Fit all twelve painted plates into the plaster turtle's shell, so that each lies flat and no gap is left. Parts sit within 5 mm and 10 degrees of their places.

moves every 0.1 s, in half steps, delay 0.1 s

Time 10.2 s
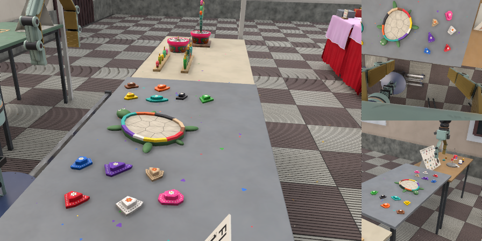C524 R425549458500600500488500401176e349406526

hold
B500496500
B500486500
B500473500
B500461500
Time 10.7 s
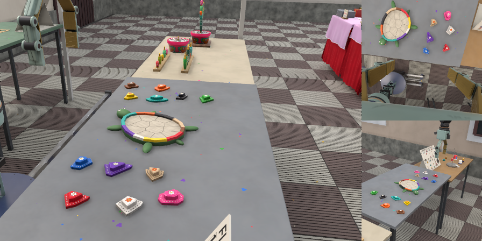C524 R425549452500600499488499401176e348406520

B500451500
B500445500
B500442500
B500444500
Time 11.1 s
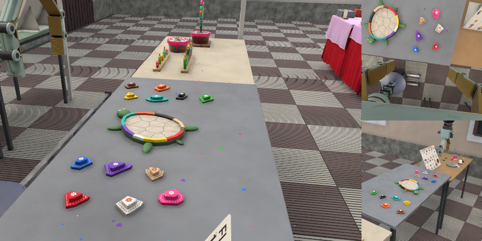C524 R422549429500600500488500401176e345406497

B500448500
B500456500
B500466500
B499479500
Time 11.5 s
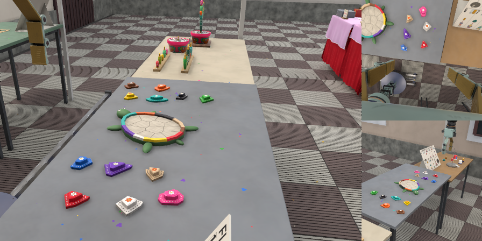C524 R419549409500600501488501401176e343407477

B500492500
hold
hold
hold
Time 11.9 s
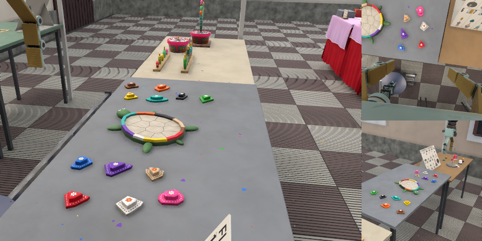C524 R420550407500600500488500401176e342407475

hold
hold
hold
hold
R504500500500502500487
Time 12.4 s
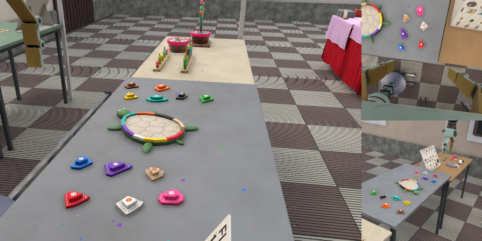C524 R419549407500600500488500401176e342406475

R510500502500502500460
R521500501500504500500
R532502501500508500460
R539514502500510500500
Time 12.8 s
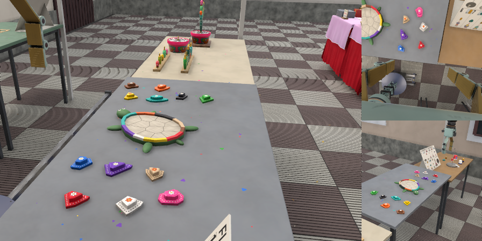C524 R422549407500600500485500401176e345408475

R544528502500510500500
R545552499499510498460
R546574501499510498460
R544596502499510498460
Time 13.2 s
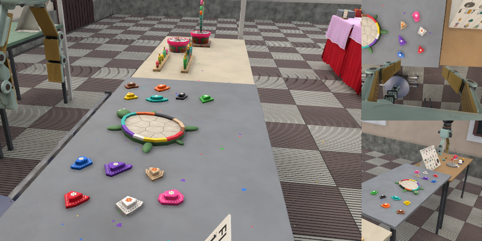C524 R431555407499600500478500402137e352414473

R542608503499510498460
R537614501498508496460
R530614500498506496460
R517610502498504496460
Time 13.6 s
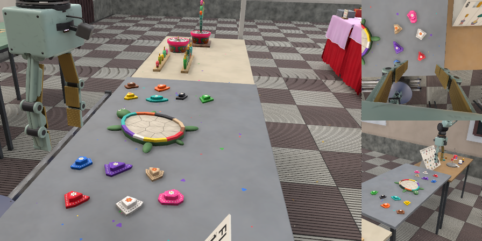C524 R440578408498600501471500404093e364427467

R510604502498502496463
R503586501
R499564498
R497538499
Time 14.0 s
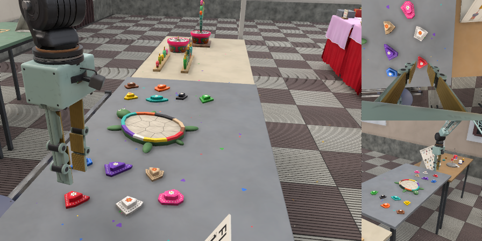C524 R443600408499600500469500405042e372439462

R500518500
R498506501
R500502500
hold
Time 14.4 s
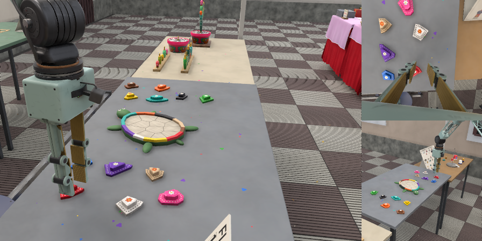C524 R443606408500600500469500405042e374441461

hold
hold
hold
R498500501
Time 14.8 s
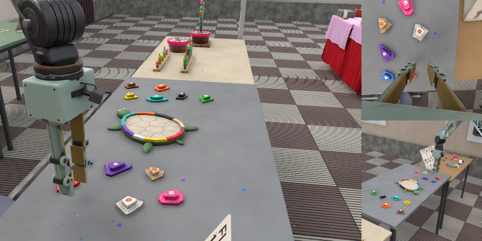C524 R443606408500600500469500405042e374441461

R492500511500502500500
R482500523
R470498538500504500500
R461498547
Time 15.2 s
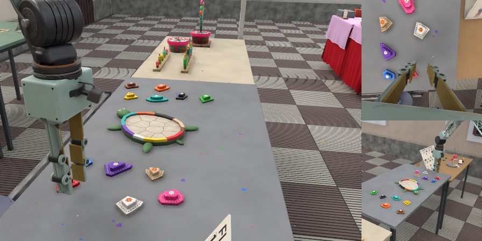C524 R441606410500600500468500405042e373440462

R464498543500504500500
R475498531
R486498516
hold
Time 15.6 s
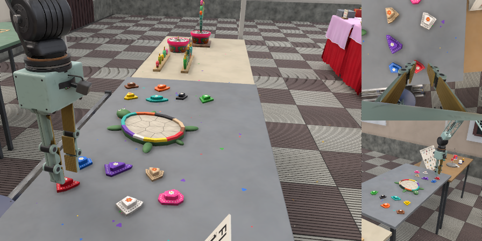C524 R433606420501600499466499406042e370432467

hold
R500500500
hold
hold
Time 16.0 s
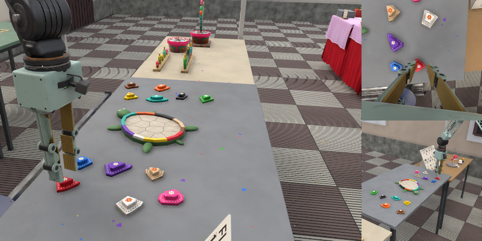C524 R433605420500600500466500406042e370433467

R499504503
R497508506
R494514510500498500500
R492520511
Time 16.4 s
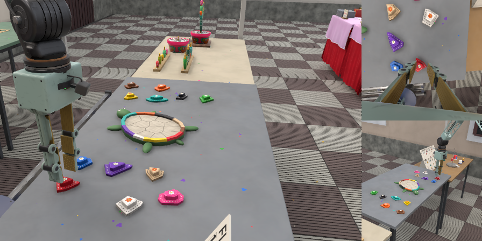C524 R433607421500600500466500406042e370433467

R493524508500498500500
R497524506
R497520504
R500516500
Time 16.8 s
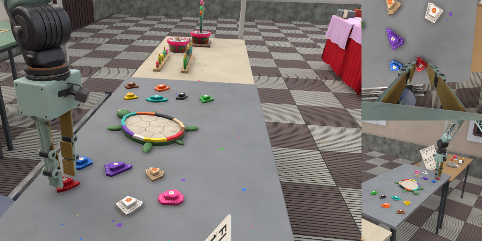C524 R431612422500600500467500406042e372435466

R500510500
R500504500
R500500500
R500500500500498500482
hold
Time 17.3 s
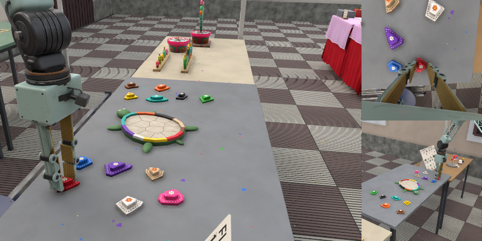C524 R431614422500600500467500406042e372436465

hold
hold
hold
hold
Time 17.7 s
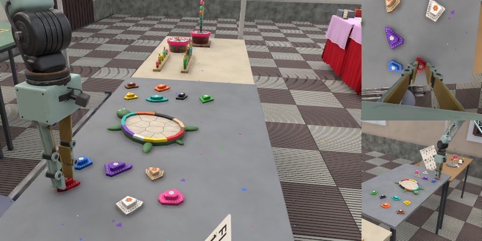C524 R431614422500600500468500405027e372436465

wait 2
R500490500
R501478502
R506456508
R517440516
R535436536501496502500
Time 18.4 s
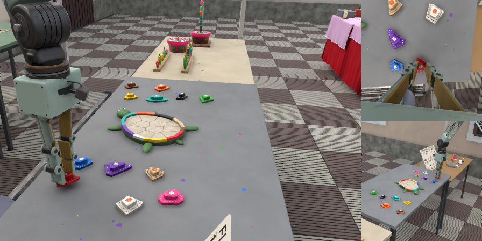C524 R432609423501600499468500405027e371433467

R552446556501494502500
R567468573501492502500
R577484584501492502500
R581496586502492499500
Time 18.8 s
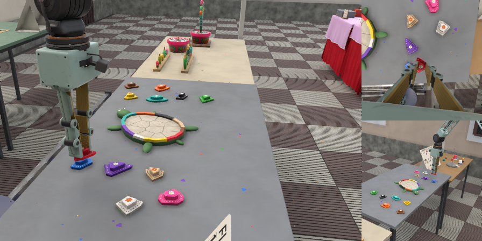C524 R442597434500600499472499404027e373428478

R578500586501492497500
R578502586503492496500
R578502586503492496500
R578502586502490499500
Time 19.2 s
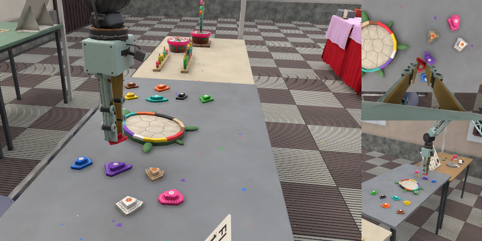C524 R460596453499600499477499403027e382432489

R578500586501490497500
R577502584503492496500
R574502581503492496500
R570506574503492496500
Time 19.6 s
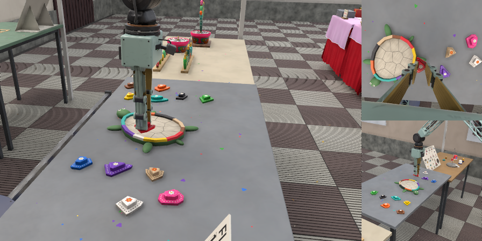C524 R477597472498600499484499401027e392438501

R560512563501494497500
R545516548501496497500
R532522535
R519526519503498496500
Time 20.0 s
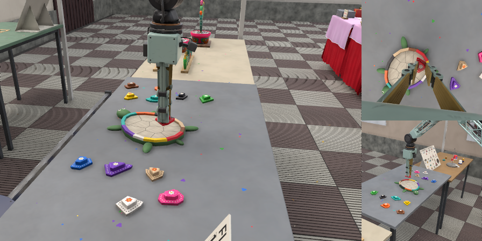C524 R491599487498600499489499401027e400446510

R509522509
R503516501
R500510500
hold
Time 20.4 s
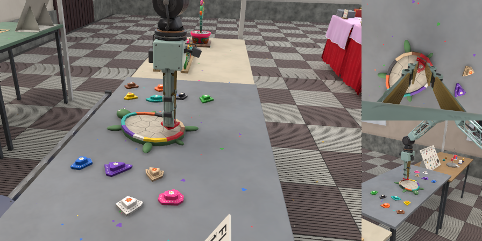C524 R493604489500600500490500401027e402448510

hold
hold
R502504499
R502508499500498500500
R502514499
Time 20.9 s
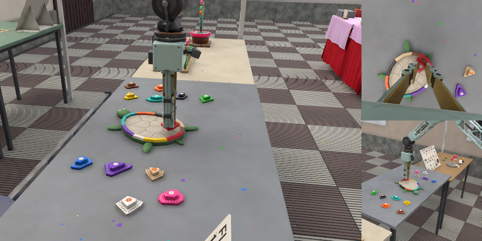C524 R494605489500600500490500401027e402449510

R500516500
R500518500
R500516500
R500512500
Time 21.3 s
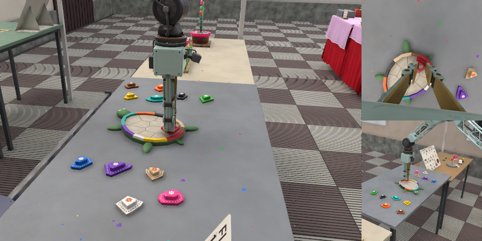C524 R494608489500600500490500400027e403451510

R500508500
R500504500
R500504500
hold
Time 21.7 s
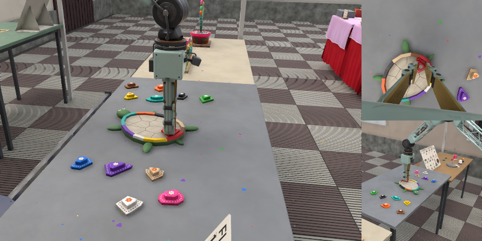C524 R494610489500600500490500400027e404452509

hold
R500500500
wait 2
R500500500500500500510
R500500500500500500505
hold
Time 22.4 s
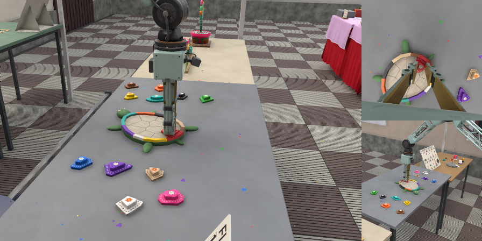C524 R494610489500600500490500400030e404452510

hold
hold
hold
R500488500
R500474500
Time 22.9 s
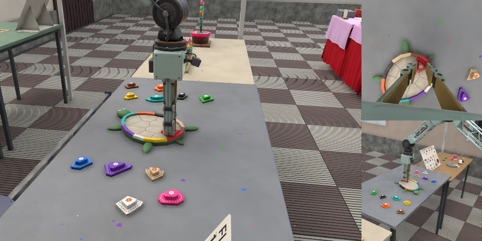C524 R494610489500600500490500400032e404452509

R497460511500498500500
R495458525500496500511
R488464556500492500500
R483474583498490501500
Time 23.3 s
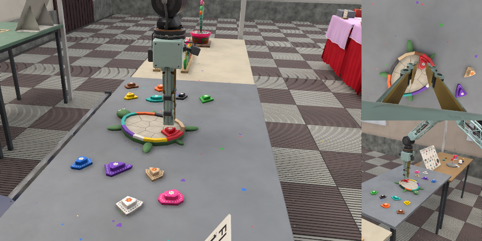C524 R493602492501600500492500400032e401447511

R479488608498486501500
R475496621501484502500
R472500625501482502500
R474500624501482502500
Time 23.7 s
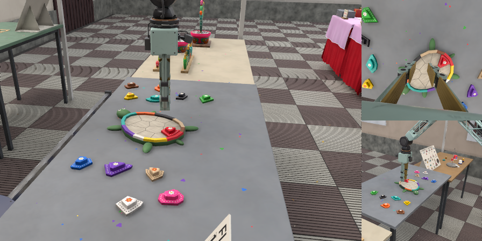C524 R488599520501600499505499400043e398438529

R473500627502484504500
R475504626504484503500
R474508624503482501500
R475514621503482501500
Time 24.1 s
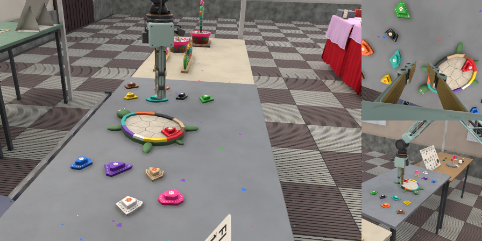C524 R483600544501600499516499401043e396435542

R478520610504486503500
R481522593504488503500
R485520566503490501500
R490516541
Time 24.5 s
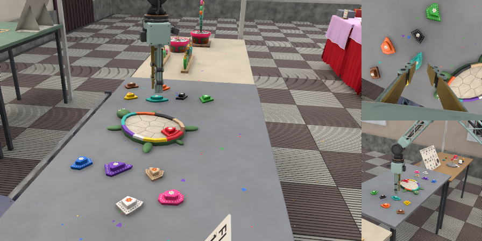C524 R478604568500600498528498404043e396436558

R496508518503498501500
R501504506
hold
hold
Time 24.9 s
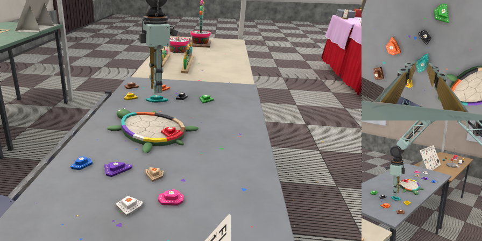C524 R477606571500600499529499404043e396437560

hold
R500506500
R500514500
R502522499
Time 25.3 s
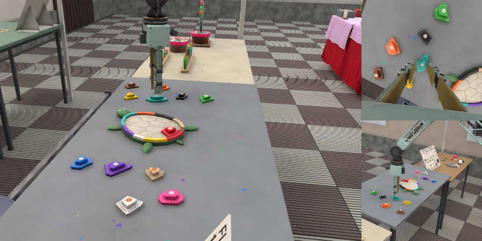C524 R477607571500600500529500404043e396437560

R502528499
R501528502
R499524503
R498514501
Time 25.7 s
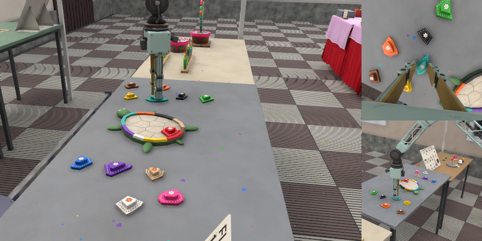C524 R478612571500600500529500404043e399440560

R499508498
hold
hold
R501500502500500500483
hold
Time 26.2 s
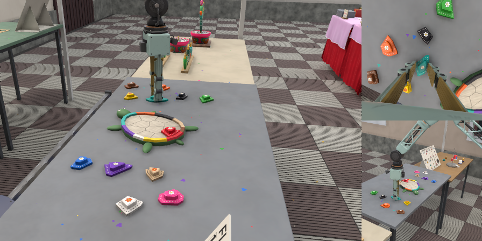C524 R478614571500600500529500404043e400442560

hold
hold
hold
hold
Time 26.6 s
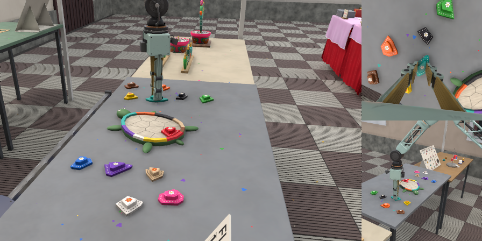C524 R478614571500600500529500404029e400442560

R500500500502500499496
hold
R500500500500500500500
hold
hold
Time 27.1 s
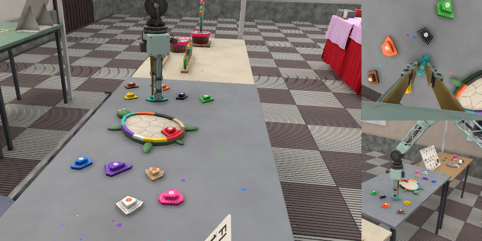C524 R478614571500600500529500404029e400441560

R500490500
R499478498
R498454492500506500500
R497438481500518500500
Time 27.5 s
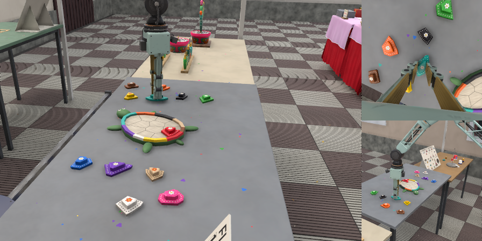C524 R478612571500600500529500404029e399440560

R490434463501536502500
R484446443501554502500
R480468427501570502500
R478484419499578503500
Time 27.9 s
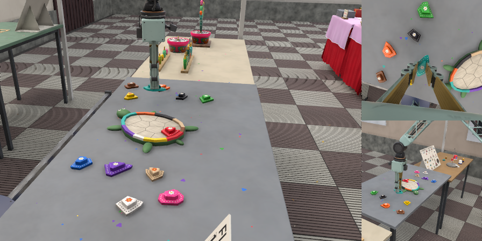C524 R475598561501600500496500400029e391429552

R478496414499580503500
R476498415498580501500
R476498415498582501500
R476500415496582502500
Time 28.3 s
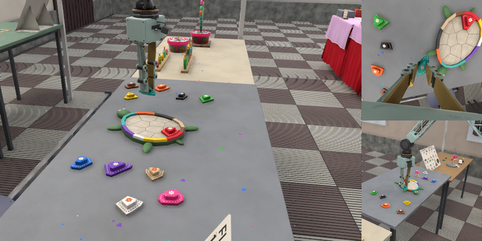C524 R470597545501600501445501417029e389426543

R479500416497580504500
R478502419498578501500
R479506425498570501500
R483508437498562501500
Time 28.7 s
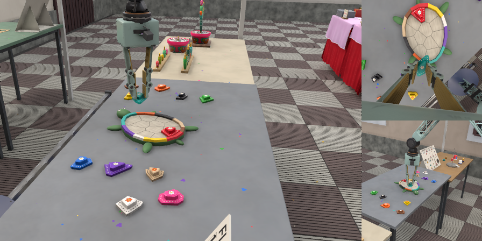C524 R465597524500600501404501471029e386424529

R487516453498548501500
R491522464496532502500
R494524480498518501500
R497522490498510501500
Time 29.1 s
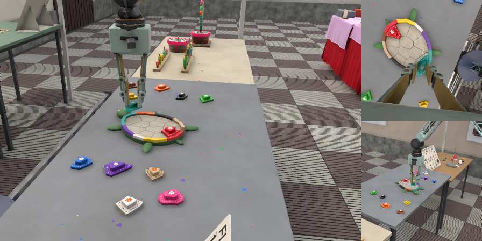C524 R462601515500600501400500503029e388426524

R498516496
R500510500
hold
hold
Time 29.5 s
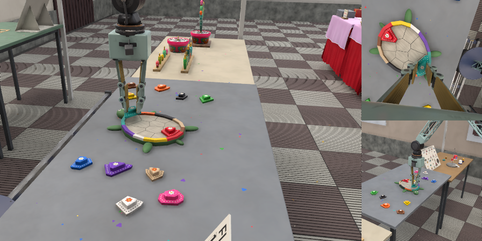C524 R462604514499600500400499506029e389428524

hold
R502504499
R503508501
R503512501
R500514500499500498500
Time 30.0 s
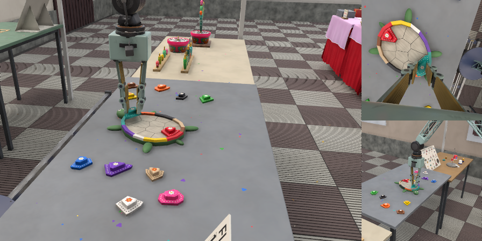C524 R462605514499600500400499506029e390428524

R500518500
R500516500
R498512501
R498508501
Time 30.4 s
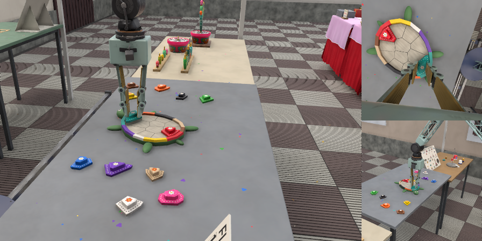C524 R462609514500600500400500506029e391430524

R498504501
R500504500
hold
R500502500
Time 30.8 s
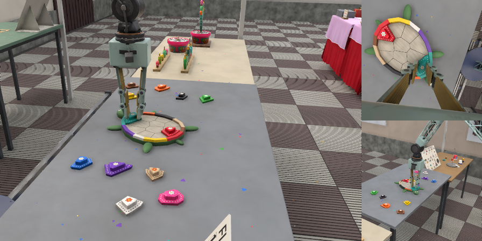C524 R462610514500600500400500506029e392431524

hold
hold
R500500500500500500510
R500500500500500500505
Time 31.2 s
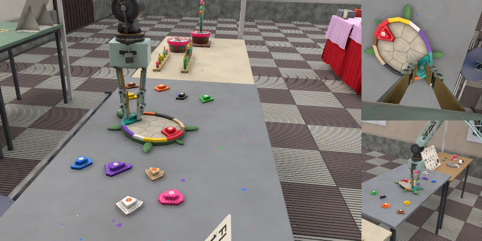C524 R462610514500600500400500506029e392431524

hold
hold
hold
hold
R500488500
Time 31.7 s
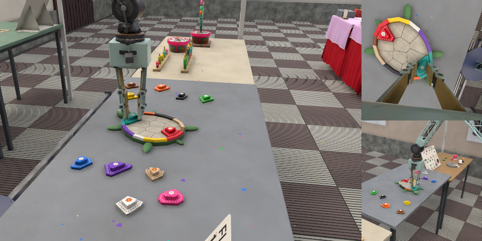C524 R462610514500600500400500506034e392431524

R501474502
R501460511500496500500
R505458522501490502513
R511464551501478502500
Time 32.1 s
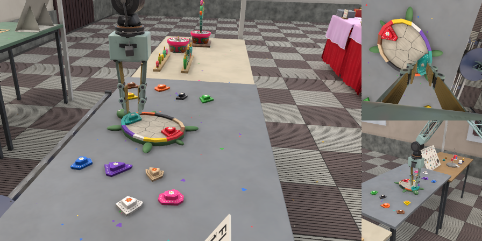C524 R462604516500600500400500504034e389428525

R516476579500466500500
R519488603498456501500
R522496612500450500500
R524500616500448500500
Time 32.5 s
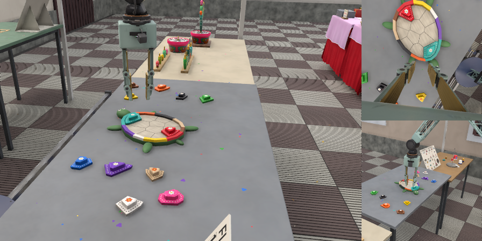C524 R466599534500600499403500476047e388426535

R522502617503448501500
R522500617503448501500
R523502614502450499500
R522502617504450498500
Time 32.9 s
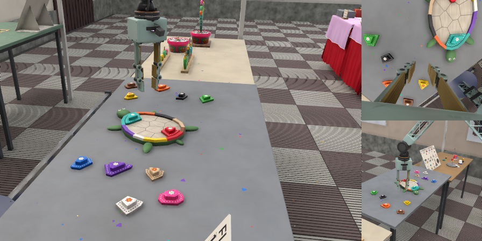C524 R472599563499600498423498436047e391430555

R524504616504448500500
R524510616504448500500
R523514614504450498500
R519520603504456498500
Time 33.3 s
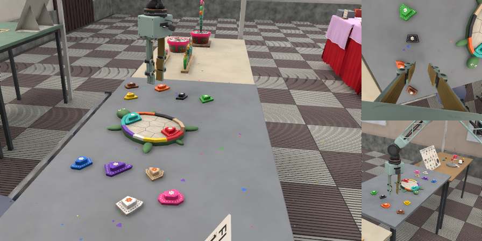C524 R477601588499600499453498411047e394436570

R518522587504462498500
R512520562504472498500
R507516539504484498500
R504510516504492498500
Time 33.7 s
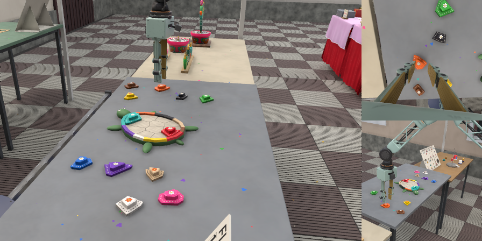C524 R480605603499600499474499403047e396442579

hold
hold
R500500500
hold
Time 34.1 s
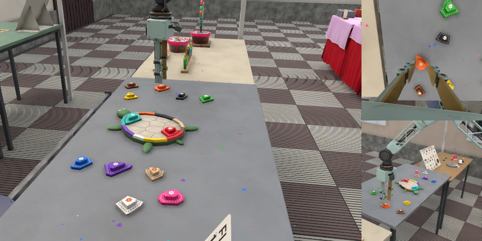C524 R480606603500600500475500403047e396442579

hold
R500506500
R502514499
R502522499500502500500
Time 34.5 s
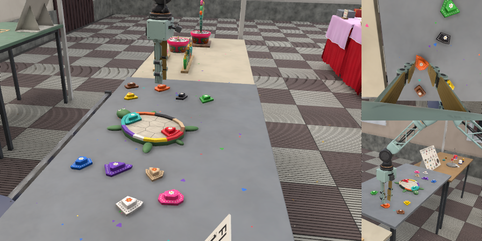C524 R480607603500600500475500403047e397443579

R502526499
R500526500
R500524500
R500516500
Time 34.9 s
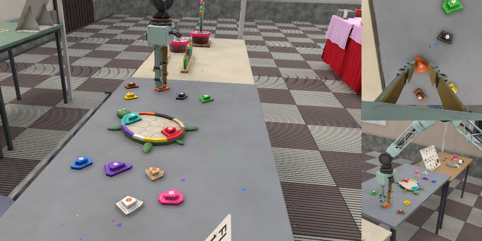C524 R480612603500600500474500403047e398446579

R500508500
hold
R500500500500500500483
hold
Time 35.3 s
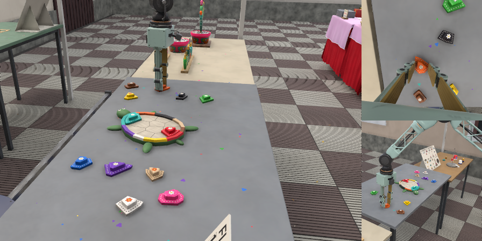C524 R481614603500600500474500403045e399447580

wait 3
R500500500500500500496
hold
hold
R500492500
R499478498500498500500
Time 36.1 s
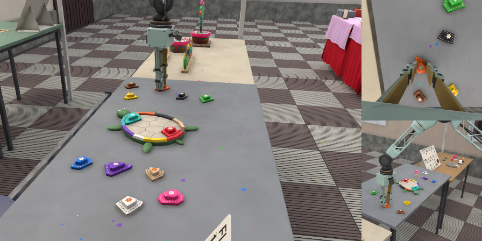C524 R481613603500600500474500403033e399447579

R498454492500494500500
R498438479500484500500
R497436452500466500500
R496446428501448502500
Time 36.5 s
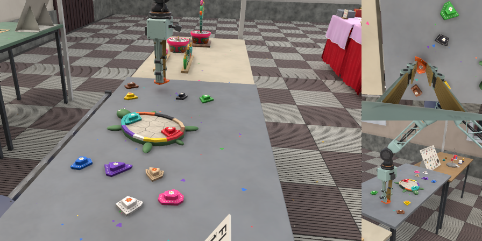C524 R480602598501600500489500401033e394438575

R496466414499438503500
R493484409499434503500
R495496408498432501500
R494500406498432501500
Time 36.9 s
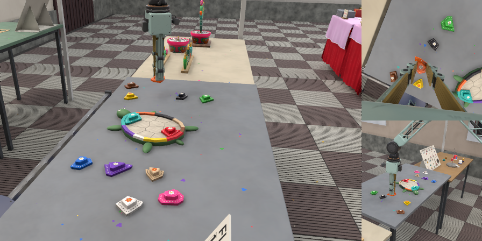C524 R479597578500600501538501407033e393433563

R494500406497432499500
R495498408497432499500
R495498408498432501500
R495500408496432502500
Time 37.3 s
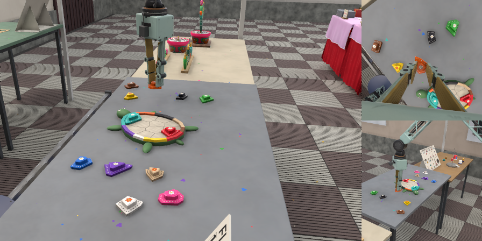C524 R477597560500600501575501434033e392431554

R494502411496434500500
R493500413497434499500
R494500411497434499500
R494502411498436501500
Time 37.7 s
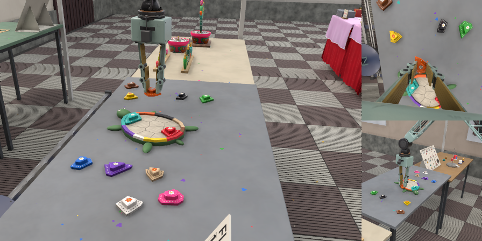C524 R476597541500600501598500479033e392430542

R495506417498438501500
R496514428497446499500
R496520445497460499500
R497522463497472499500
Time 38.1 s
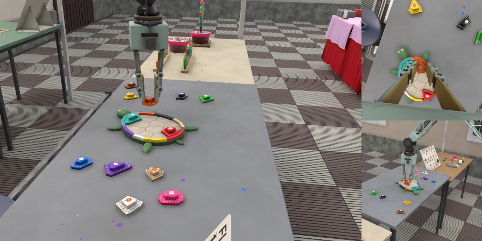C524 R475600522500600501597500526033e392431529

R499522480497484499500
R500518491
R501512497
R500508500500500500500
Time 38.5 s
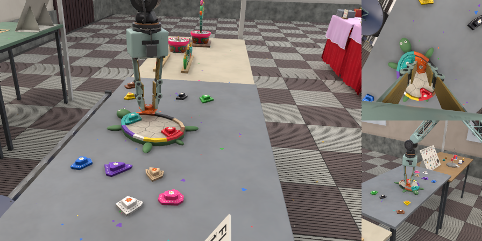C524 R474604519500600500595500533033e394433528

hold
hold
hold
R500504500
R500508500
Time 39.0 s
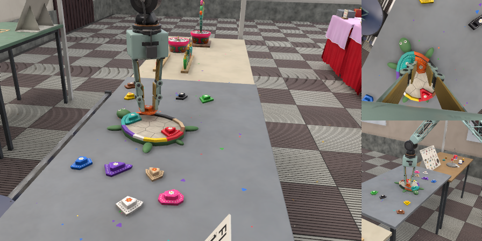C524 R474604519500600500595500533033e394433528

R502512499
R500516500
R500518500
R500516500
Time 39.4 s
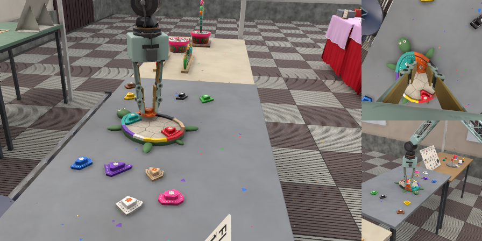C524 R475607519500600500595500533033e396435528

R500510500
R500506500
R498504501
R498504501
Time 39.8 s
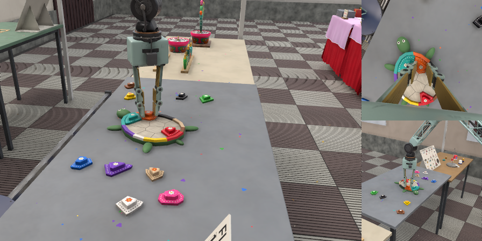C524 R475610519500600500595500533033e397437528

hold
R500502500
hold
R500500500500498500500
hold
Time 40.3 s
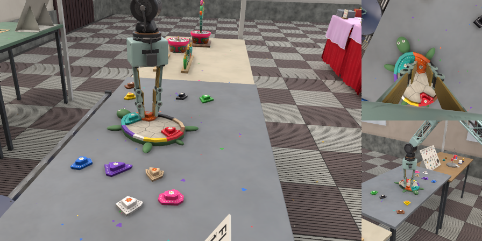C524 R474610520500600500595500533033e397437528

hold
R500500500500500500510
R500500500500500500505
hold
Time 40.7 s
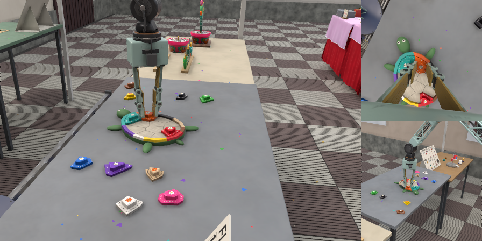C524 R474610520500600500594500533033e397437528

hold
hold
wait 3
R500488500
R501474502
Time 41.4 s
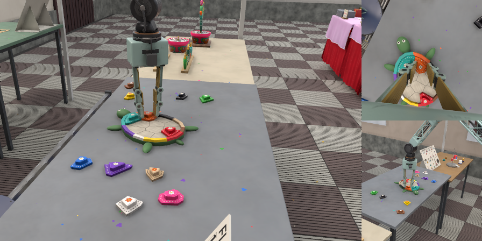C524 R474610520500600500594500533038e397436528

R505460509500498500500
R512458523500494500506
R523464549500488500500
R534474575498482501500
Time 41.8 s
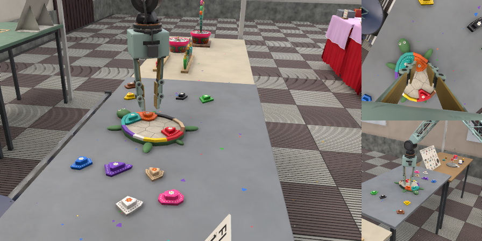C524 R476603522501600500594499535038e394433529

R543488595499476503500
R548498606500474500500
R550504609502472499500
R551504611502472499500
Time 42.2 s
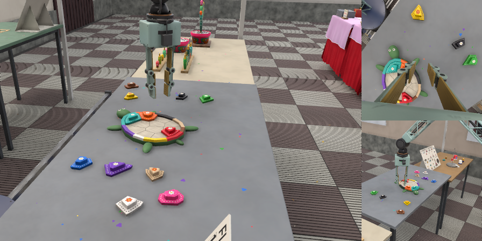C524 R486599544499600499585501553044e398438545

R552510608502472499500
R549516607501472497500
R544520599503476496500
R539522583503480496500
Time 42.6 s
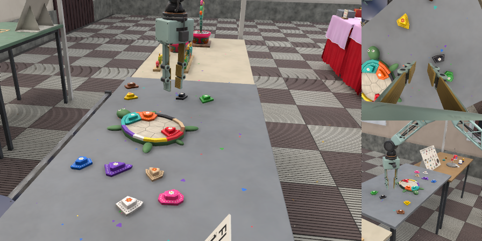C524 R497601568499600499572502569044e404448559

R528522558504484498500
R517518536504490498500
R508510516
R503504505
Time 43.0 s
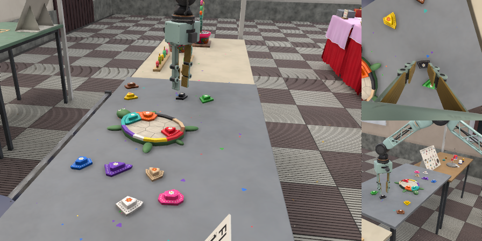C524 R502605579498600499565502576044e407454564

hold
hold
hold
hold
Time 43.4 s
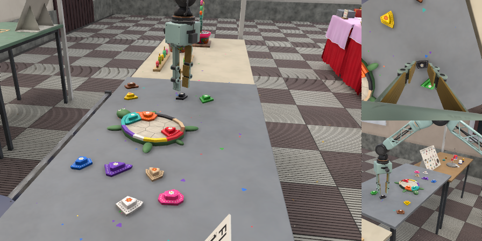C524 R502606579500600500565500576044e407454564

R500508500
R501514497
R501524497
R502528499
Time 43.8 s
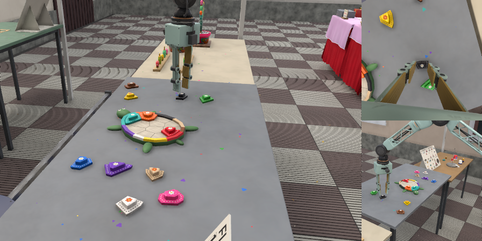C524 R502608579500600500565500576044e408455564

R502528499
R500524500
R500514500
hold
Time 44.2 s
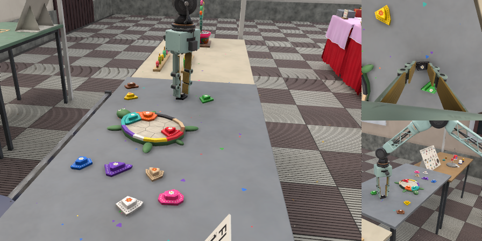C524 R503613579499600500565500576044e410459564

R500502500
R500502500499500498483
hold
R500502500500500500500
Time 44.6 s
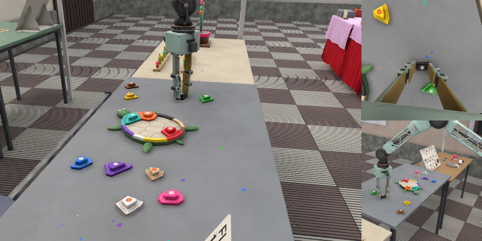C524 R503614579500600500565500576044e410458564

hold
R500500500
hold
R500500500500500500496
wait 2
R500490500
R499478498
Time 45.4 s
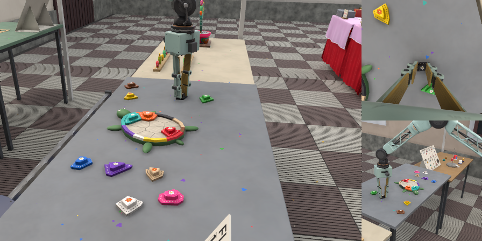C524 R503614579500600500565500576030e409458564

R497454490500506500500
R495438478500518500500
R488436450501538502500
R481446424501556502500
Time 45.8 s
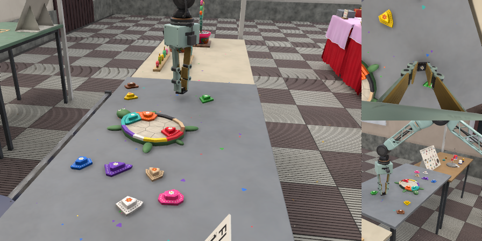C524 R502603576501600500572499569030e405449560

R476468402501572502500
R473484392499582503500
R473496388499584503500
R473498388499584503500
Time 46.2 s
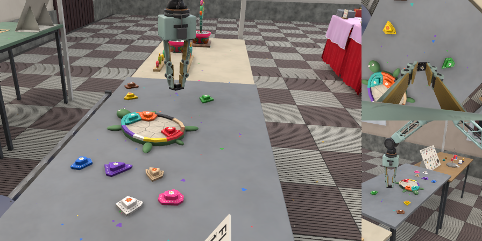C524 R497597557501600501596499527030e401442550

R473500388499582503500
R473502392497580504500
R476504402496574502500
R478510414496564502500
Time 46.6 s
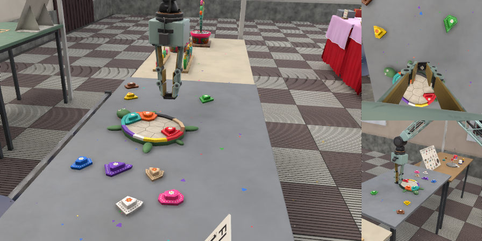C524 R490597530500600501591500458030e398438532

R482518435496550502500
R489522454498536501500
R493524474497520499500
R498524488497510499500
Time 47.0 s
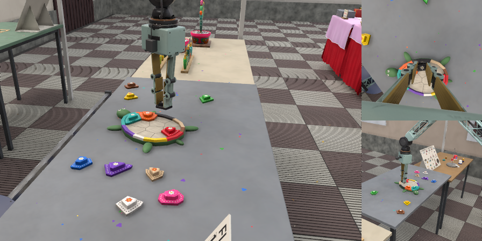C524 R487601517500600501571501429030e398439526

R498516496
R500510500498500501500
hold
hold
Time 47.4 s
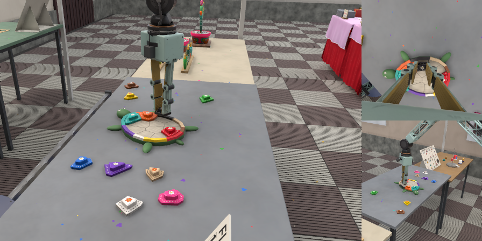C524 R486604516500600500569500428030e400441526

R500500500
hold
hold
R500504500
R501508502
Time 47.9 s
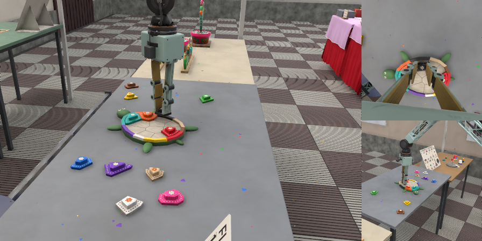C524 R486605516500600500569500428030e400441526

R501512502
R500516500
R500518500
R500516500
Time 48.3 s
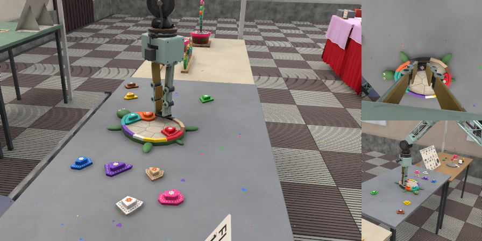C524 R487607516500600500569500428030e401442526

R500510500
R500508500
R501506502
hold
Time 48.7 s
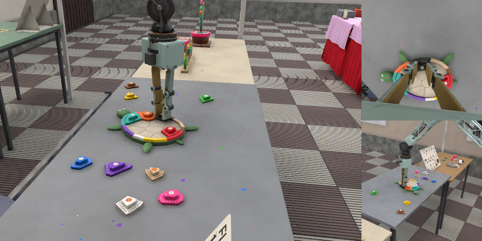C524 R487610516500600500569500428030e402444526

R500502500
hold
hold
hold
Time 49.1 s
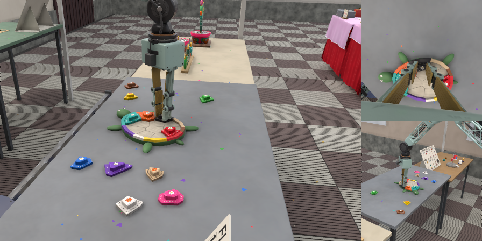C524 R487611516500600500569500428030e402444526

R500500500500500500510
R500500500500500500505
hold
hold
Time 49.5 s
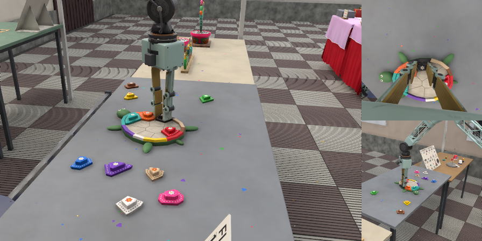C524 R487610516500600500569500428035e402444526

hold
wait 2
R500488500
R499474503
R494460510500498500500
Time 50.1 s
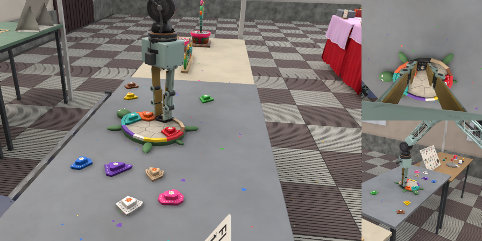C524 R487609516500600500569500428035e402444526

R487458523500492500508
R472464546500484500500
R456472572500476500500
R442486593499468503500
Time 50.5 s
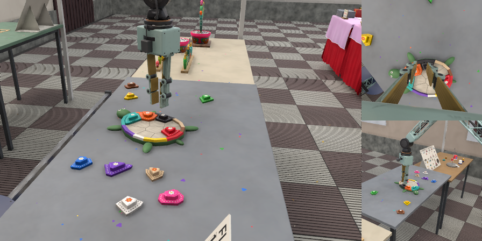C524 R481600526501600500577499436043e395434532

R436496603499466503500
R435502608501464502500
R433504609501462502500
R435508608502464504500
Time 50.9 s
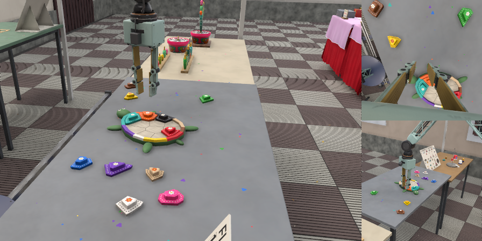C524 R468600547501600499590498456043e390428543

R435514606502466504500
R442518596502468504500
R450520582504472503500
R467522558504480503500
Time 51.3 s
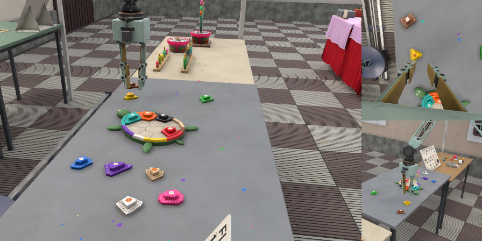C524 R454603571501600499599498483043e384423561

R478518536504488503500
R490510516504494503500
R496504505
hold
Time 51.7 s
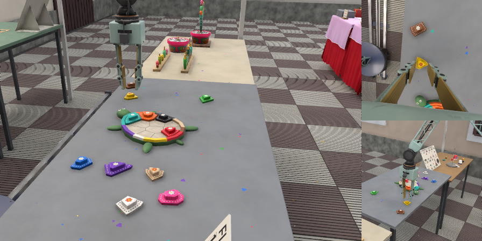C524 R451606576501600499599499489043e385424564

hold
R501506502
R501514502
R498522501
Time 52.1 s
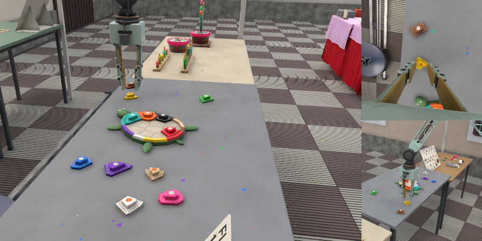C524 R451607576500600500599500489043e385424563

R498528501
R498528501
R500526500
R500514500
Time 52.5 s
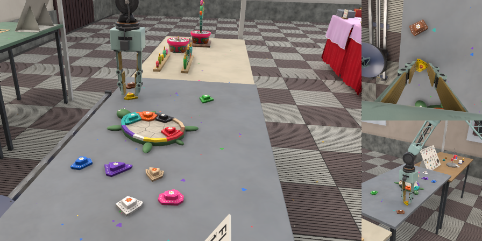C524 R451613576500600500599500489043e389429564

R500506500
hold
R500500500500500500482
hold
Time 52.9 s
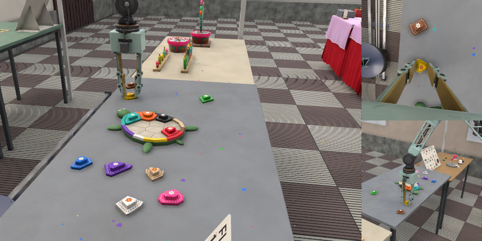C524 R451614576500600500599500489043e389429564

R500502500
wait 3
R500500500500500500496
hold
hold
R500492500
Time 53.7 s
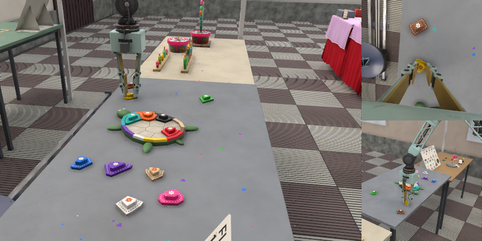C524 R451614576500600500599500489028e389429564

R501478497
R503456489500508500500
R509438478500518500500
R519436450501538502500
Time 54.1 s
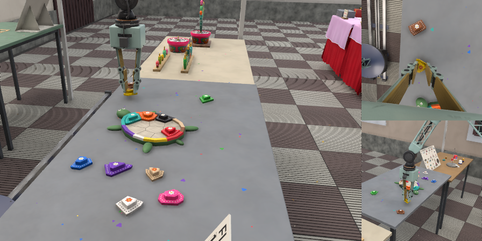C524 R452605574501600500598499482028e385424562

R531446421499560503500
R540468398501576502500
R542486386500584500500
R546496379497588499500
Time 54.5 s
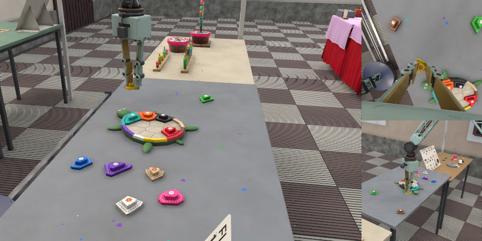C524 R458597556500600501580501440028e383421552

R544500380497590499500
R544502380496590500500
R544502380496590500500
R545500382495588498500
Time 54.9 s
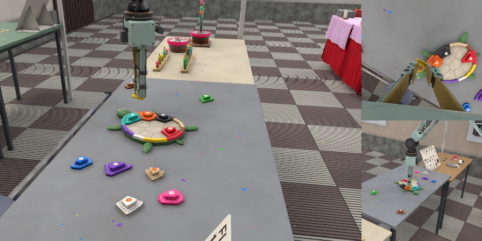C524 R467597530499600502524502403028e388425536

R545502382496588497500
R545502382496588497500
R544502385496586497500
R540506396495578498500
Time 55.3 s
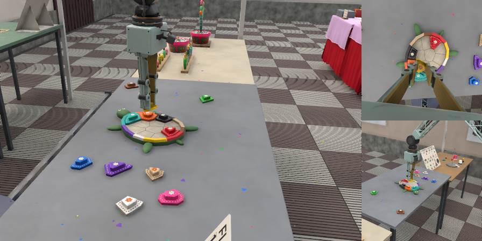C524 R478597501499600502450501413028e392433517

R534512410495568498500
R526520433496552497500
R517524451496536497500
R512526471496522497500
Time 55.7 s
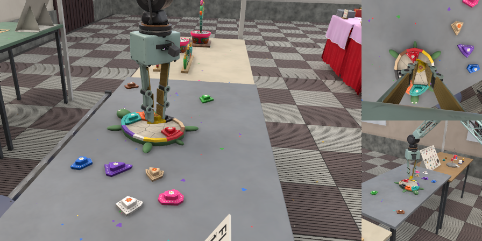C524 R483600486499600501421500438028e395439509

R507524487497510499500
R503516496
R500510500
R498504501499500498500
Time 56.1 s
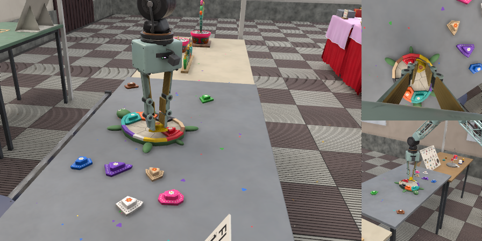C524 R484604483499600500417500444028e398443506

hold
hold
R501504502
R503508501
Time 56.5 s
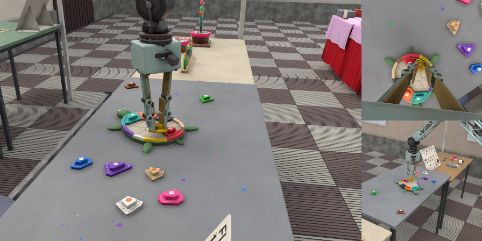C524 R484605483500600500417500444028e398443507

R503514501
R501516502
R500516500
R500514500
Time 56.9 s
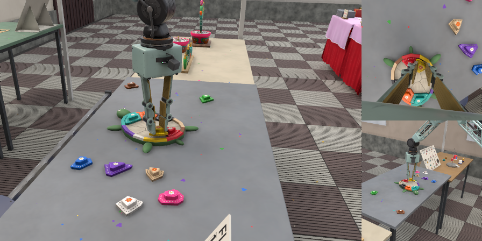C524 R484608484500600500417500444028e399445506

R500512500
R500508500
R499506498
hold
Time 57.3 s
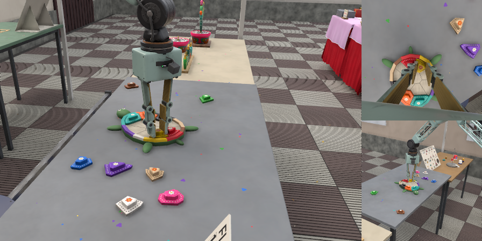C524 R484610483500600500417500444028e400446506

R500504500
hold
hold
R500502500500500500510
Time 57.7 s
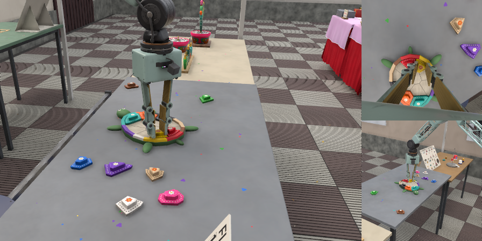C524 R484610483500600500417500444028e400447506

R500502500500500500505
hold
hold
hold
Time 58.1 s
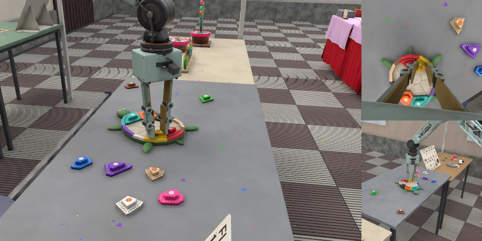C524 R484610483500600500417500444033e400447506

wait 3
R500488500
R501474497
R499460489
R496456475500496500510
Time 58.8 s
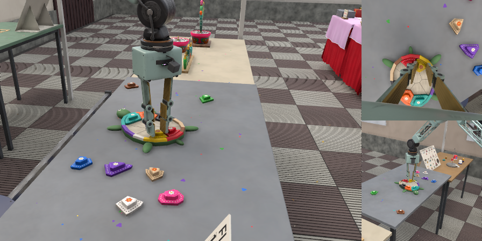C524 R484607483500600500417500444034e398444506

R493462447500490500500
R492474419501484502500
R489490396501480502500
R485496384500478500500
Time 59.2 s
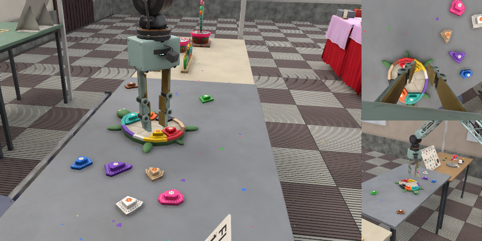C524 R483600469500600500422500437044e394443497

R484498378500478500500
R484502378500478500500
R484504378497476499500
R485504379497476499500
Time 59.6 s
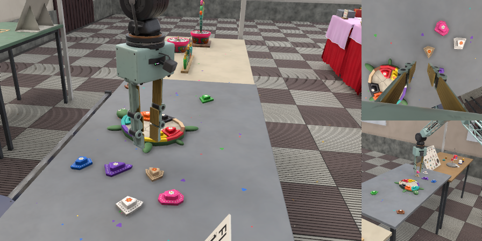C524 R479599446499600501433501426044e392446485

R485510379497478499500
R486514381497478499500
R485520393497480499500
R489522409497484499500
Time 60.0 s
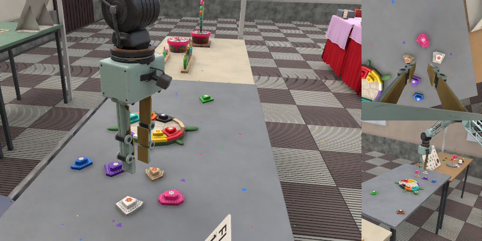C524 R476601420499600502447501415044e390455469

R493522434495488498500
R498516461495492498500
R498510483
hold
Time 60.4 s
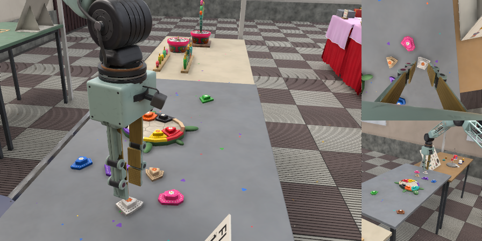C524 R474606404500600501456501410044e389462460

hold
hold
hold
R500506500
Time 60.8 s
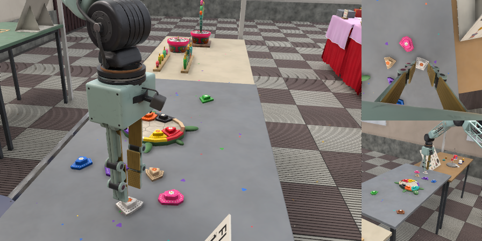C524 R474606404500600500456500410044e389462461

R500514500
R500524500
R500528500
R500528500
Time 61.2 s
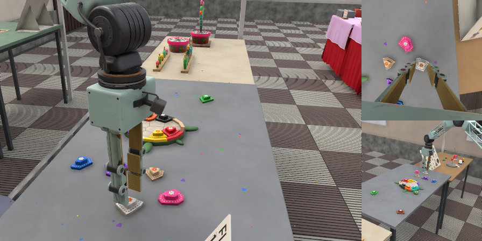C524 R474609404500600500456500410044e389463460

R500524500
R500516500
hold
hold
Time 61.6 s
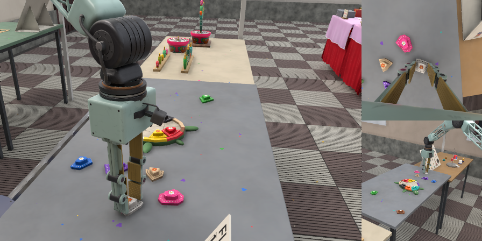C524 R474614404500600500456500410044e390466459

R500500500500500500482
R500502500
hold
hold
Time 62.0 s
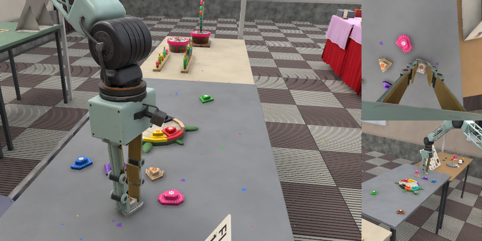C524 R474614404500600500456500410029e391467459

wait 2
R500490500
R499478503
R499454512500504500500
R499440525500512500500
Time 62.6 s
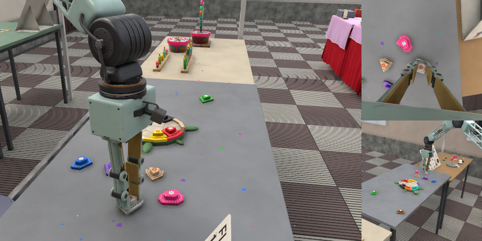C524 R473611404500600500456500410029e389463461

R499436555501526502500
R499444581501542502500
R501466606501552502500
R499482620501558502500
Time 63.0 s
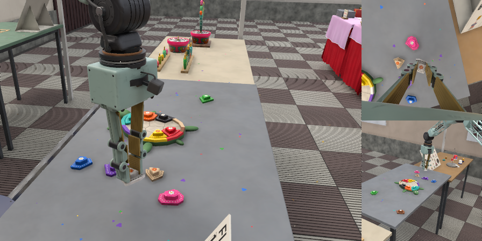C524 R473599415501600499439500421029e387452468

R500496626504560503500
R500498626504562503500
R501500623504562503500
R499500624504560503500
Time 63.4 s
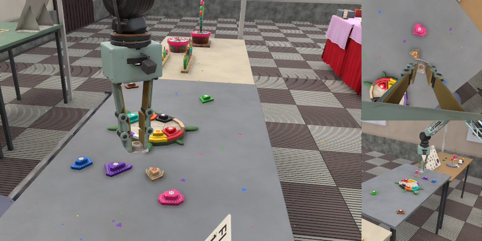C524 R474597445501600498408500462029e388440488

R499500624503560501500
R499502620504560500500
R500506608504554500500
R500510595503546501500
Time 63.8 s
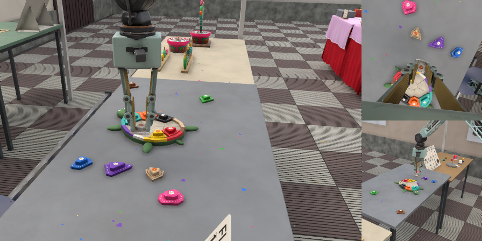C524 R474597469500600498400501501029e389435499

R501516572503536501500
R502522551503526501500
R500524530504514500500
R498524514504506500500
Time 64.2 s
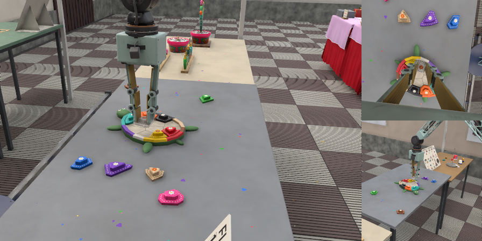C524 R474601487500600499405500531029e392435509

R500516504502502499500
R503510501
R500504500500500500500
hold
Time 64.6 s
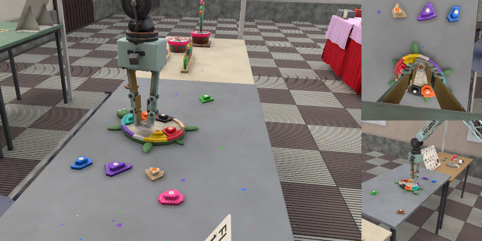C524 R474604488500600500405500533029e393437509

hold
hold
hold
R500502500
R500508500500502500500
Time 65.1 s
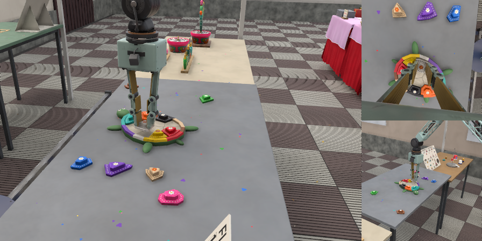C524 R474605488500600500405500533029e393437509

R500514500
R500516500
R500516500
R500516500
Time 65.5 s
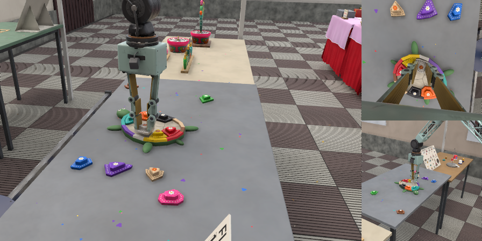C524 R474608488500600500406500533029e394438508

R500512500
R499508498
hold
R502504499
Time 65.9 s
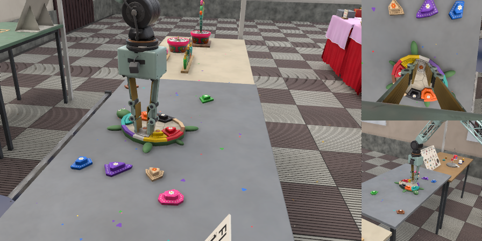C524 R474610487500600500406500533029e395440508

hold
R500502500
hold
hold
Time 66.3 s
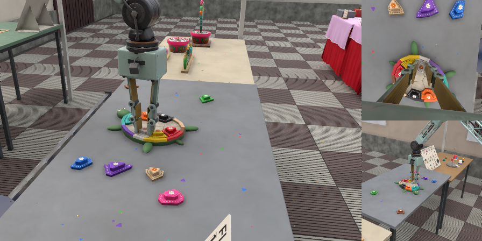C524 R474611487500600500406500533029e396440508

R500500500500500500510
R500500500500500500505
hold
hold
hold
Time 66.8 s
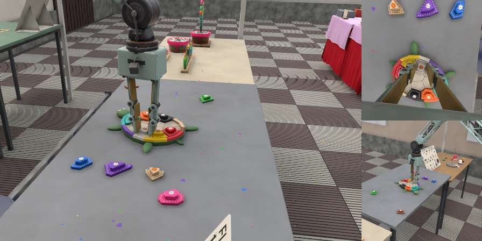C524 R474610487500600500406500533034e396440508

hold
R500488500
R499474498
R497460490500496500500
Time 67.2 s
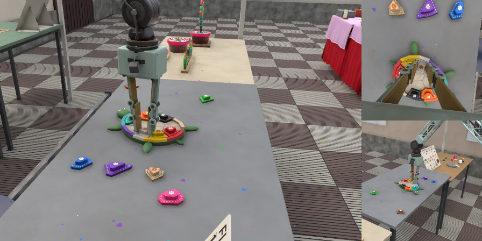C524 R474608487500600500406500533034e394438508

R493458479500492500520
R488464455500482500500
R482474431500472500500
R476490411501464502500
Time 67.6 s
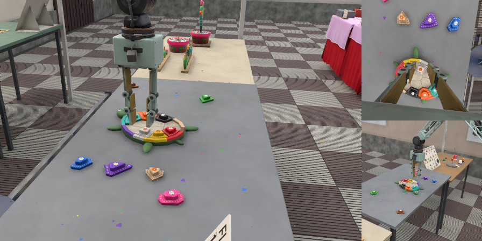C524 R471600478501600500402501520054e389434503

R473500399501460502500
R471508396500460500500
R472514398498460501500
R474520407498462501500
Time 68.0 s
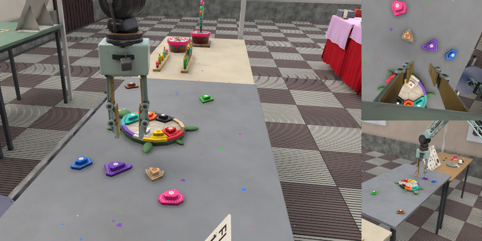C524 R465601456500600501401500490054e386436489

R477522422497468499500
R484518443497478499500
R491516464497486499500
R497512486
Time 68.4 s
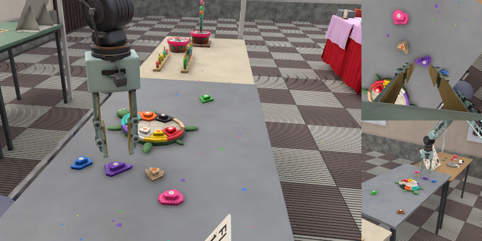C524 R461605443500600502404501472054e385439482

R498504496
R500500500496500502500
hold
hold
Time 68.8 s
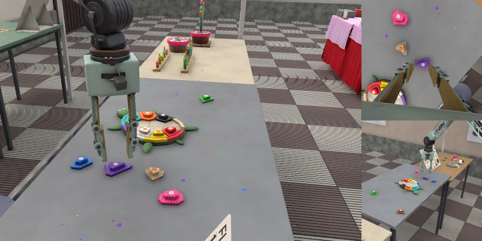C524 R461606442500600500404500470054e385440481

hold
R500506500
R500512500
R499522498
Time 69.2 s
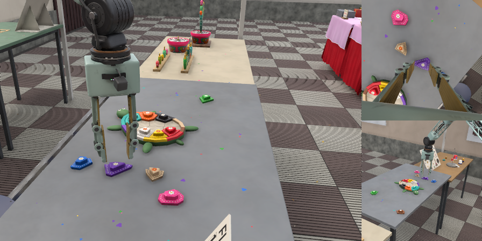C524 R461607442500600500404500470054e386441481

R499526498
R499528498
R498524501
R500516500
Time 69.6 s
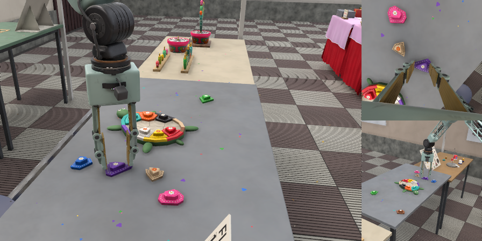C524 R461612441499600500404499470054e387443480

R500506500
hold
R500500500500500500482
hold
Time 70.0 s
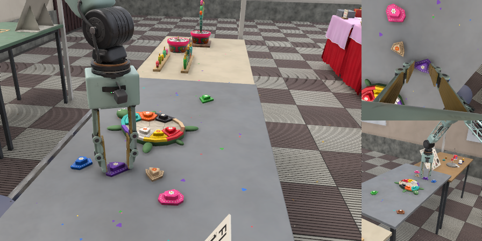C524 R460614442500600500404500470053e388444479

hold
hold
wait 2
R500490500
R501478502500498500500
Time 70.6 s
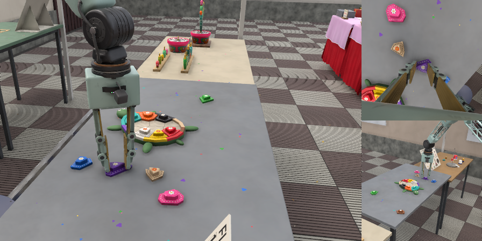C524 R461614442500600500404500470040e388445479

R500456509500492500500
R500440518500482500500
R501436536500462500500
R504444555501442502500
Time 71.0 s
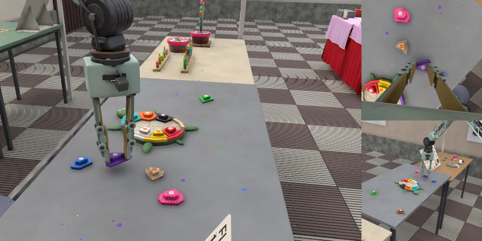C524 R461605443500600500407500464040e385439482

R506466571501426502500
R506484580501416502500
R508498584501412502500
R508500584501410502500
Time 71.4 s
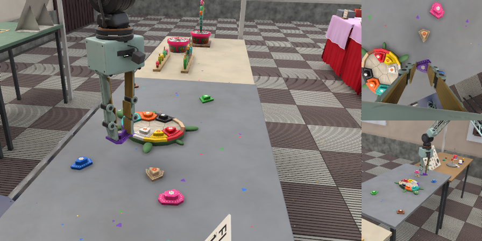C524 R462597460500600499446499416040e383430495

R505500583503412501500
R504500581503412501500
R504498581503412501500
R506500580503416501500
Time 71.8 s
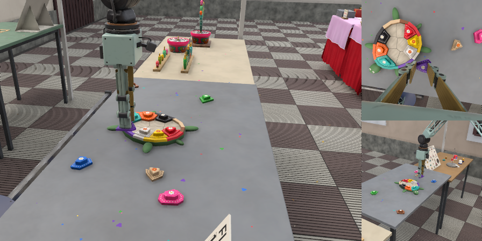C524 R463597476500600499503499400040e384428503

R506504571503424501500
R505510563503434501500
R503518548503448501500
R501522536502464499500
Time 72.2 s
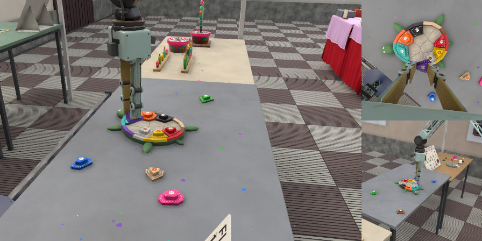C524 R465599494500600499562500421040e387428514

R501524520502478499500
R502520508502490499500
R501516502
R498510501
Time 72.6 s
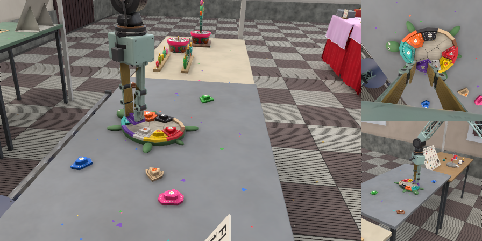C524 R465603497500600500573500431040e389430515

hold
R500500500500498500500
hold
hold
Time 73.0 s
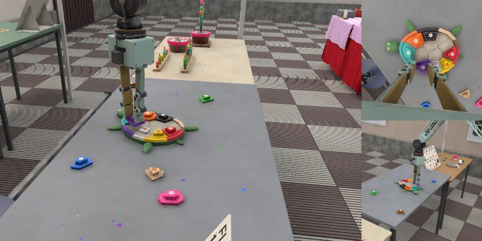C524 R465604498500600500573500432040e389430514

hold
R500504500
R500508500
R502514499
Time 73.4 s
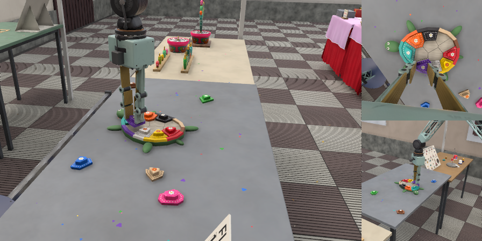C524 R465605498500600500573500432040e390431514

R502516499
R502516499
R500514500
R499510498
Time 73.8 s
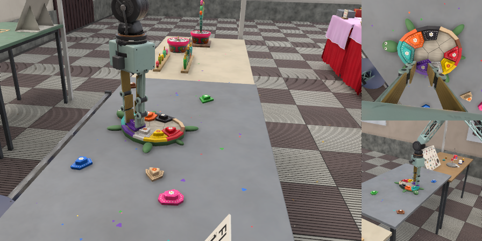C524 R465609497500600500573500432040e392433514

R497508499
R498504501
R500504500
R500504500
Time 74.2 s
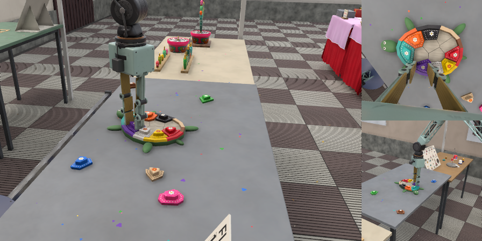C524 R465610497500600500573500432040e392434513

hold
hold
R500500500500500500510
R500500500500500500505
hold
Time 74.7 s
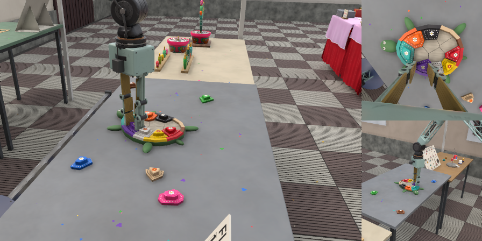C524 R465610497500600500573500432040e392434513

hold
hold
hold
R500488500
R501474497
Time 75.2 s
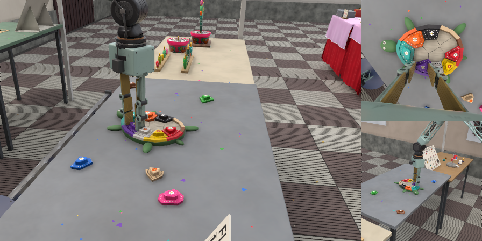C524 R465610497500600500573500432045e392434513

R502462490500494500500
R509458478500486500494
R520462451500470500500
R527474425501456502500
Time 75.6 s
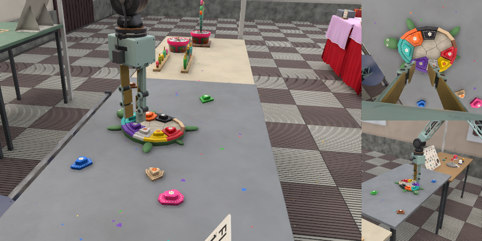C524 R466602494500600500578499438044e389430513

R533490404501444502500
R539498392500436500500
R541502388499434498500
R540506387499432498500
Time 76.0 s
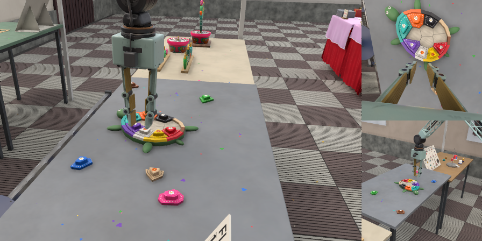C524 R475599469499600501599501484039e391438498

R540512387498432496500
R541518388496436497500
R536522400496442497500
R532524414496450497500
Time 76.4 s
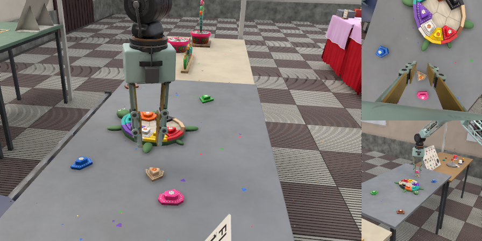C524 R483602446498600502595501532039e395451484

R522520439495464496500
R515518463495478496500
R507510483496490497500
R503506494496496497500
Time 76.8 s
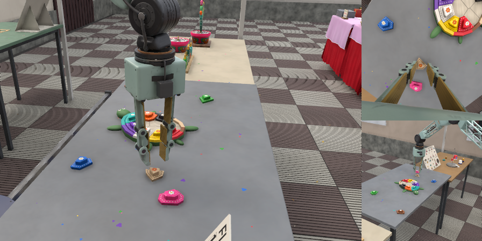C524 R486605437499600501587500550039e397458479

hold
R500498500499500498500
hold
hold
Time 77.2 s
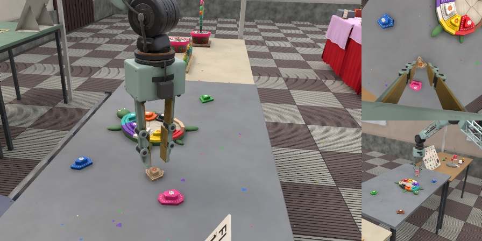C524 R486606436500600500586500551039e397458479

R500506500
R499514498500502500500
R499524498
R497528499
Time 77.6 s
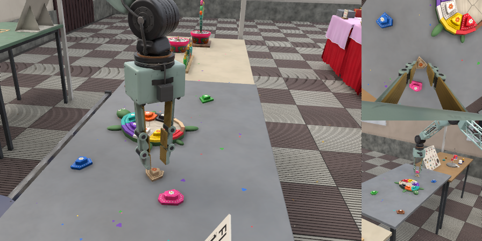C524 R486608436500600500587500550039e397458479

R500530500
R500524500
R500514500
R500506500
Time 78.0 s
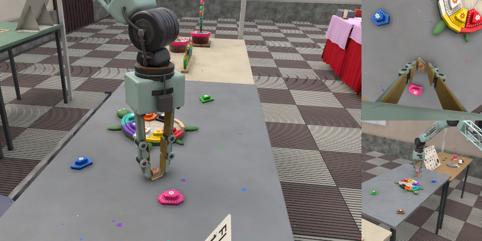C524 R486614436500600500587500550039e399462478

hold
hold
R500500500500500500483
hold
R500502500
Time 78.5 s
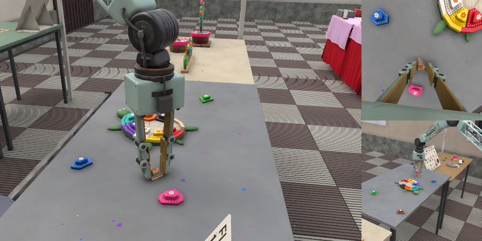C524 R486614436500600500587500550039e399462478

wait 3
R500502500500500500496
hold
hold
R500492500
R500478500500502500500
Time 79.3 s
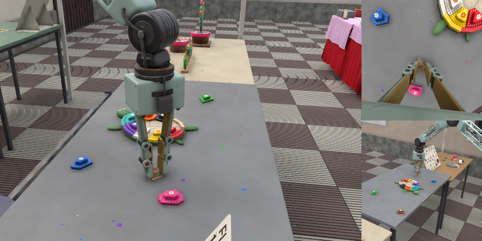C524 R486614436500600500587500550025e399462478

R501454506500508500500
R501438515500518500500
R503436532500538500500
R506446546501556502500
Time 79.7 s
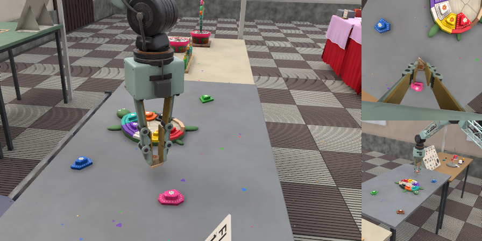C524 R487602439501600500594499535025e395454482

R506468555501566502500
R505486558501570502500
R505496558501570502500
R505498558501572502500
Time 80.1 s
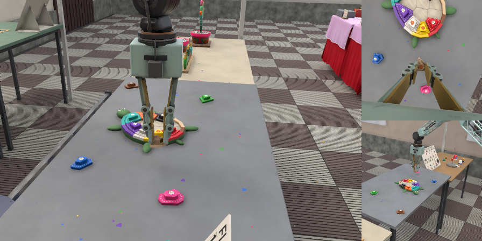C524 R488597452500600499599500483025e396449490

R505498558503572501500
R508498559502572499500
R507500557500572500500
R505502558501572502500
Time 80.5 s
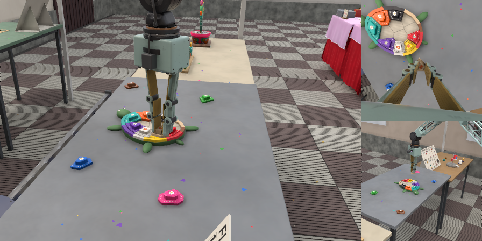C524 R489597463500600499579499439025e396447495

R505500558503572501500
R505498558502570499500
R505500561502570499500
R505500558502572499500
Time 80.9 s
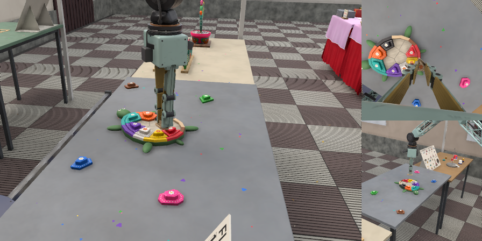C524 R491597478500600499529499404025e398444504

R507500557503572501500
R505498558501572502500
R506500560501572502500
R506500560500572500500
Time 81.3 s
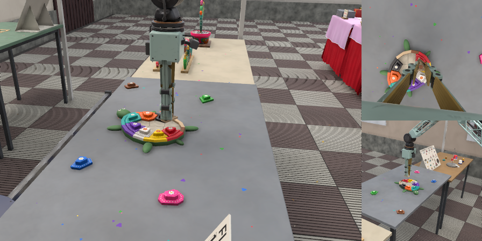C524 R492597489500600500481500402025e399444510

R505502558502570499500
R504506555502568499500
R504512547502560499500
R504520538503546501500
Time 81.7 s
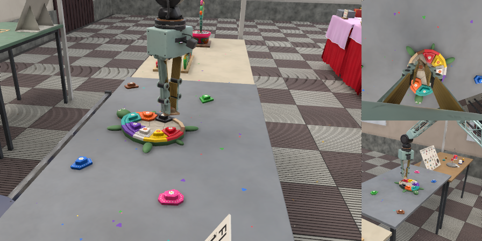C524 R493598501500600499434500425025e400443517

R504522525503532501500
R502522512502518499500
R501520506502508499500
R501516502
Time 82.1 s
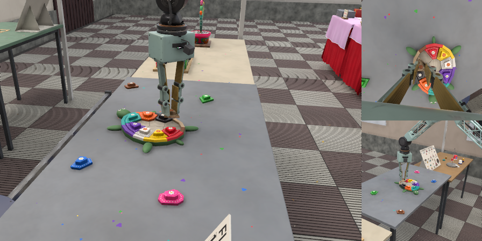C524 R494603506500600500420500441025e402445520

R500510500500500500500
hold
hold
hold
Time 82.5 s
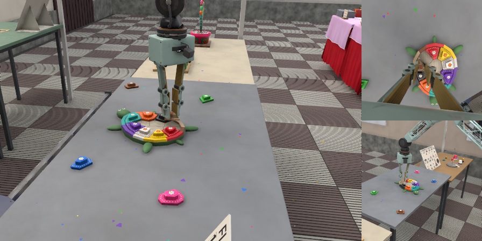C524 R494605506500600500419500441025e403447520

R499504503
R499508503
R501512502
R500516500
R500518500
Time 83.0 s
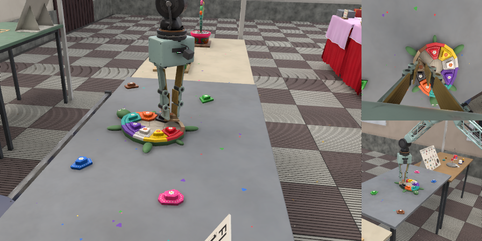C524 R494606507500600500419500441025e403447520

R500516500499500498500
R501510502
R501506502
R501504502
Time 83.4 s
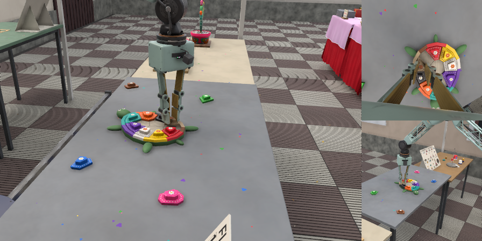C524 R494610507500600500419500441025e404449520

R501504502
hold
R500502500
hold
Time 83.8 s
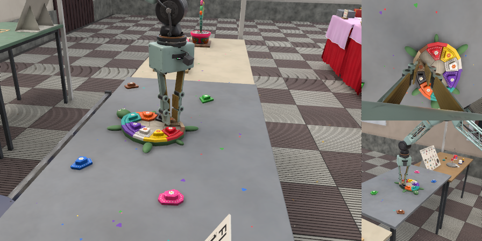C524 R494610507500600500419500441025e405450521

hold
R499502498500500500510
R500502500500500500505
hold
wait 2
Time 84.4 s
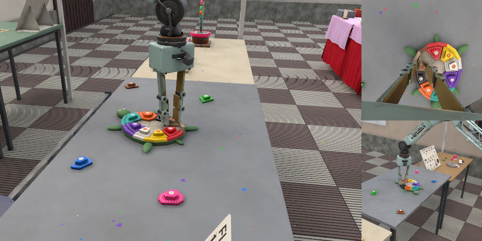C524 R494611507500600500419500441030e405450521

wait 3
R500488500
R498474501
R495460507
R490456521500500500515
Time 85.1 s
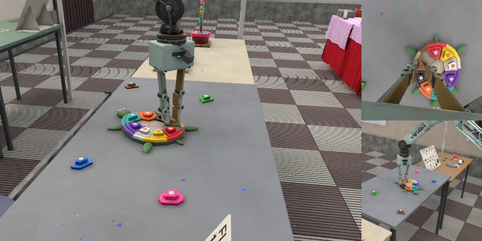C524 R494608507500600500419500441030e404448521

R479462547
R468472568
R458486587
R454496598
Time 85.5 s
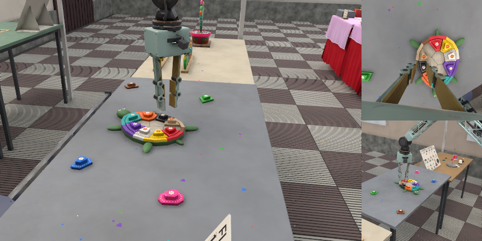C524 R490600517501600500419501441041e399440527

R451500605
R452498604
R451498602
R451500602
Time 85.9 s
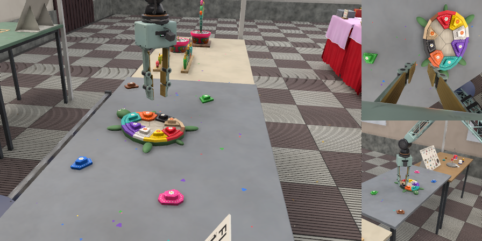C524 R479599539501600499419501441045e394432540

R452500604
R451500605
R452500604
R451500602504498503500
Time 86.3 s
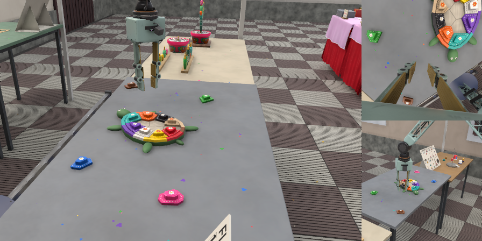C524 R467599565501600499419500441045e388426558

R451502602
R452504604
R452508604
R453514601
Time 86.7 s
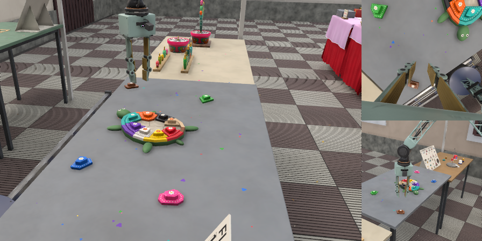C524 R458600584501600499420500440045e384424568

R457518590
R464522577
R475520556
R486516534
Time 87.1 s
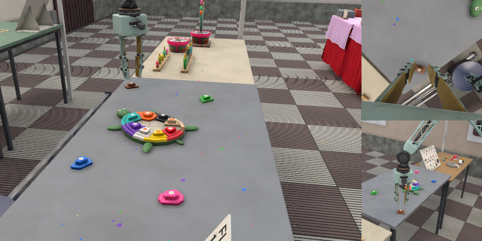C524 R448604606501600499420500440045e381426583

R494510514
R497506504
hold
hold
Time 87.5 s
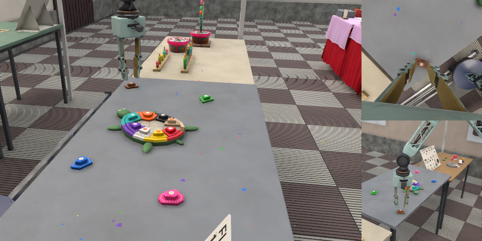C524 R447606609500600500420500440045e381426585

hold
R500506500
R500512500
R500522500
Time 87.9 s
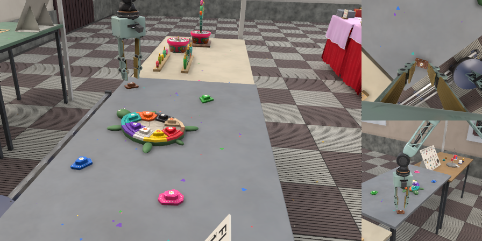C524 R447606609500600500420500440045e381427584

R500528500
R501528502500498500500
R500522500
R500514500
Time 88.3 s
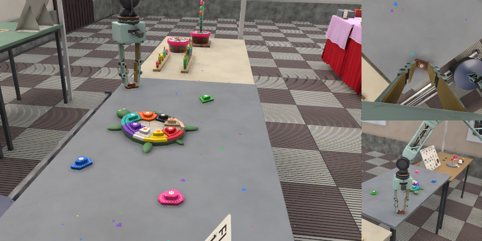C524 R447612609500600500420500440045e384430585

R500508500
hold
hold
R500500500500500500483
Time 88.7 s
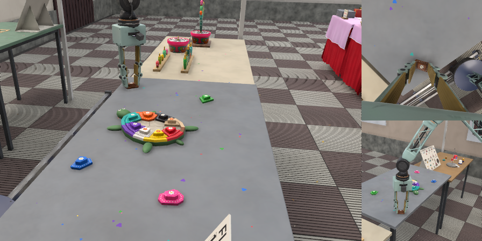C524 R447614609500600500420500440045e385431586

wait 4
R500500500500500500496
hold
hold
R500490500
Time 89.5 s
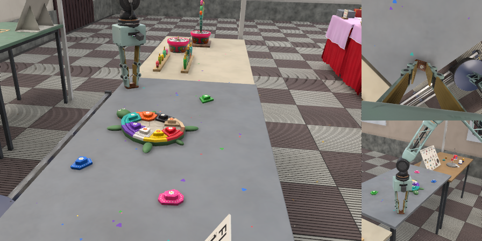C524 R447614609500600500420500440031e385431586

R501478497
R503456489500494500500
R509440478500486500500
R521436453500468500500
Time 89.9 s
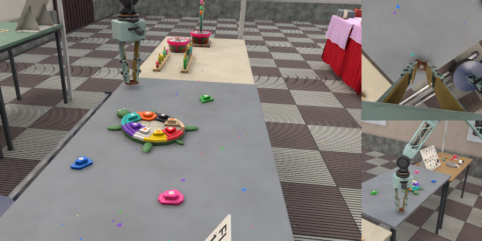C524 R448605607501600500424501436031e381426583

R533446429499450503500
R542468413499442503500
R543486405498438501500
R544498403499436498500
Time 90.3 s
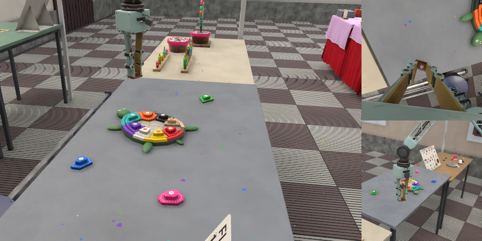C524 R455597592499600501452501413031e381422573

R542500404497436499500
R543500405496436497500
R543500405496434497500
R542500404498434496500
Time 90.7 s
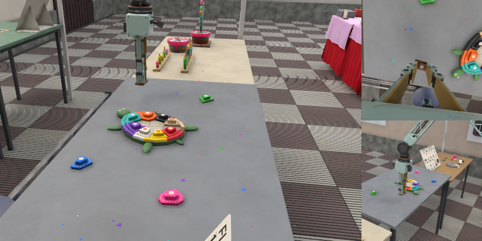C524 R464597570499600501499501400031e386424560

R542500404499436498500
R542502404497436499500
R545502404496436497500
R543500405496436497500
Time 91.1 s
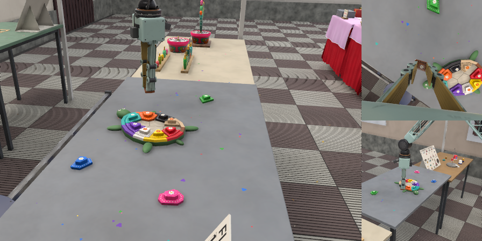C524 R473597549499600501547502412031e390428547

R542498404498434496500
R544502403499432498500
R545502400499432498500
R546500402498434496500
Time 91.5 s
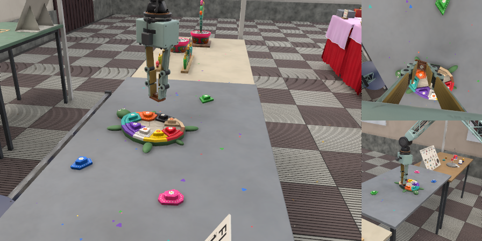C524 R484597525498600502588502452031e396435531

R542502404498436496500
R540506412496440497500
R535512421496446497500
R529518438496458497500
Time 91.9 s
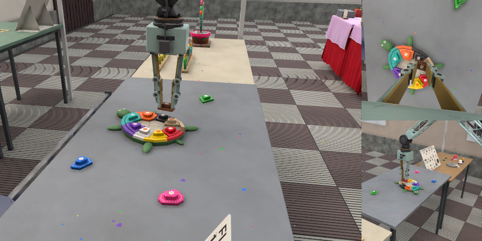C524 R492598505498600501600502496031e400443519

R519524459498470496500
R513526477498484496500
R506520490498492496500
R501514497
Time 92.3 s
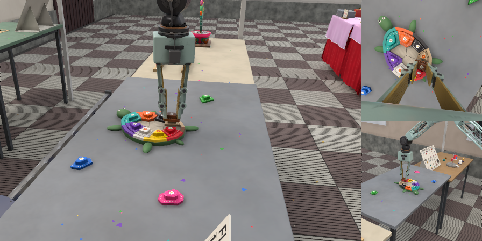C524 R495603499499600501599501511031e402447516

R500508500
R501504502
hold
hold
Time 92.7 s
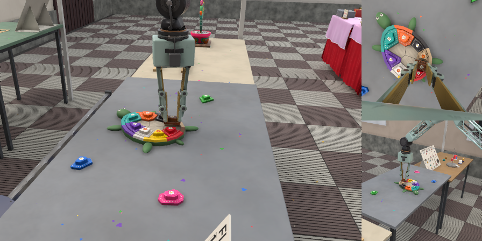C524 R495605498500600500599500512031e403448516

hold
R500504500
R500508500
R500512500
R500514500
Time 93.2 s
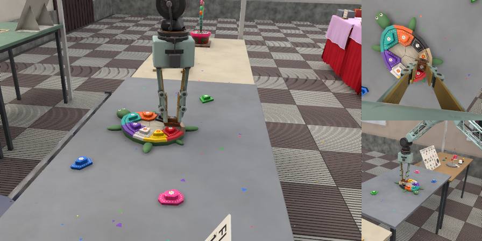C524 R495605498500600500599500512031e403449516

R500518500
R500518500
R500512500
R500506500
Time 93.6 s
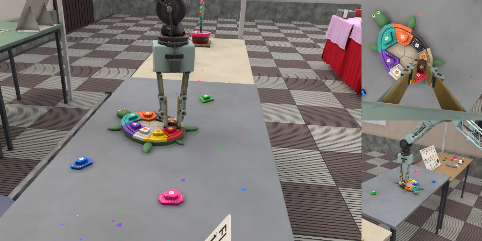C524 R495609498500600500599500512031e405451515

R500504500
R500506500
hold
hold
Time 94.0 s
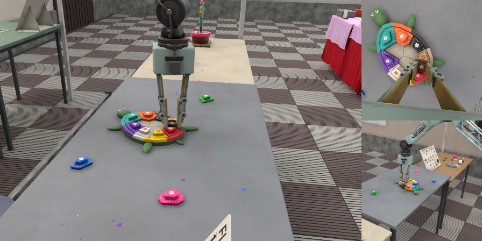C524 R495610498500600500599500512031e405452515

hold
R500500500500500500510
R500500500500500500505
hold
hold
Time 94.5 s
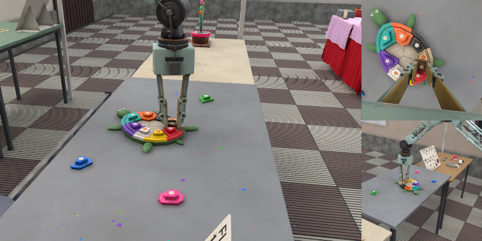C524 R495610498500600500599500512036e405452515

hold
hold
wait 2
R500488500
R502474499
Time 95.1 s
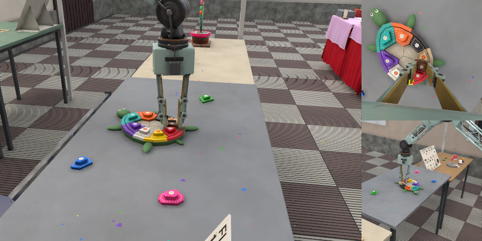C524 R495610498500600500599500512036e405452515

R502460490500504500500
R501458477500510500505
R501464450500520500500
R503472424500532500500
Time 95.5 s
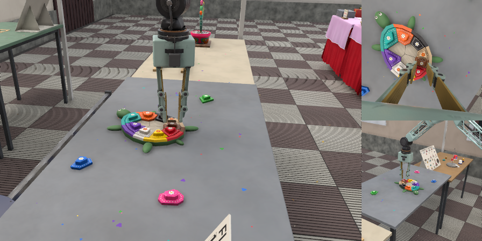C524 R496602495501600500600499506040e402447513

R506488402501542502500
R505498392501546502500
R505502387500546500500
R505500387497548499500
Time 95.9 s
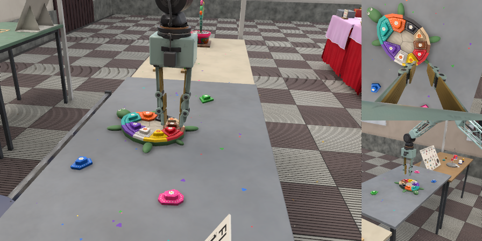C524 R496599473499600501597501475041e401452499

R506500386497548499500
R506502386497548499500
R505504387497548499500
R505504389497548499500
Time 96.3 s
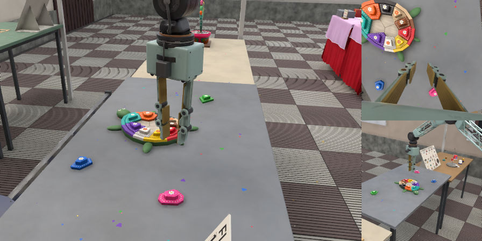C524 R497599448499600501581501441041e401461485

R505510387497546499500
R505516389497546499500
R505522401496542497500
R506524416496536497500
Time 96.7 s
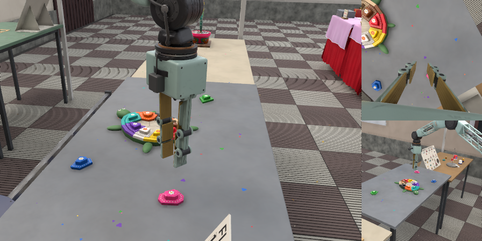C524 R498602424499600501555502416041e401474471

R505520441496526497500
R503518462497516499500
R501510484
R502504495
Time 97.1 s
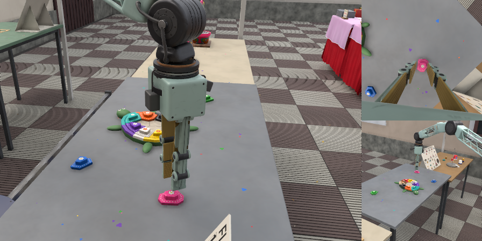C524 R498605413499600502540502408041e402482466

hold
hold
R502506499
R501512497
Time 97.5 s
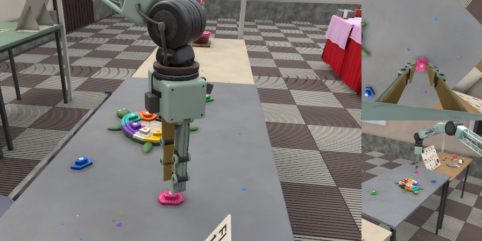C524 R499606412500600500540500408041e402482466

R500524496
R498528496
R499528498
R500524500499502498500
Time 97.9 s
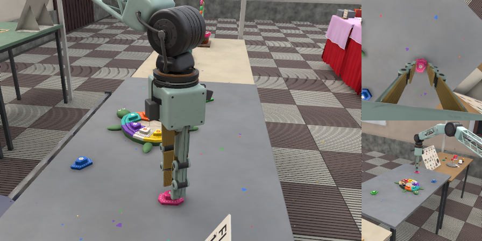C524 R498610411500600500540500408041e402484465

R502514499
R500506500
hold
hold
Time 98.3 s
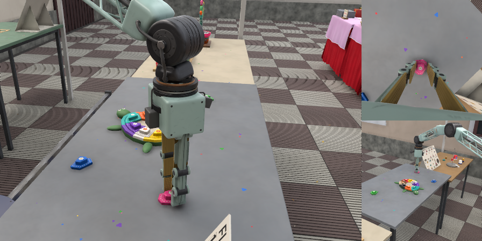C524 R499614411500600500539500408041e403485465

hold
R500500500500500500482
hold
hold
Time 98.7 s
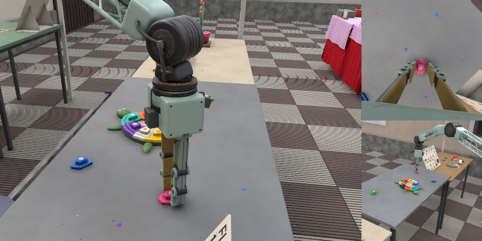C524 R498614411500600500539500408039e403485465

hold
hold
R500502500500500500496
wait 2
R500492500
R501478502
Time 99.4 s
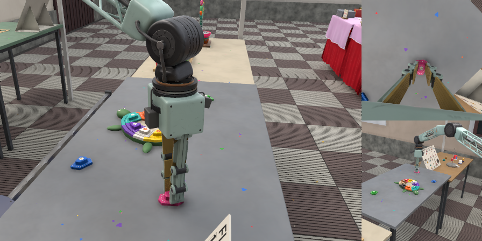C524 R498614411500600500539500408026e403486465

R498454510
R496438522501504502500
R491434548501508502500
R486444573501512502500
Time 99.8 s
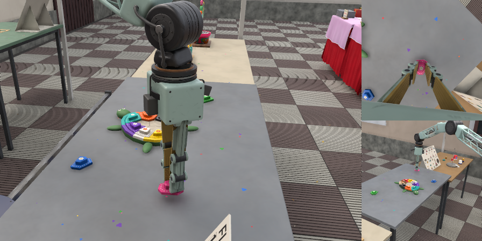C524 R498605414501600500538500407026e401479467

R482464595499514503500
R480484605499516503500
R478496610502518504500
R478498609504518503500
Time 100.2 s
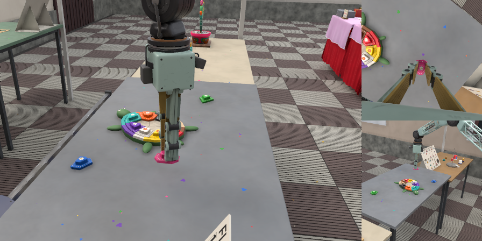C524 R495597433501600499528498404026e398460479

R478498609504518503500
R478500609504518503500
R480498609504518503500
R480498609504518503500
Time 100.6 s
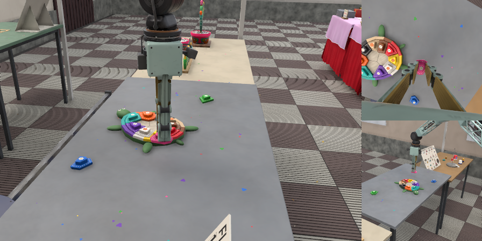C524 R489597460501600499512499401026e396446496

R479500608504518503500
R479500603503518501500
R482504595503516501500
R484510583504512503500
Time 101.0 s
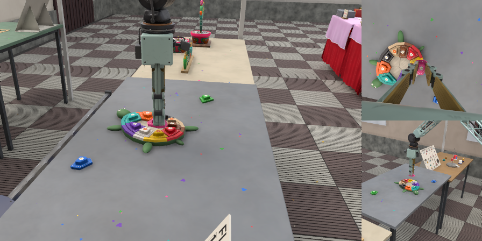C524 R485597480501600499500499400026e395440506

R488518563504510503500
R491522543503508501500
R495524525503504501500
R498524513
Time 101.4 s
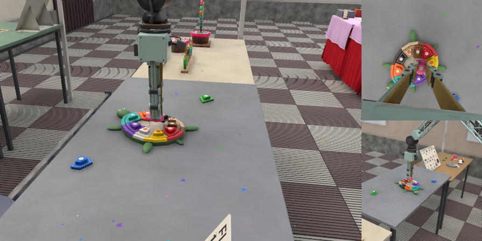C524 R483600495500600499491499400026e396438514

R500518504
R500508500
R502502499
hold
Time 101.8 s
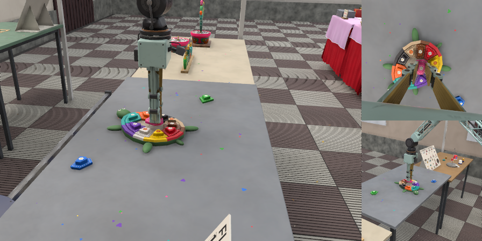C524 R482604497500600500491500400026e397440514

hold
hold
R500504500
R502508499
R502512499500502500500
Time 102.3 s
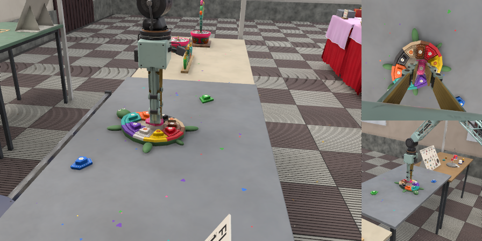C524 R482605497500600500491500400026e398441514

R500514500
R500518500
R500518500
R500512500
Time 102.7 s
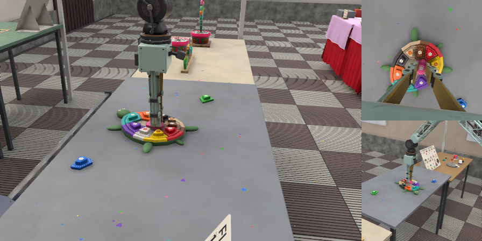C524 R483608497500600500490500400026e399442514

R500506500
R500504500
R500504500
R500502500
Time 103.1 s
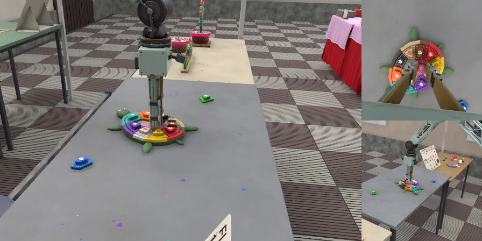C524 R483610497500600500490500400026e400444514

hold
hold
R500502500500500500510
R500502500500500500505
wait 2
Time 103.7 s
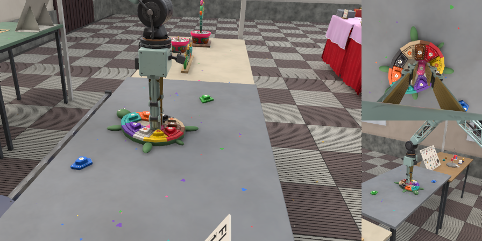C524 R483610497500600500490500400031e400444514

hold
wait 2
R500488500
R499474498
R491460491
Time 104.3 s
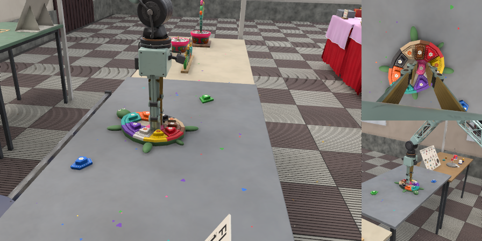C524 R483609497500600500490500400031e399442514

R481456481500498500511
R462462461
R442474440
R427488421501498502500
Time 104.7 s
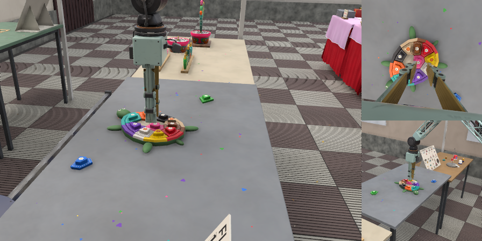C524 R477600490501600500491500400042e391434510

R415494411501496502500
R412500408
R412504408499498503500
R415510409499496503500
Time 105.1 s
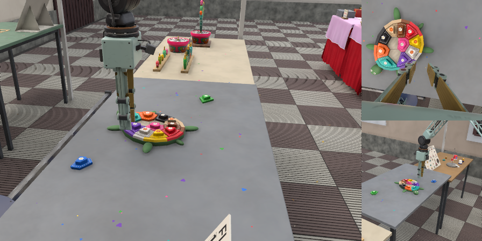C524 R460599474501600501493501400042e384428500

R415514411
R424518418497498504500
R433522431497498504500
R453520452
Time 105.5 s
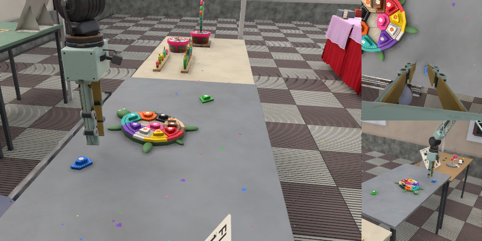C524 R442602455501600501495501400042e375425487

R471516470
R488510486
R495506496
R500502500
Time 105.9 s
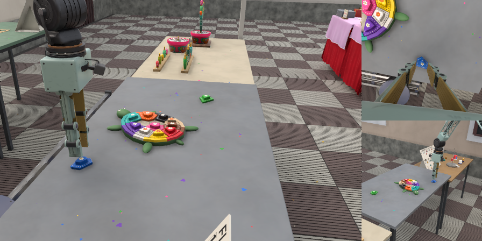C524 R434606447501600501496501400042e373426481

hold
hold
hold
R500506500500498500500
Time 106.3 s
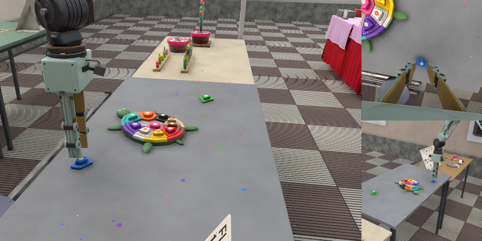C524 R434606447500600500496500400042e373426482

R500514500
R499522498
R497526499
R498526501
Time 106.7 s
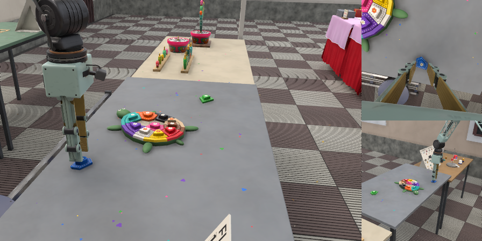C524 R434610447500600500496500400042e375429480

R500524500
R500516500
R500508500
hold
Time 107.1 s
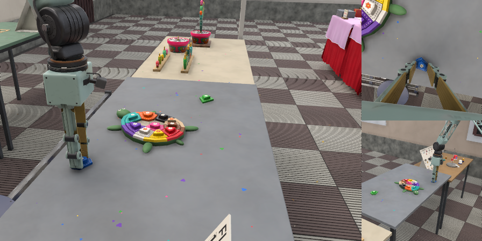C524 R434614447500600500496500400042e377431479

hold
R500500500500500500482
hold
hold
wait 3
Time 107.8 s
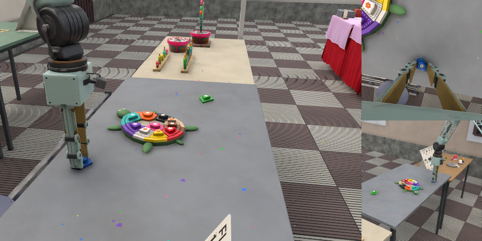C524 R434614447500600500496500400029e377431479

hold
hold
R500500500500500500496
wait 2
R500490500
R501478502
R506456508500494500500
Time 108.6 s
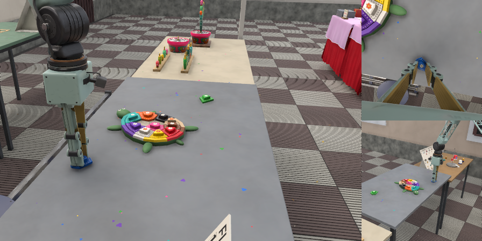C524 R434613447500600500496500400028e377431480

R514440518500484500500
R531436538501468502500
R547446561501452502500
R563468578499438503500
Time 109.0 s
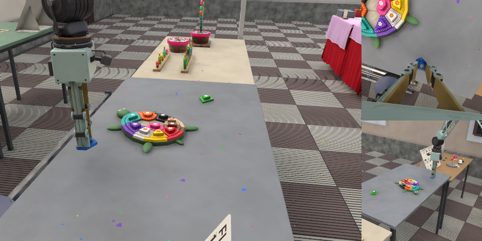C524 R439600453500600500514500401028e373424485

R568484587500430500500
R571498589502426499500
R571500589504426498500
R572500591503426496500
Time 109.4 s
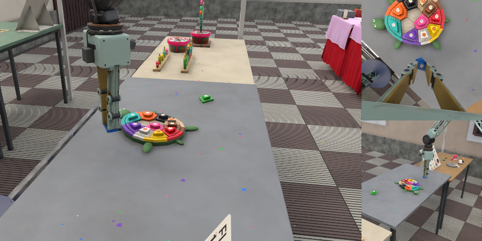C524 R456597474498600499568500427028e382426501

R569502590503428496500
R568502588503428496500
R569502586504430498500
R563506578504436498500
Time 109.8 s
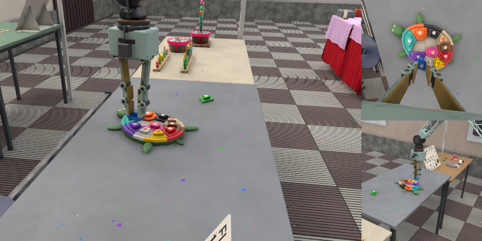C524 R471597493499600499597501474028e389431513

R553512567501444497500
R540518551503458496500
R528522537503470496500
R517526520503482496500
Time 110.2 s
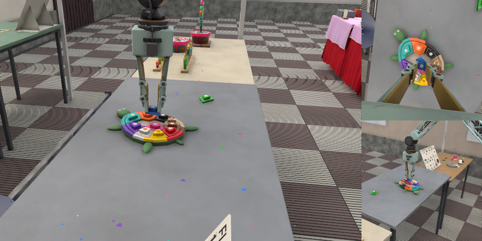C524 R480600505499600499600501506028e394435519

R507522510502492499500
R503518501
R502512499
R500504500
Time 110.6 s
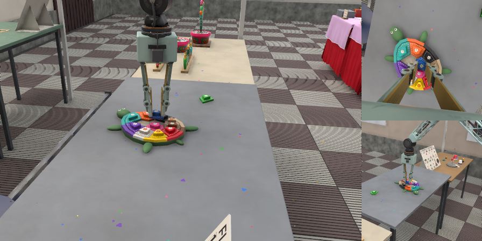C524 R482604507499600500599501512028e398439520

hold
R500500500499500498500
hold
hold
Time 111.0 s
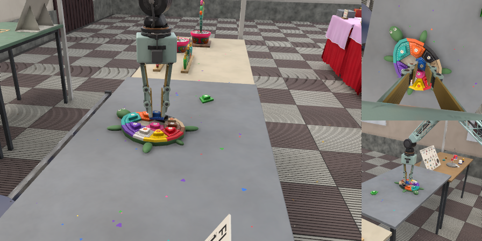C524 R482604507500600500599500512028e397439520

R500504500
R500508500
R500514500
R500516500
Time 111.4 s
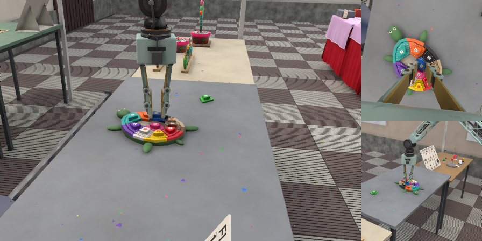C524 R482606507500600500599500512028e398439520

R500516500
R500514500
R502512499
R502508499
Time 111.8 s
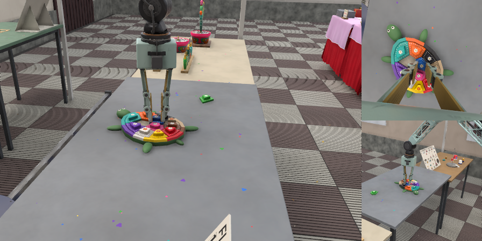C524 R482609507500600500599500512028e399442520

R500506500
R500504500
hold
hold
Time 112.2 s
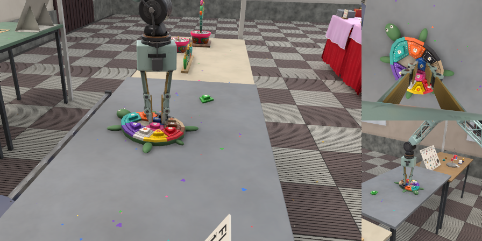C524 R482610506500600500599500512028e400442520

hold
R500502500500500500510
R500500500500500500505
hold
hold
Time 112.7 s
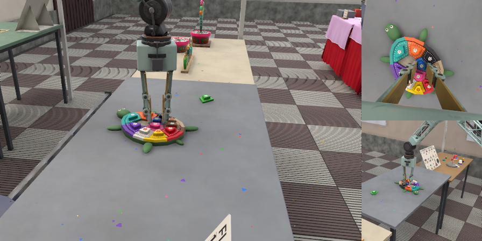C524 R482610506500600500599500512038e400442520

R500502500
hold
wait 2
R500488500
R501474502
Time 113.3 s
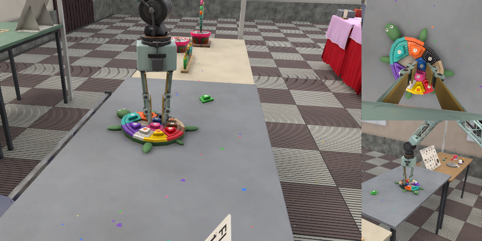C524 R482610507500600500599500512033e400442520

R505460509
R516456521500500500511
R530462545501498502500
R545474569
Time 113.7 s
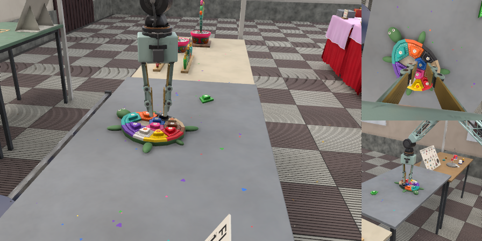C524 R484603509501600500599499512033e397439522

R560490589500498500500
R566498601500496500500
R571502605500496500500
R571504605501496497500
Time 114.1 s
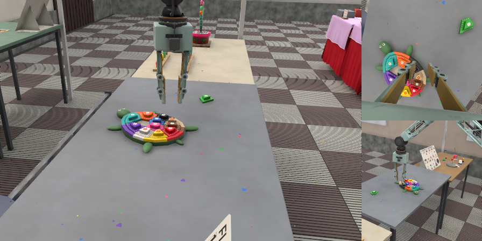C524 R496599527499600500599501514044e402444533

R570502604501496497500
R570504604501496497500
R571514605503496496500
R567516603503496496500
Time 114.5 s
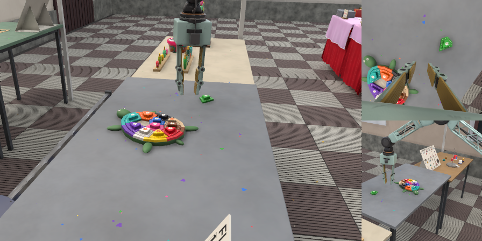C524 R511599549498600499599502517044e410456547

R563522591503496496500
R555526580
R538522557503498496500
R525518535
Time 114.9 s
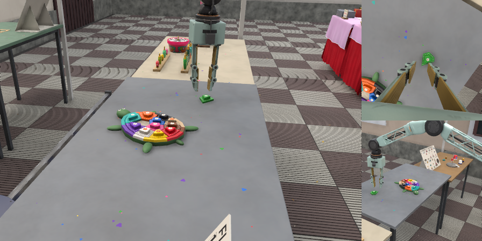C524 R526604571498600499598502519044e419477560

R512510514
R505506504
hold
hold
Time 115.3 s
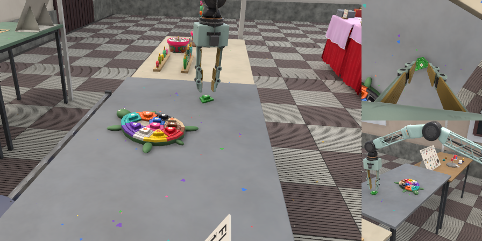C524 R528606574499600500598501520044e420479561

R500502500
hold
hold
hold
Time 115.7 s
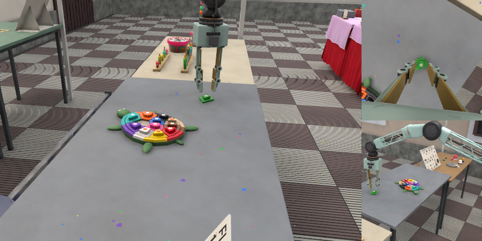C524 R528606574499600500598500520044e419479560

R499506498
R501514497
R502522499
R502528499
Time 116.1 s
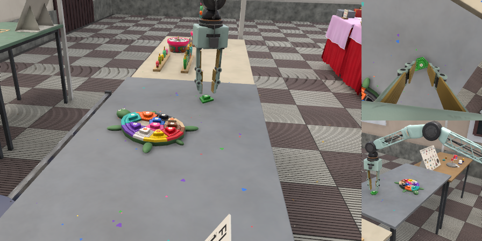C524 R528609574499600500598501520044e420480560

R499528498
R499524498
R500514500
R501506502
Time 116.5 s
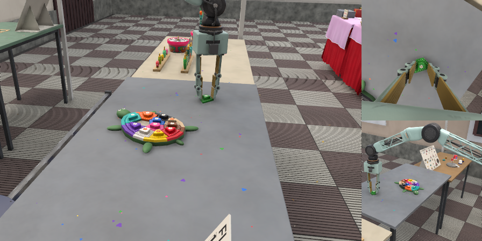C524 R528613574499600500598501520044e421483560

R500502500
R500502500499500498482
hold
hold
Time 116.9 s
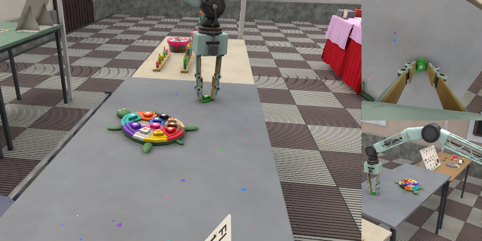C524 R528614574500600500598500520037e421483560

hold
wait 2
R500490500
R499478498
R494454492500502500500
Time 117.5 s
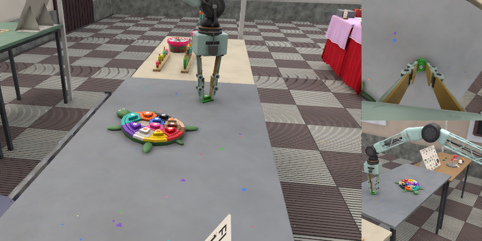C524 R528613574500600500598500520029e420481560

R486438482500506500500
R466432461501516502500
R451444440501524502500
R435464423501530502500
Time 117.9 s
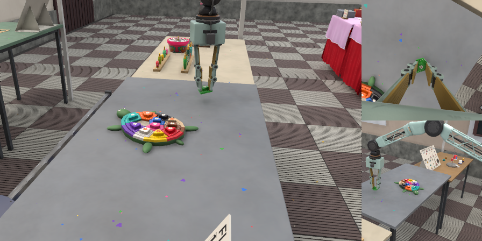C524 R523600568501600500599499511029e414465556

R429482415500534504500
R427496412500536504500
R425500413500536504500
R424498411498536505500
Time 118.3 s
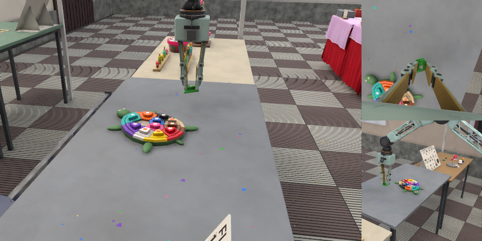C524 R510597552502600501599498489029e407451547

R424498411498536505500
R427500412498536505500
R427500412497536504500
R428500413497536504500
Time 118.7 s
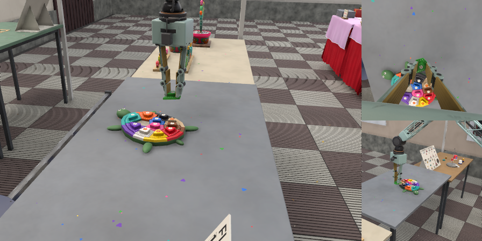C524 R491597530502600501591499458029e397437533

R429500415497534504500
R435504423499530503500
R444510432500526504500
R457516448498520505500
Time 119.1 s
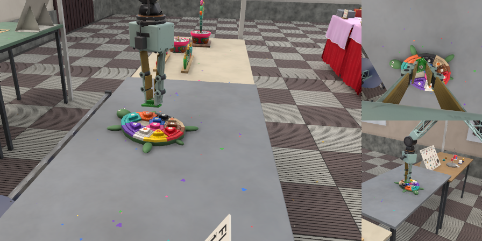C524 R477597515502600501579499439029e392431525

R470524464497516504500
R483526480
R492522488498504501500
R498516496
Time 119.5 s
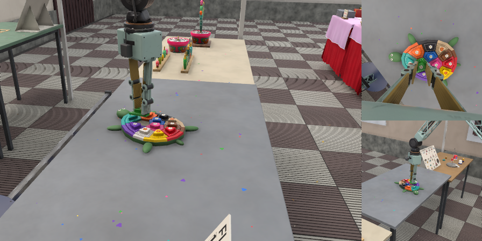C524 R470602506500600501571500430029e391431520

R500510500
hold
hold
hold
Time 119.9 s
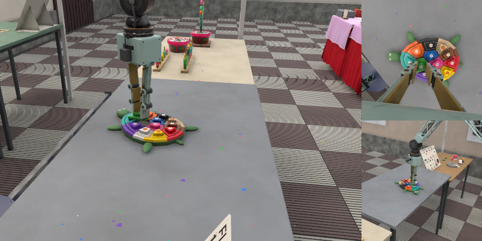C524 R469604506500600500571500429029e392432519

R503504501
R503508501
R503514501
R501516502
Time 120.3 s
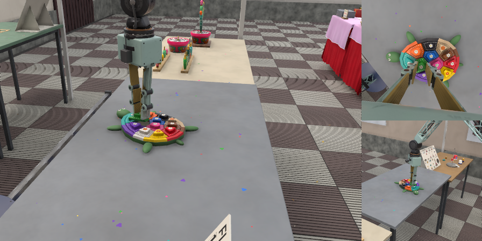C524 R470606506500600500571500429029e392433519

R501518502
R500516500
R500512500
R500506500
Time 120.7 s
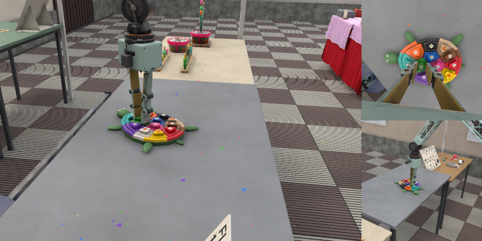C524 R470610506500600500571500429029e394435519

R500504500
hold
R500502500
R500502500
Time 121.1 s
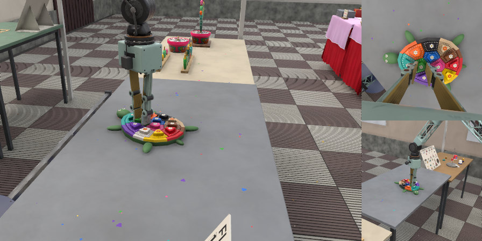C524 R470610506500600500571500429029e395436519

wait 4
R500500500500500500510
R500500500500500500505
hold
hold
hold
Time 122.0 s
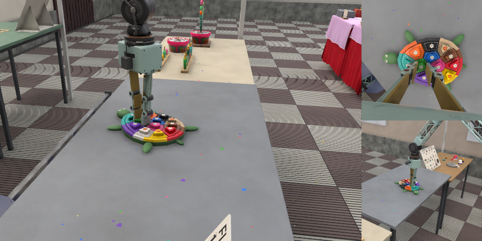C524 R470611506500600500571500429029e395436519

hold
hold
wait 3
R500488500
R499470498
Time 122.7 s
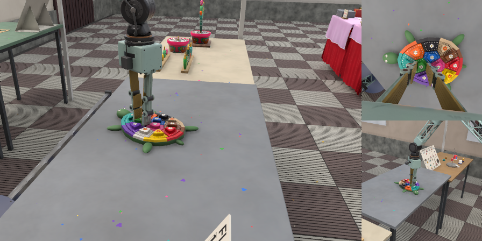C524 R470610506500600500571500429034e395436519

R491442500
R479420504500500500540
R457402509500500500540
R436400511501500502540
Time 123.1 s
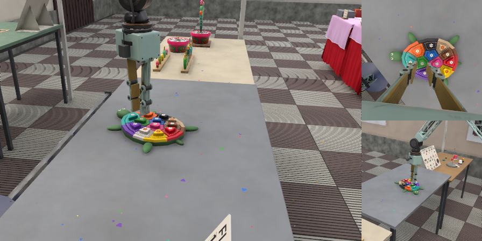C524 R468599506501600500571499429034e388428520

R417414514499500503540
R407436517500500504531
R404462518
R405484516
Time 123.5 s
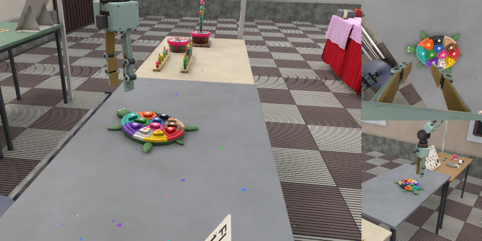C524 R449579510502600499571498429080e366407524

R409496516
R417500514
R438502510
R456502507
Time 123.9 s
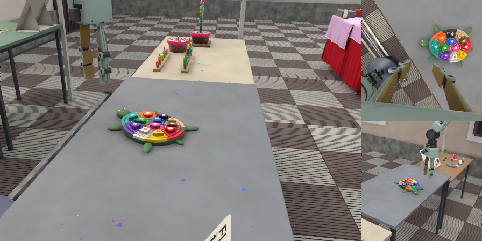C524 R432578513502600499571498429080e358401526

R478502505
R490502503
hold
hold
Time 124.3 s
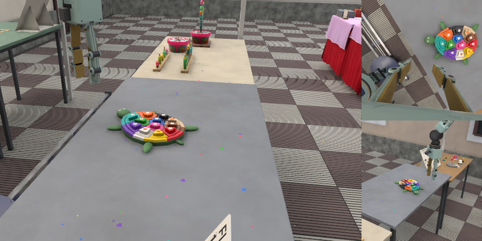C524 R426578514500600500571500429080e356399526

hold
hold
hold
hold
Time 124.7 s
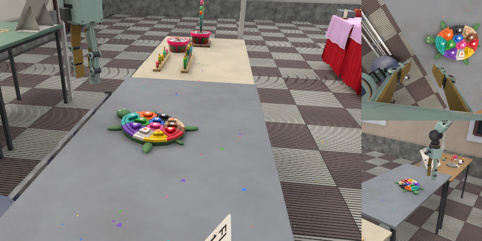C524 R426578514500600500571500429080e356399526

hold
hold
hold
hold
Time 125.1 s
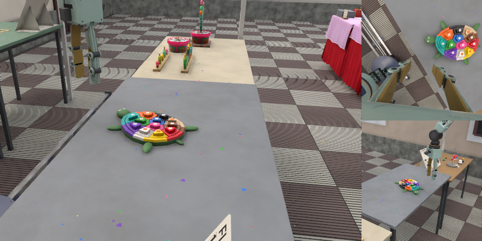C524 R426578514500600500571500429080e356399526

hold
hold
hold
hold
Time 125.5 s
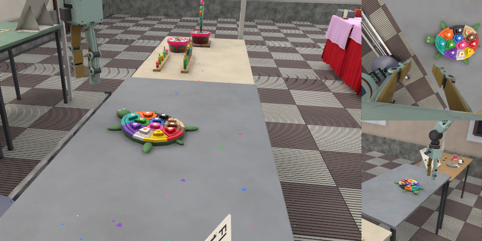C524 R426578514500600500571500429080e356399526

done
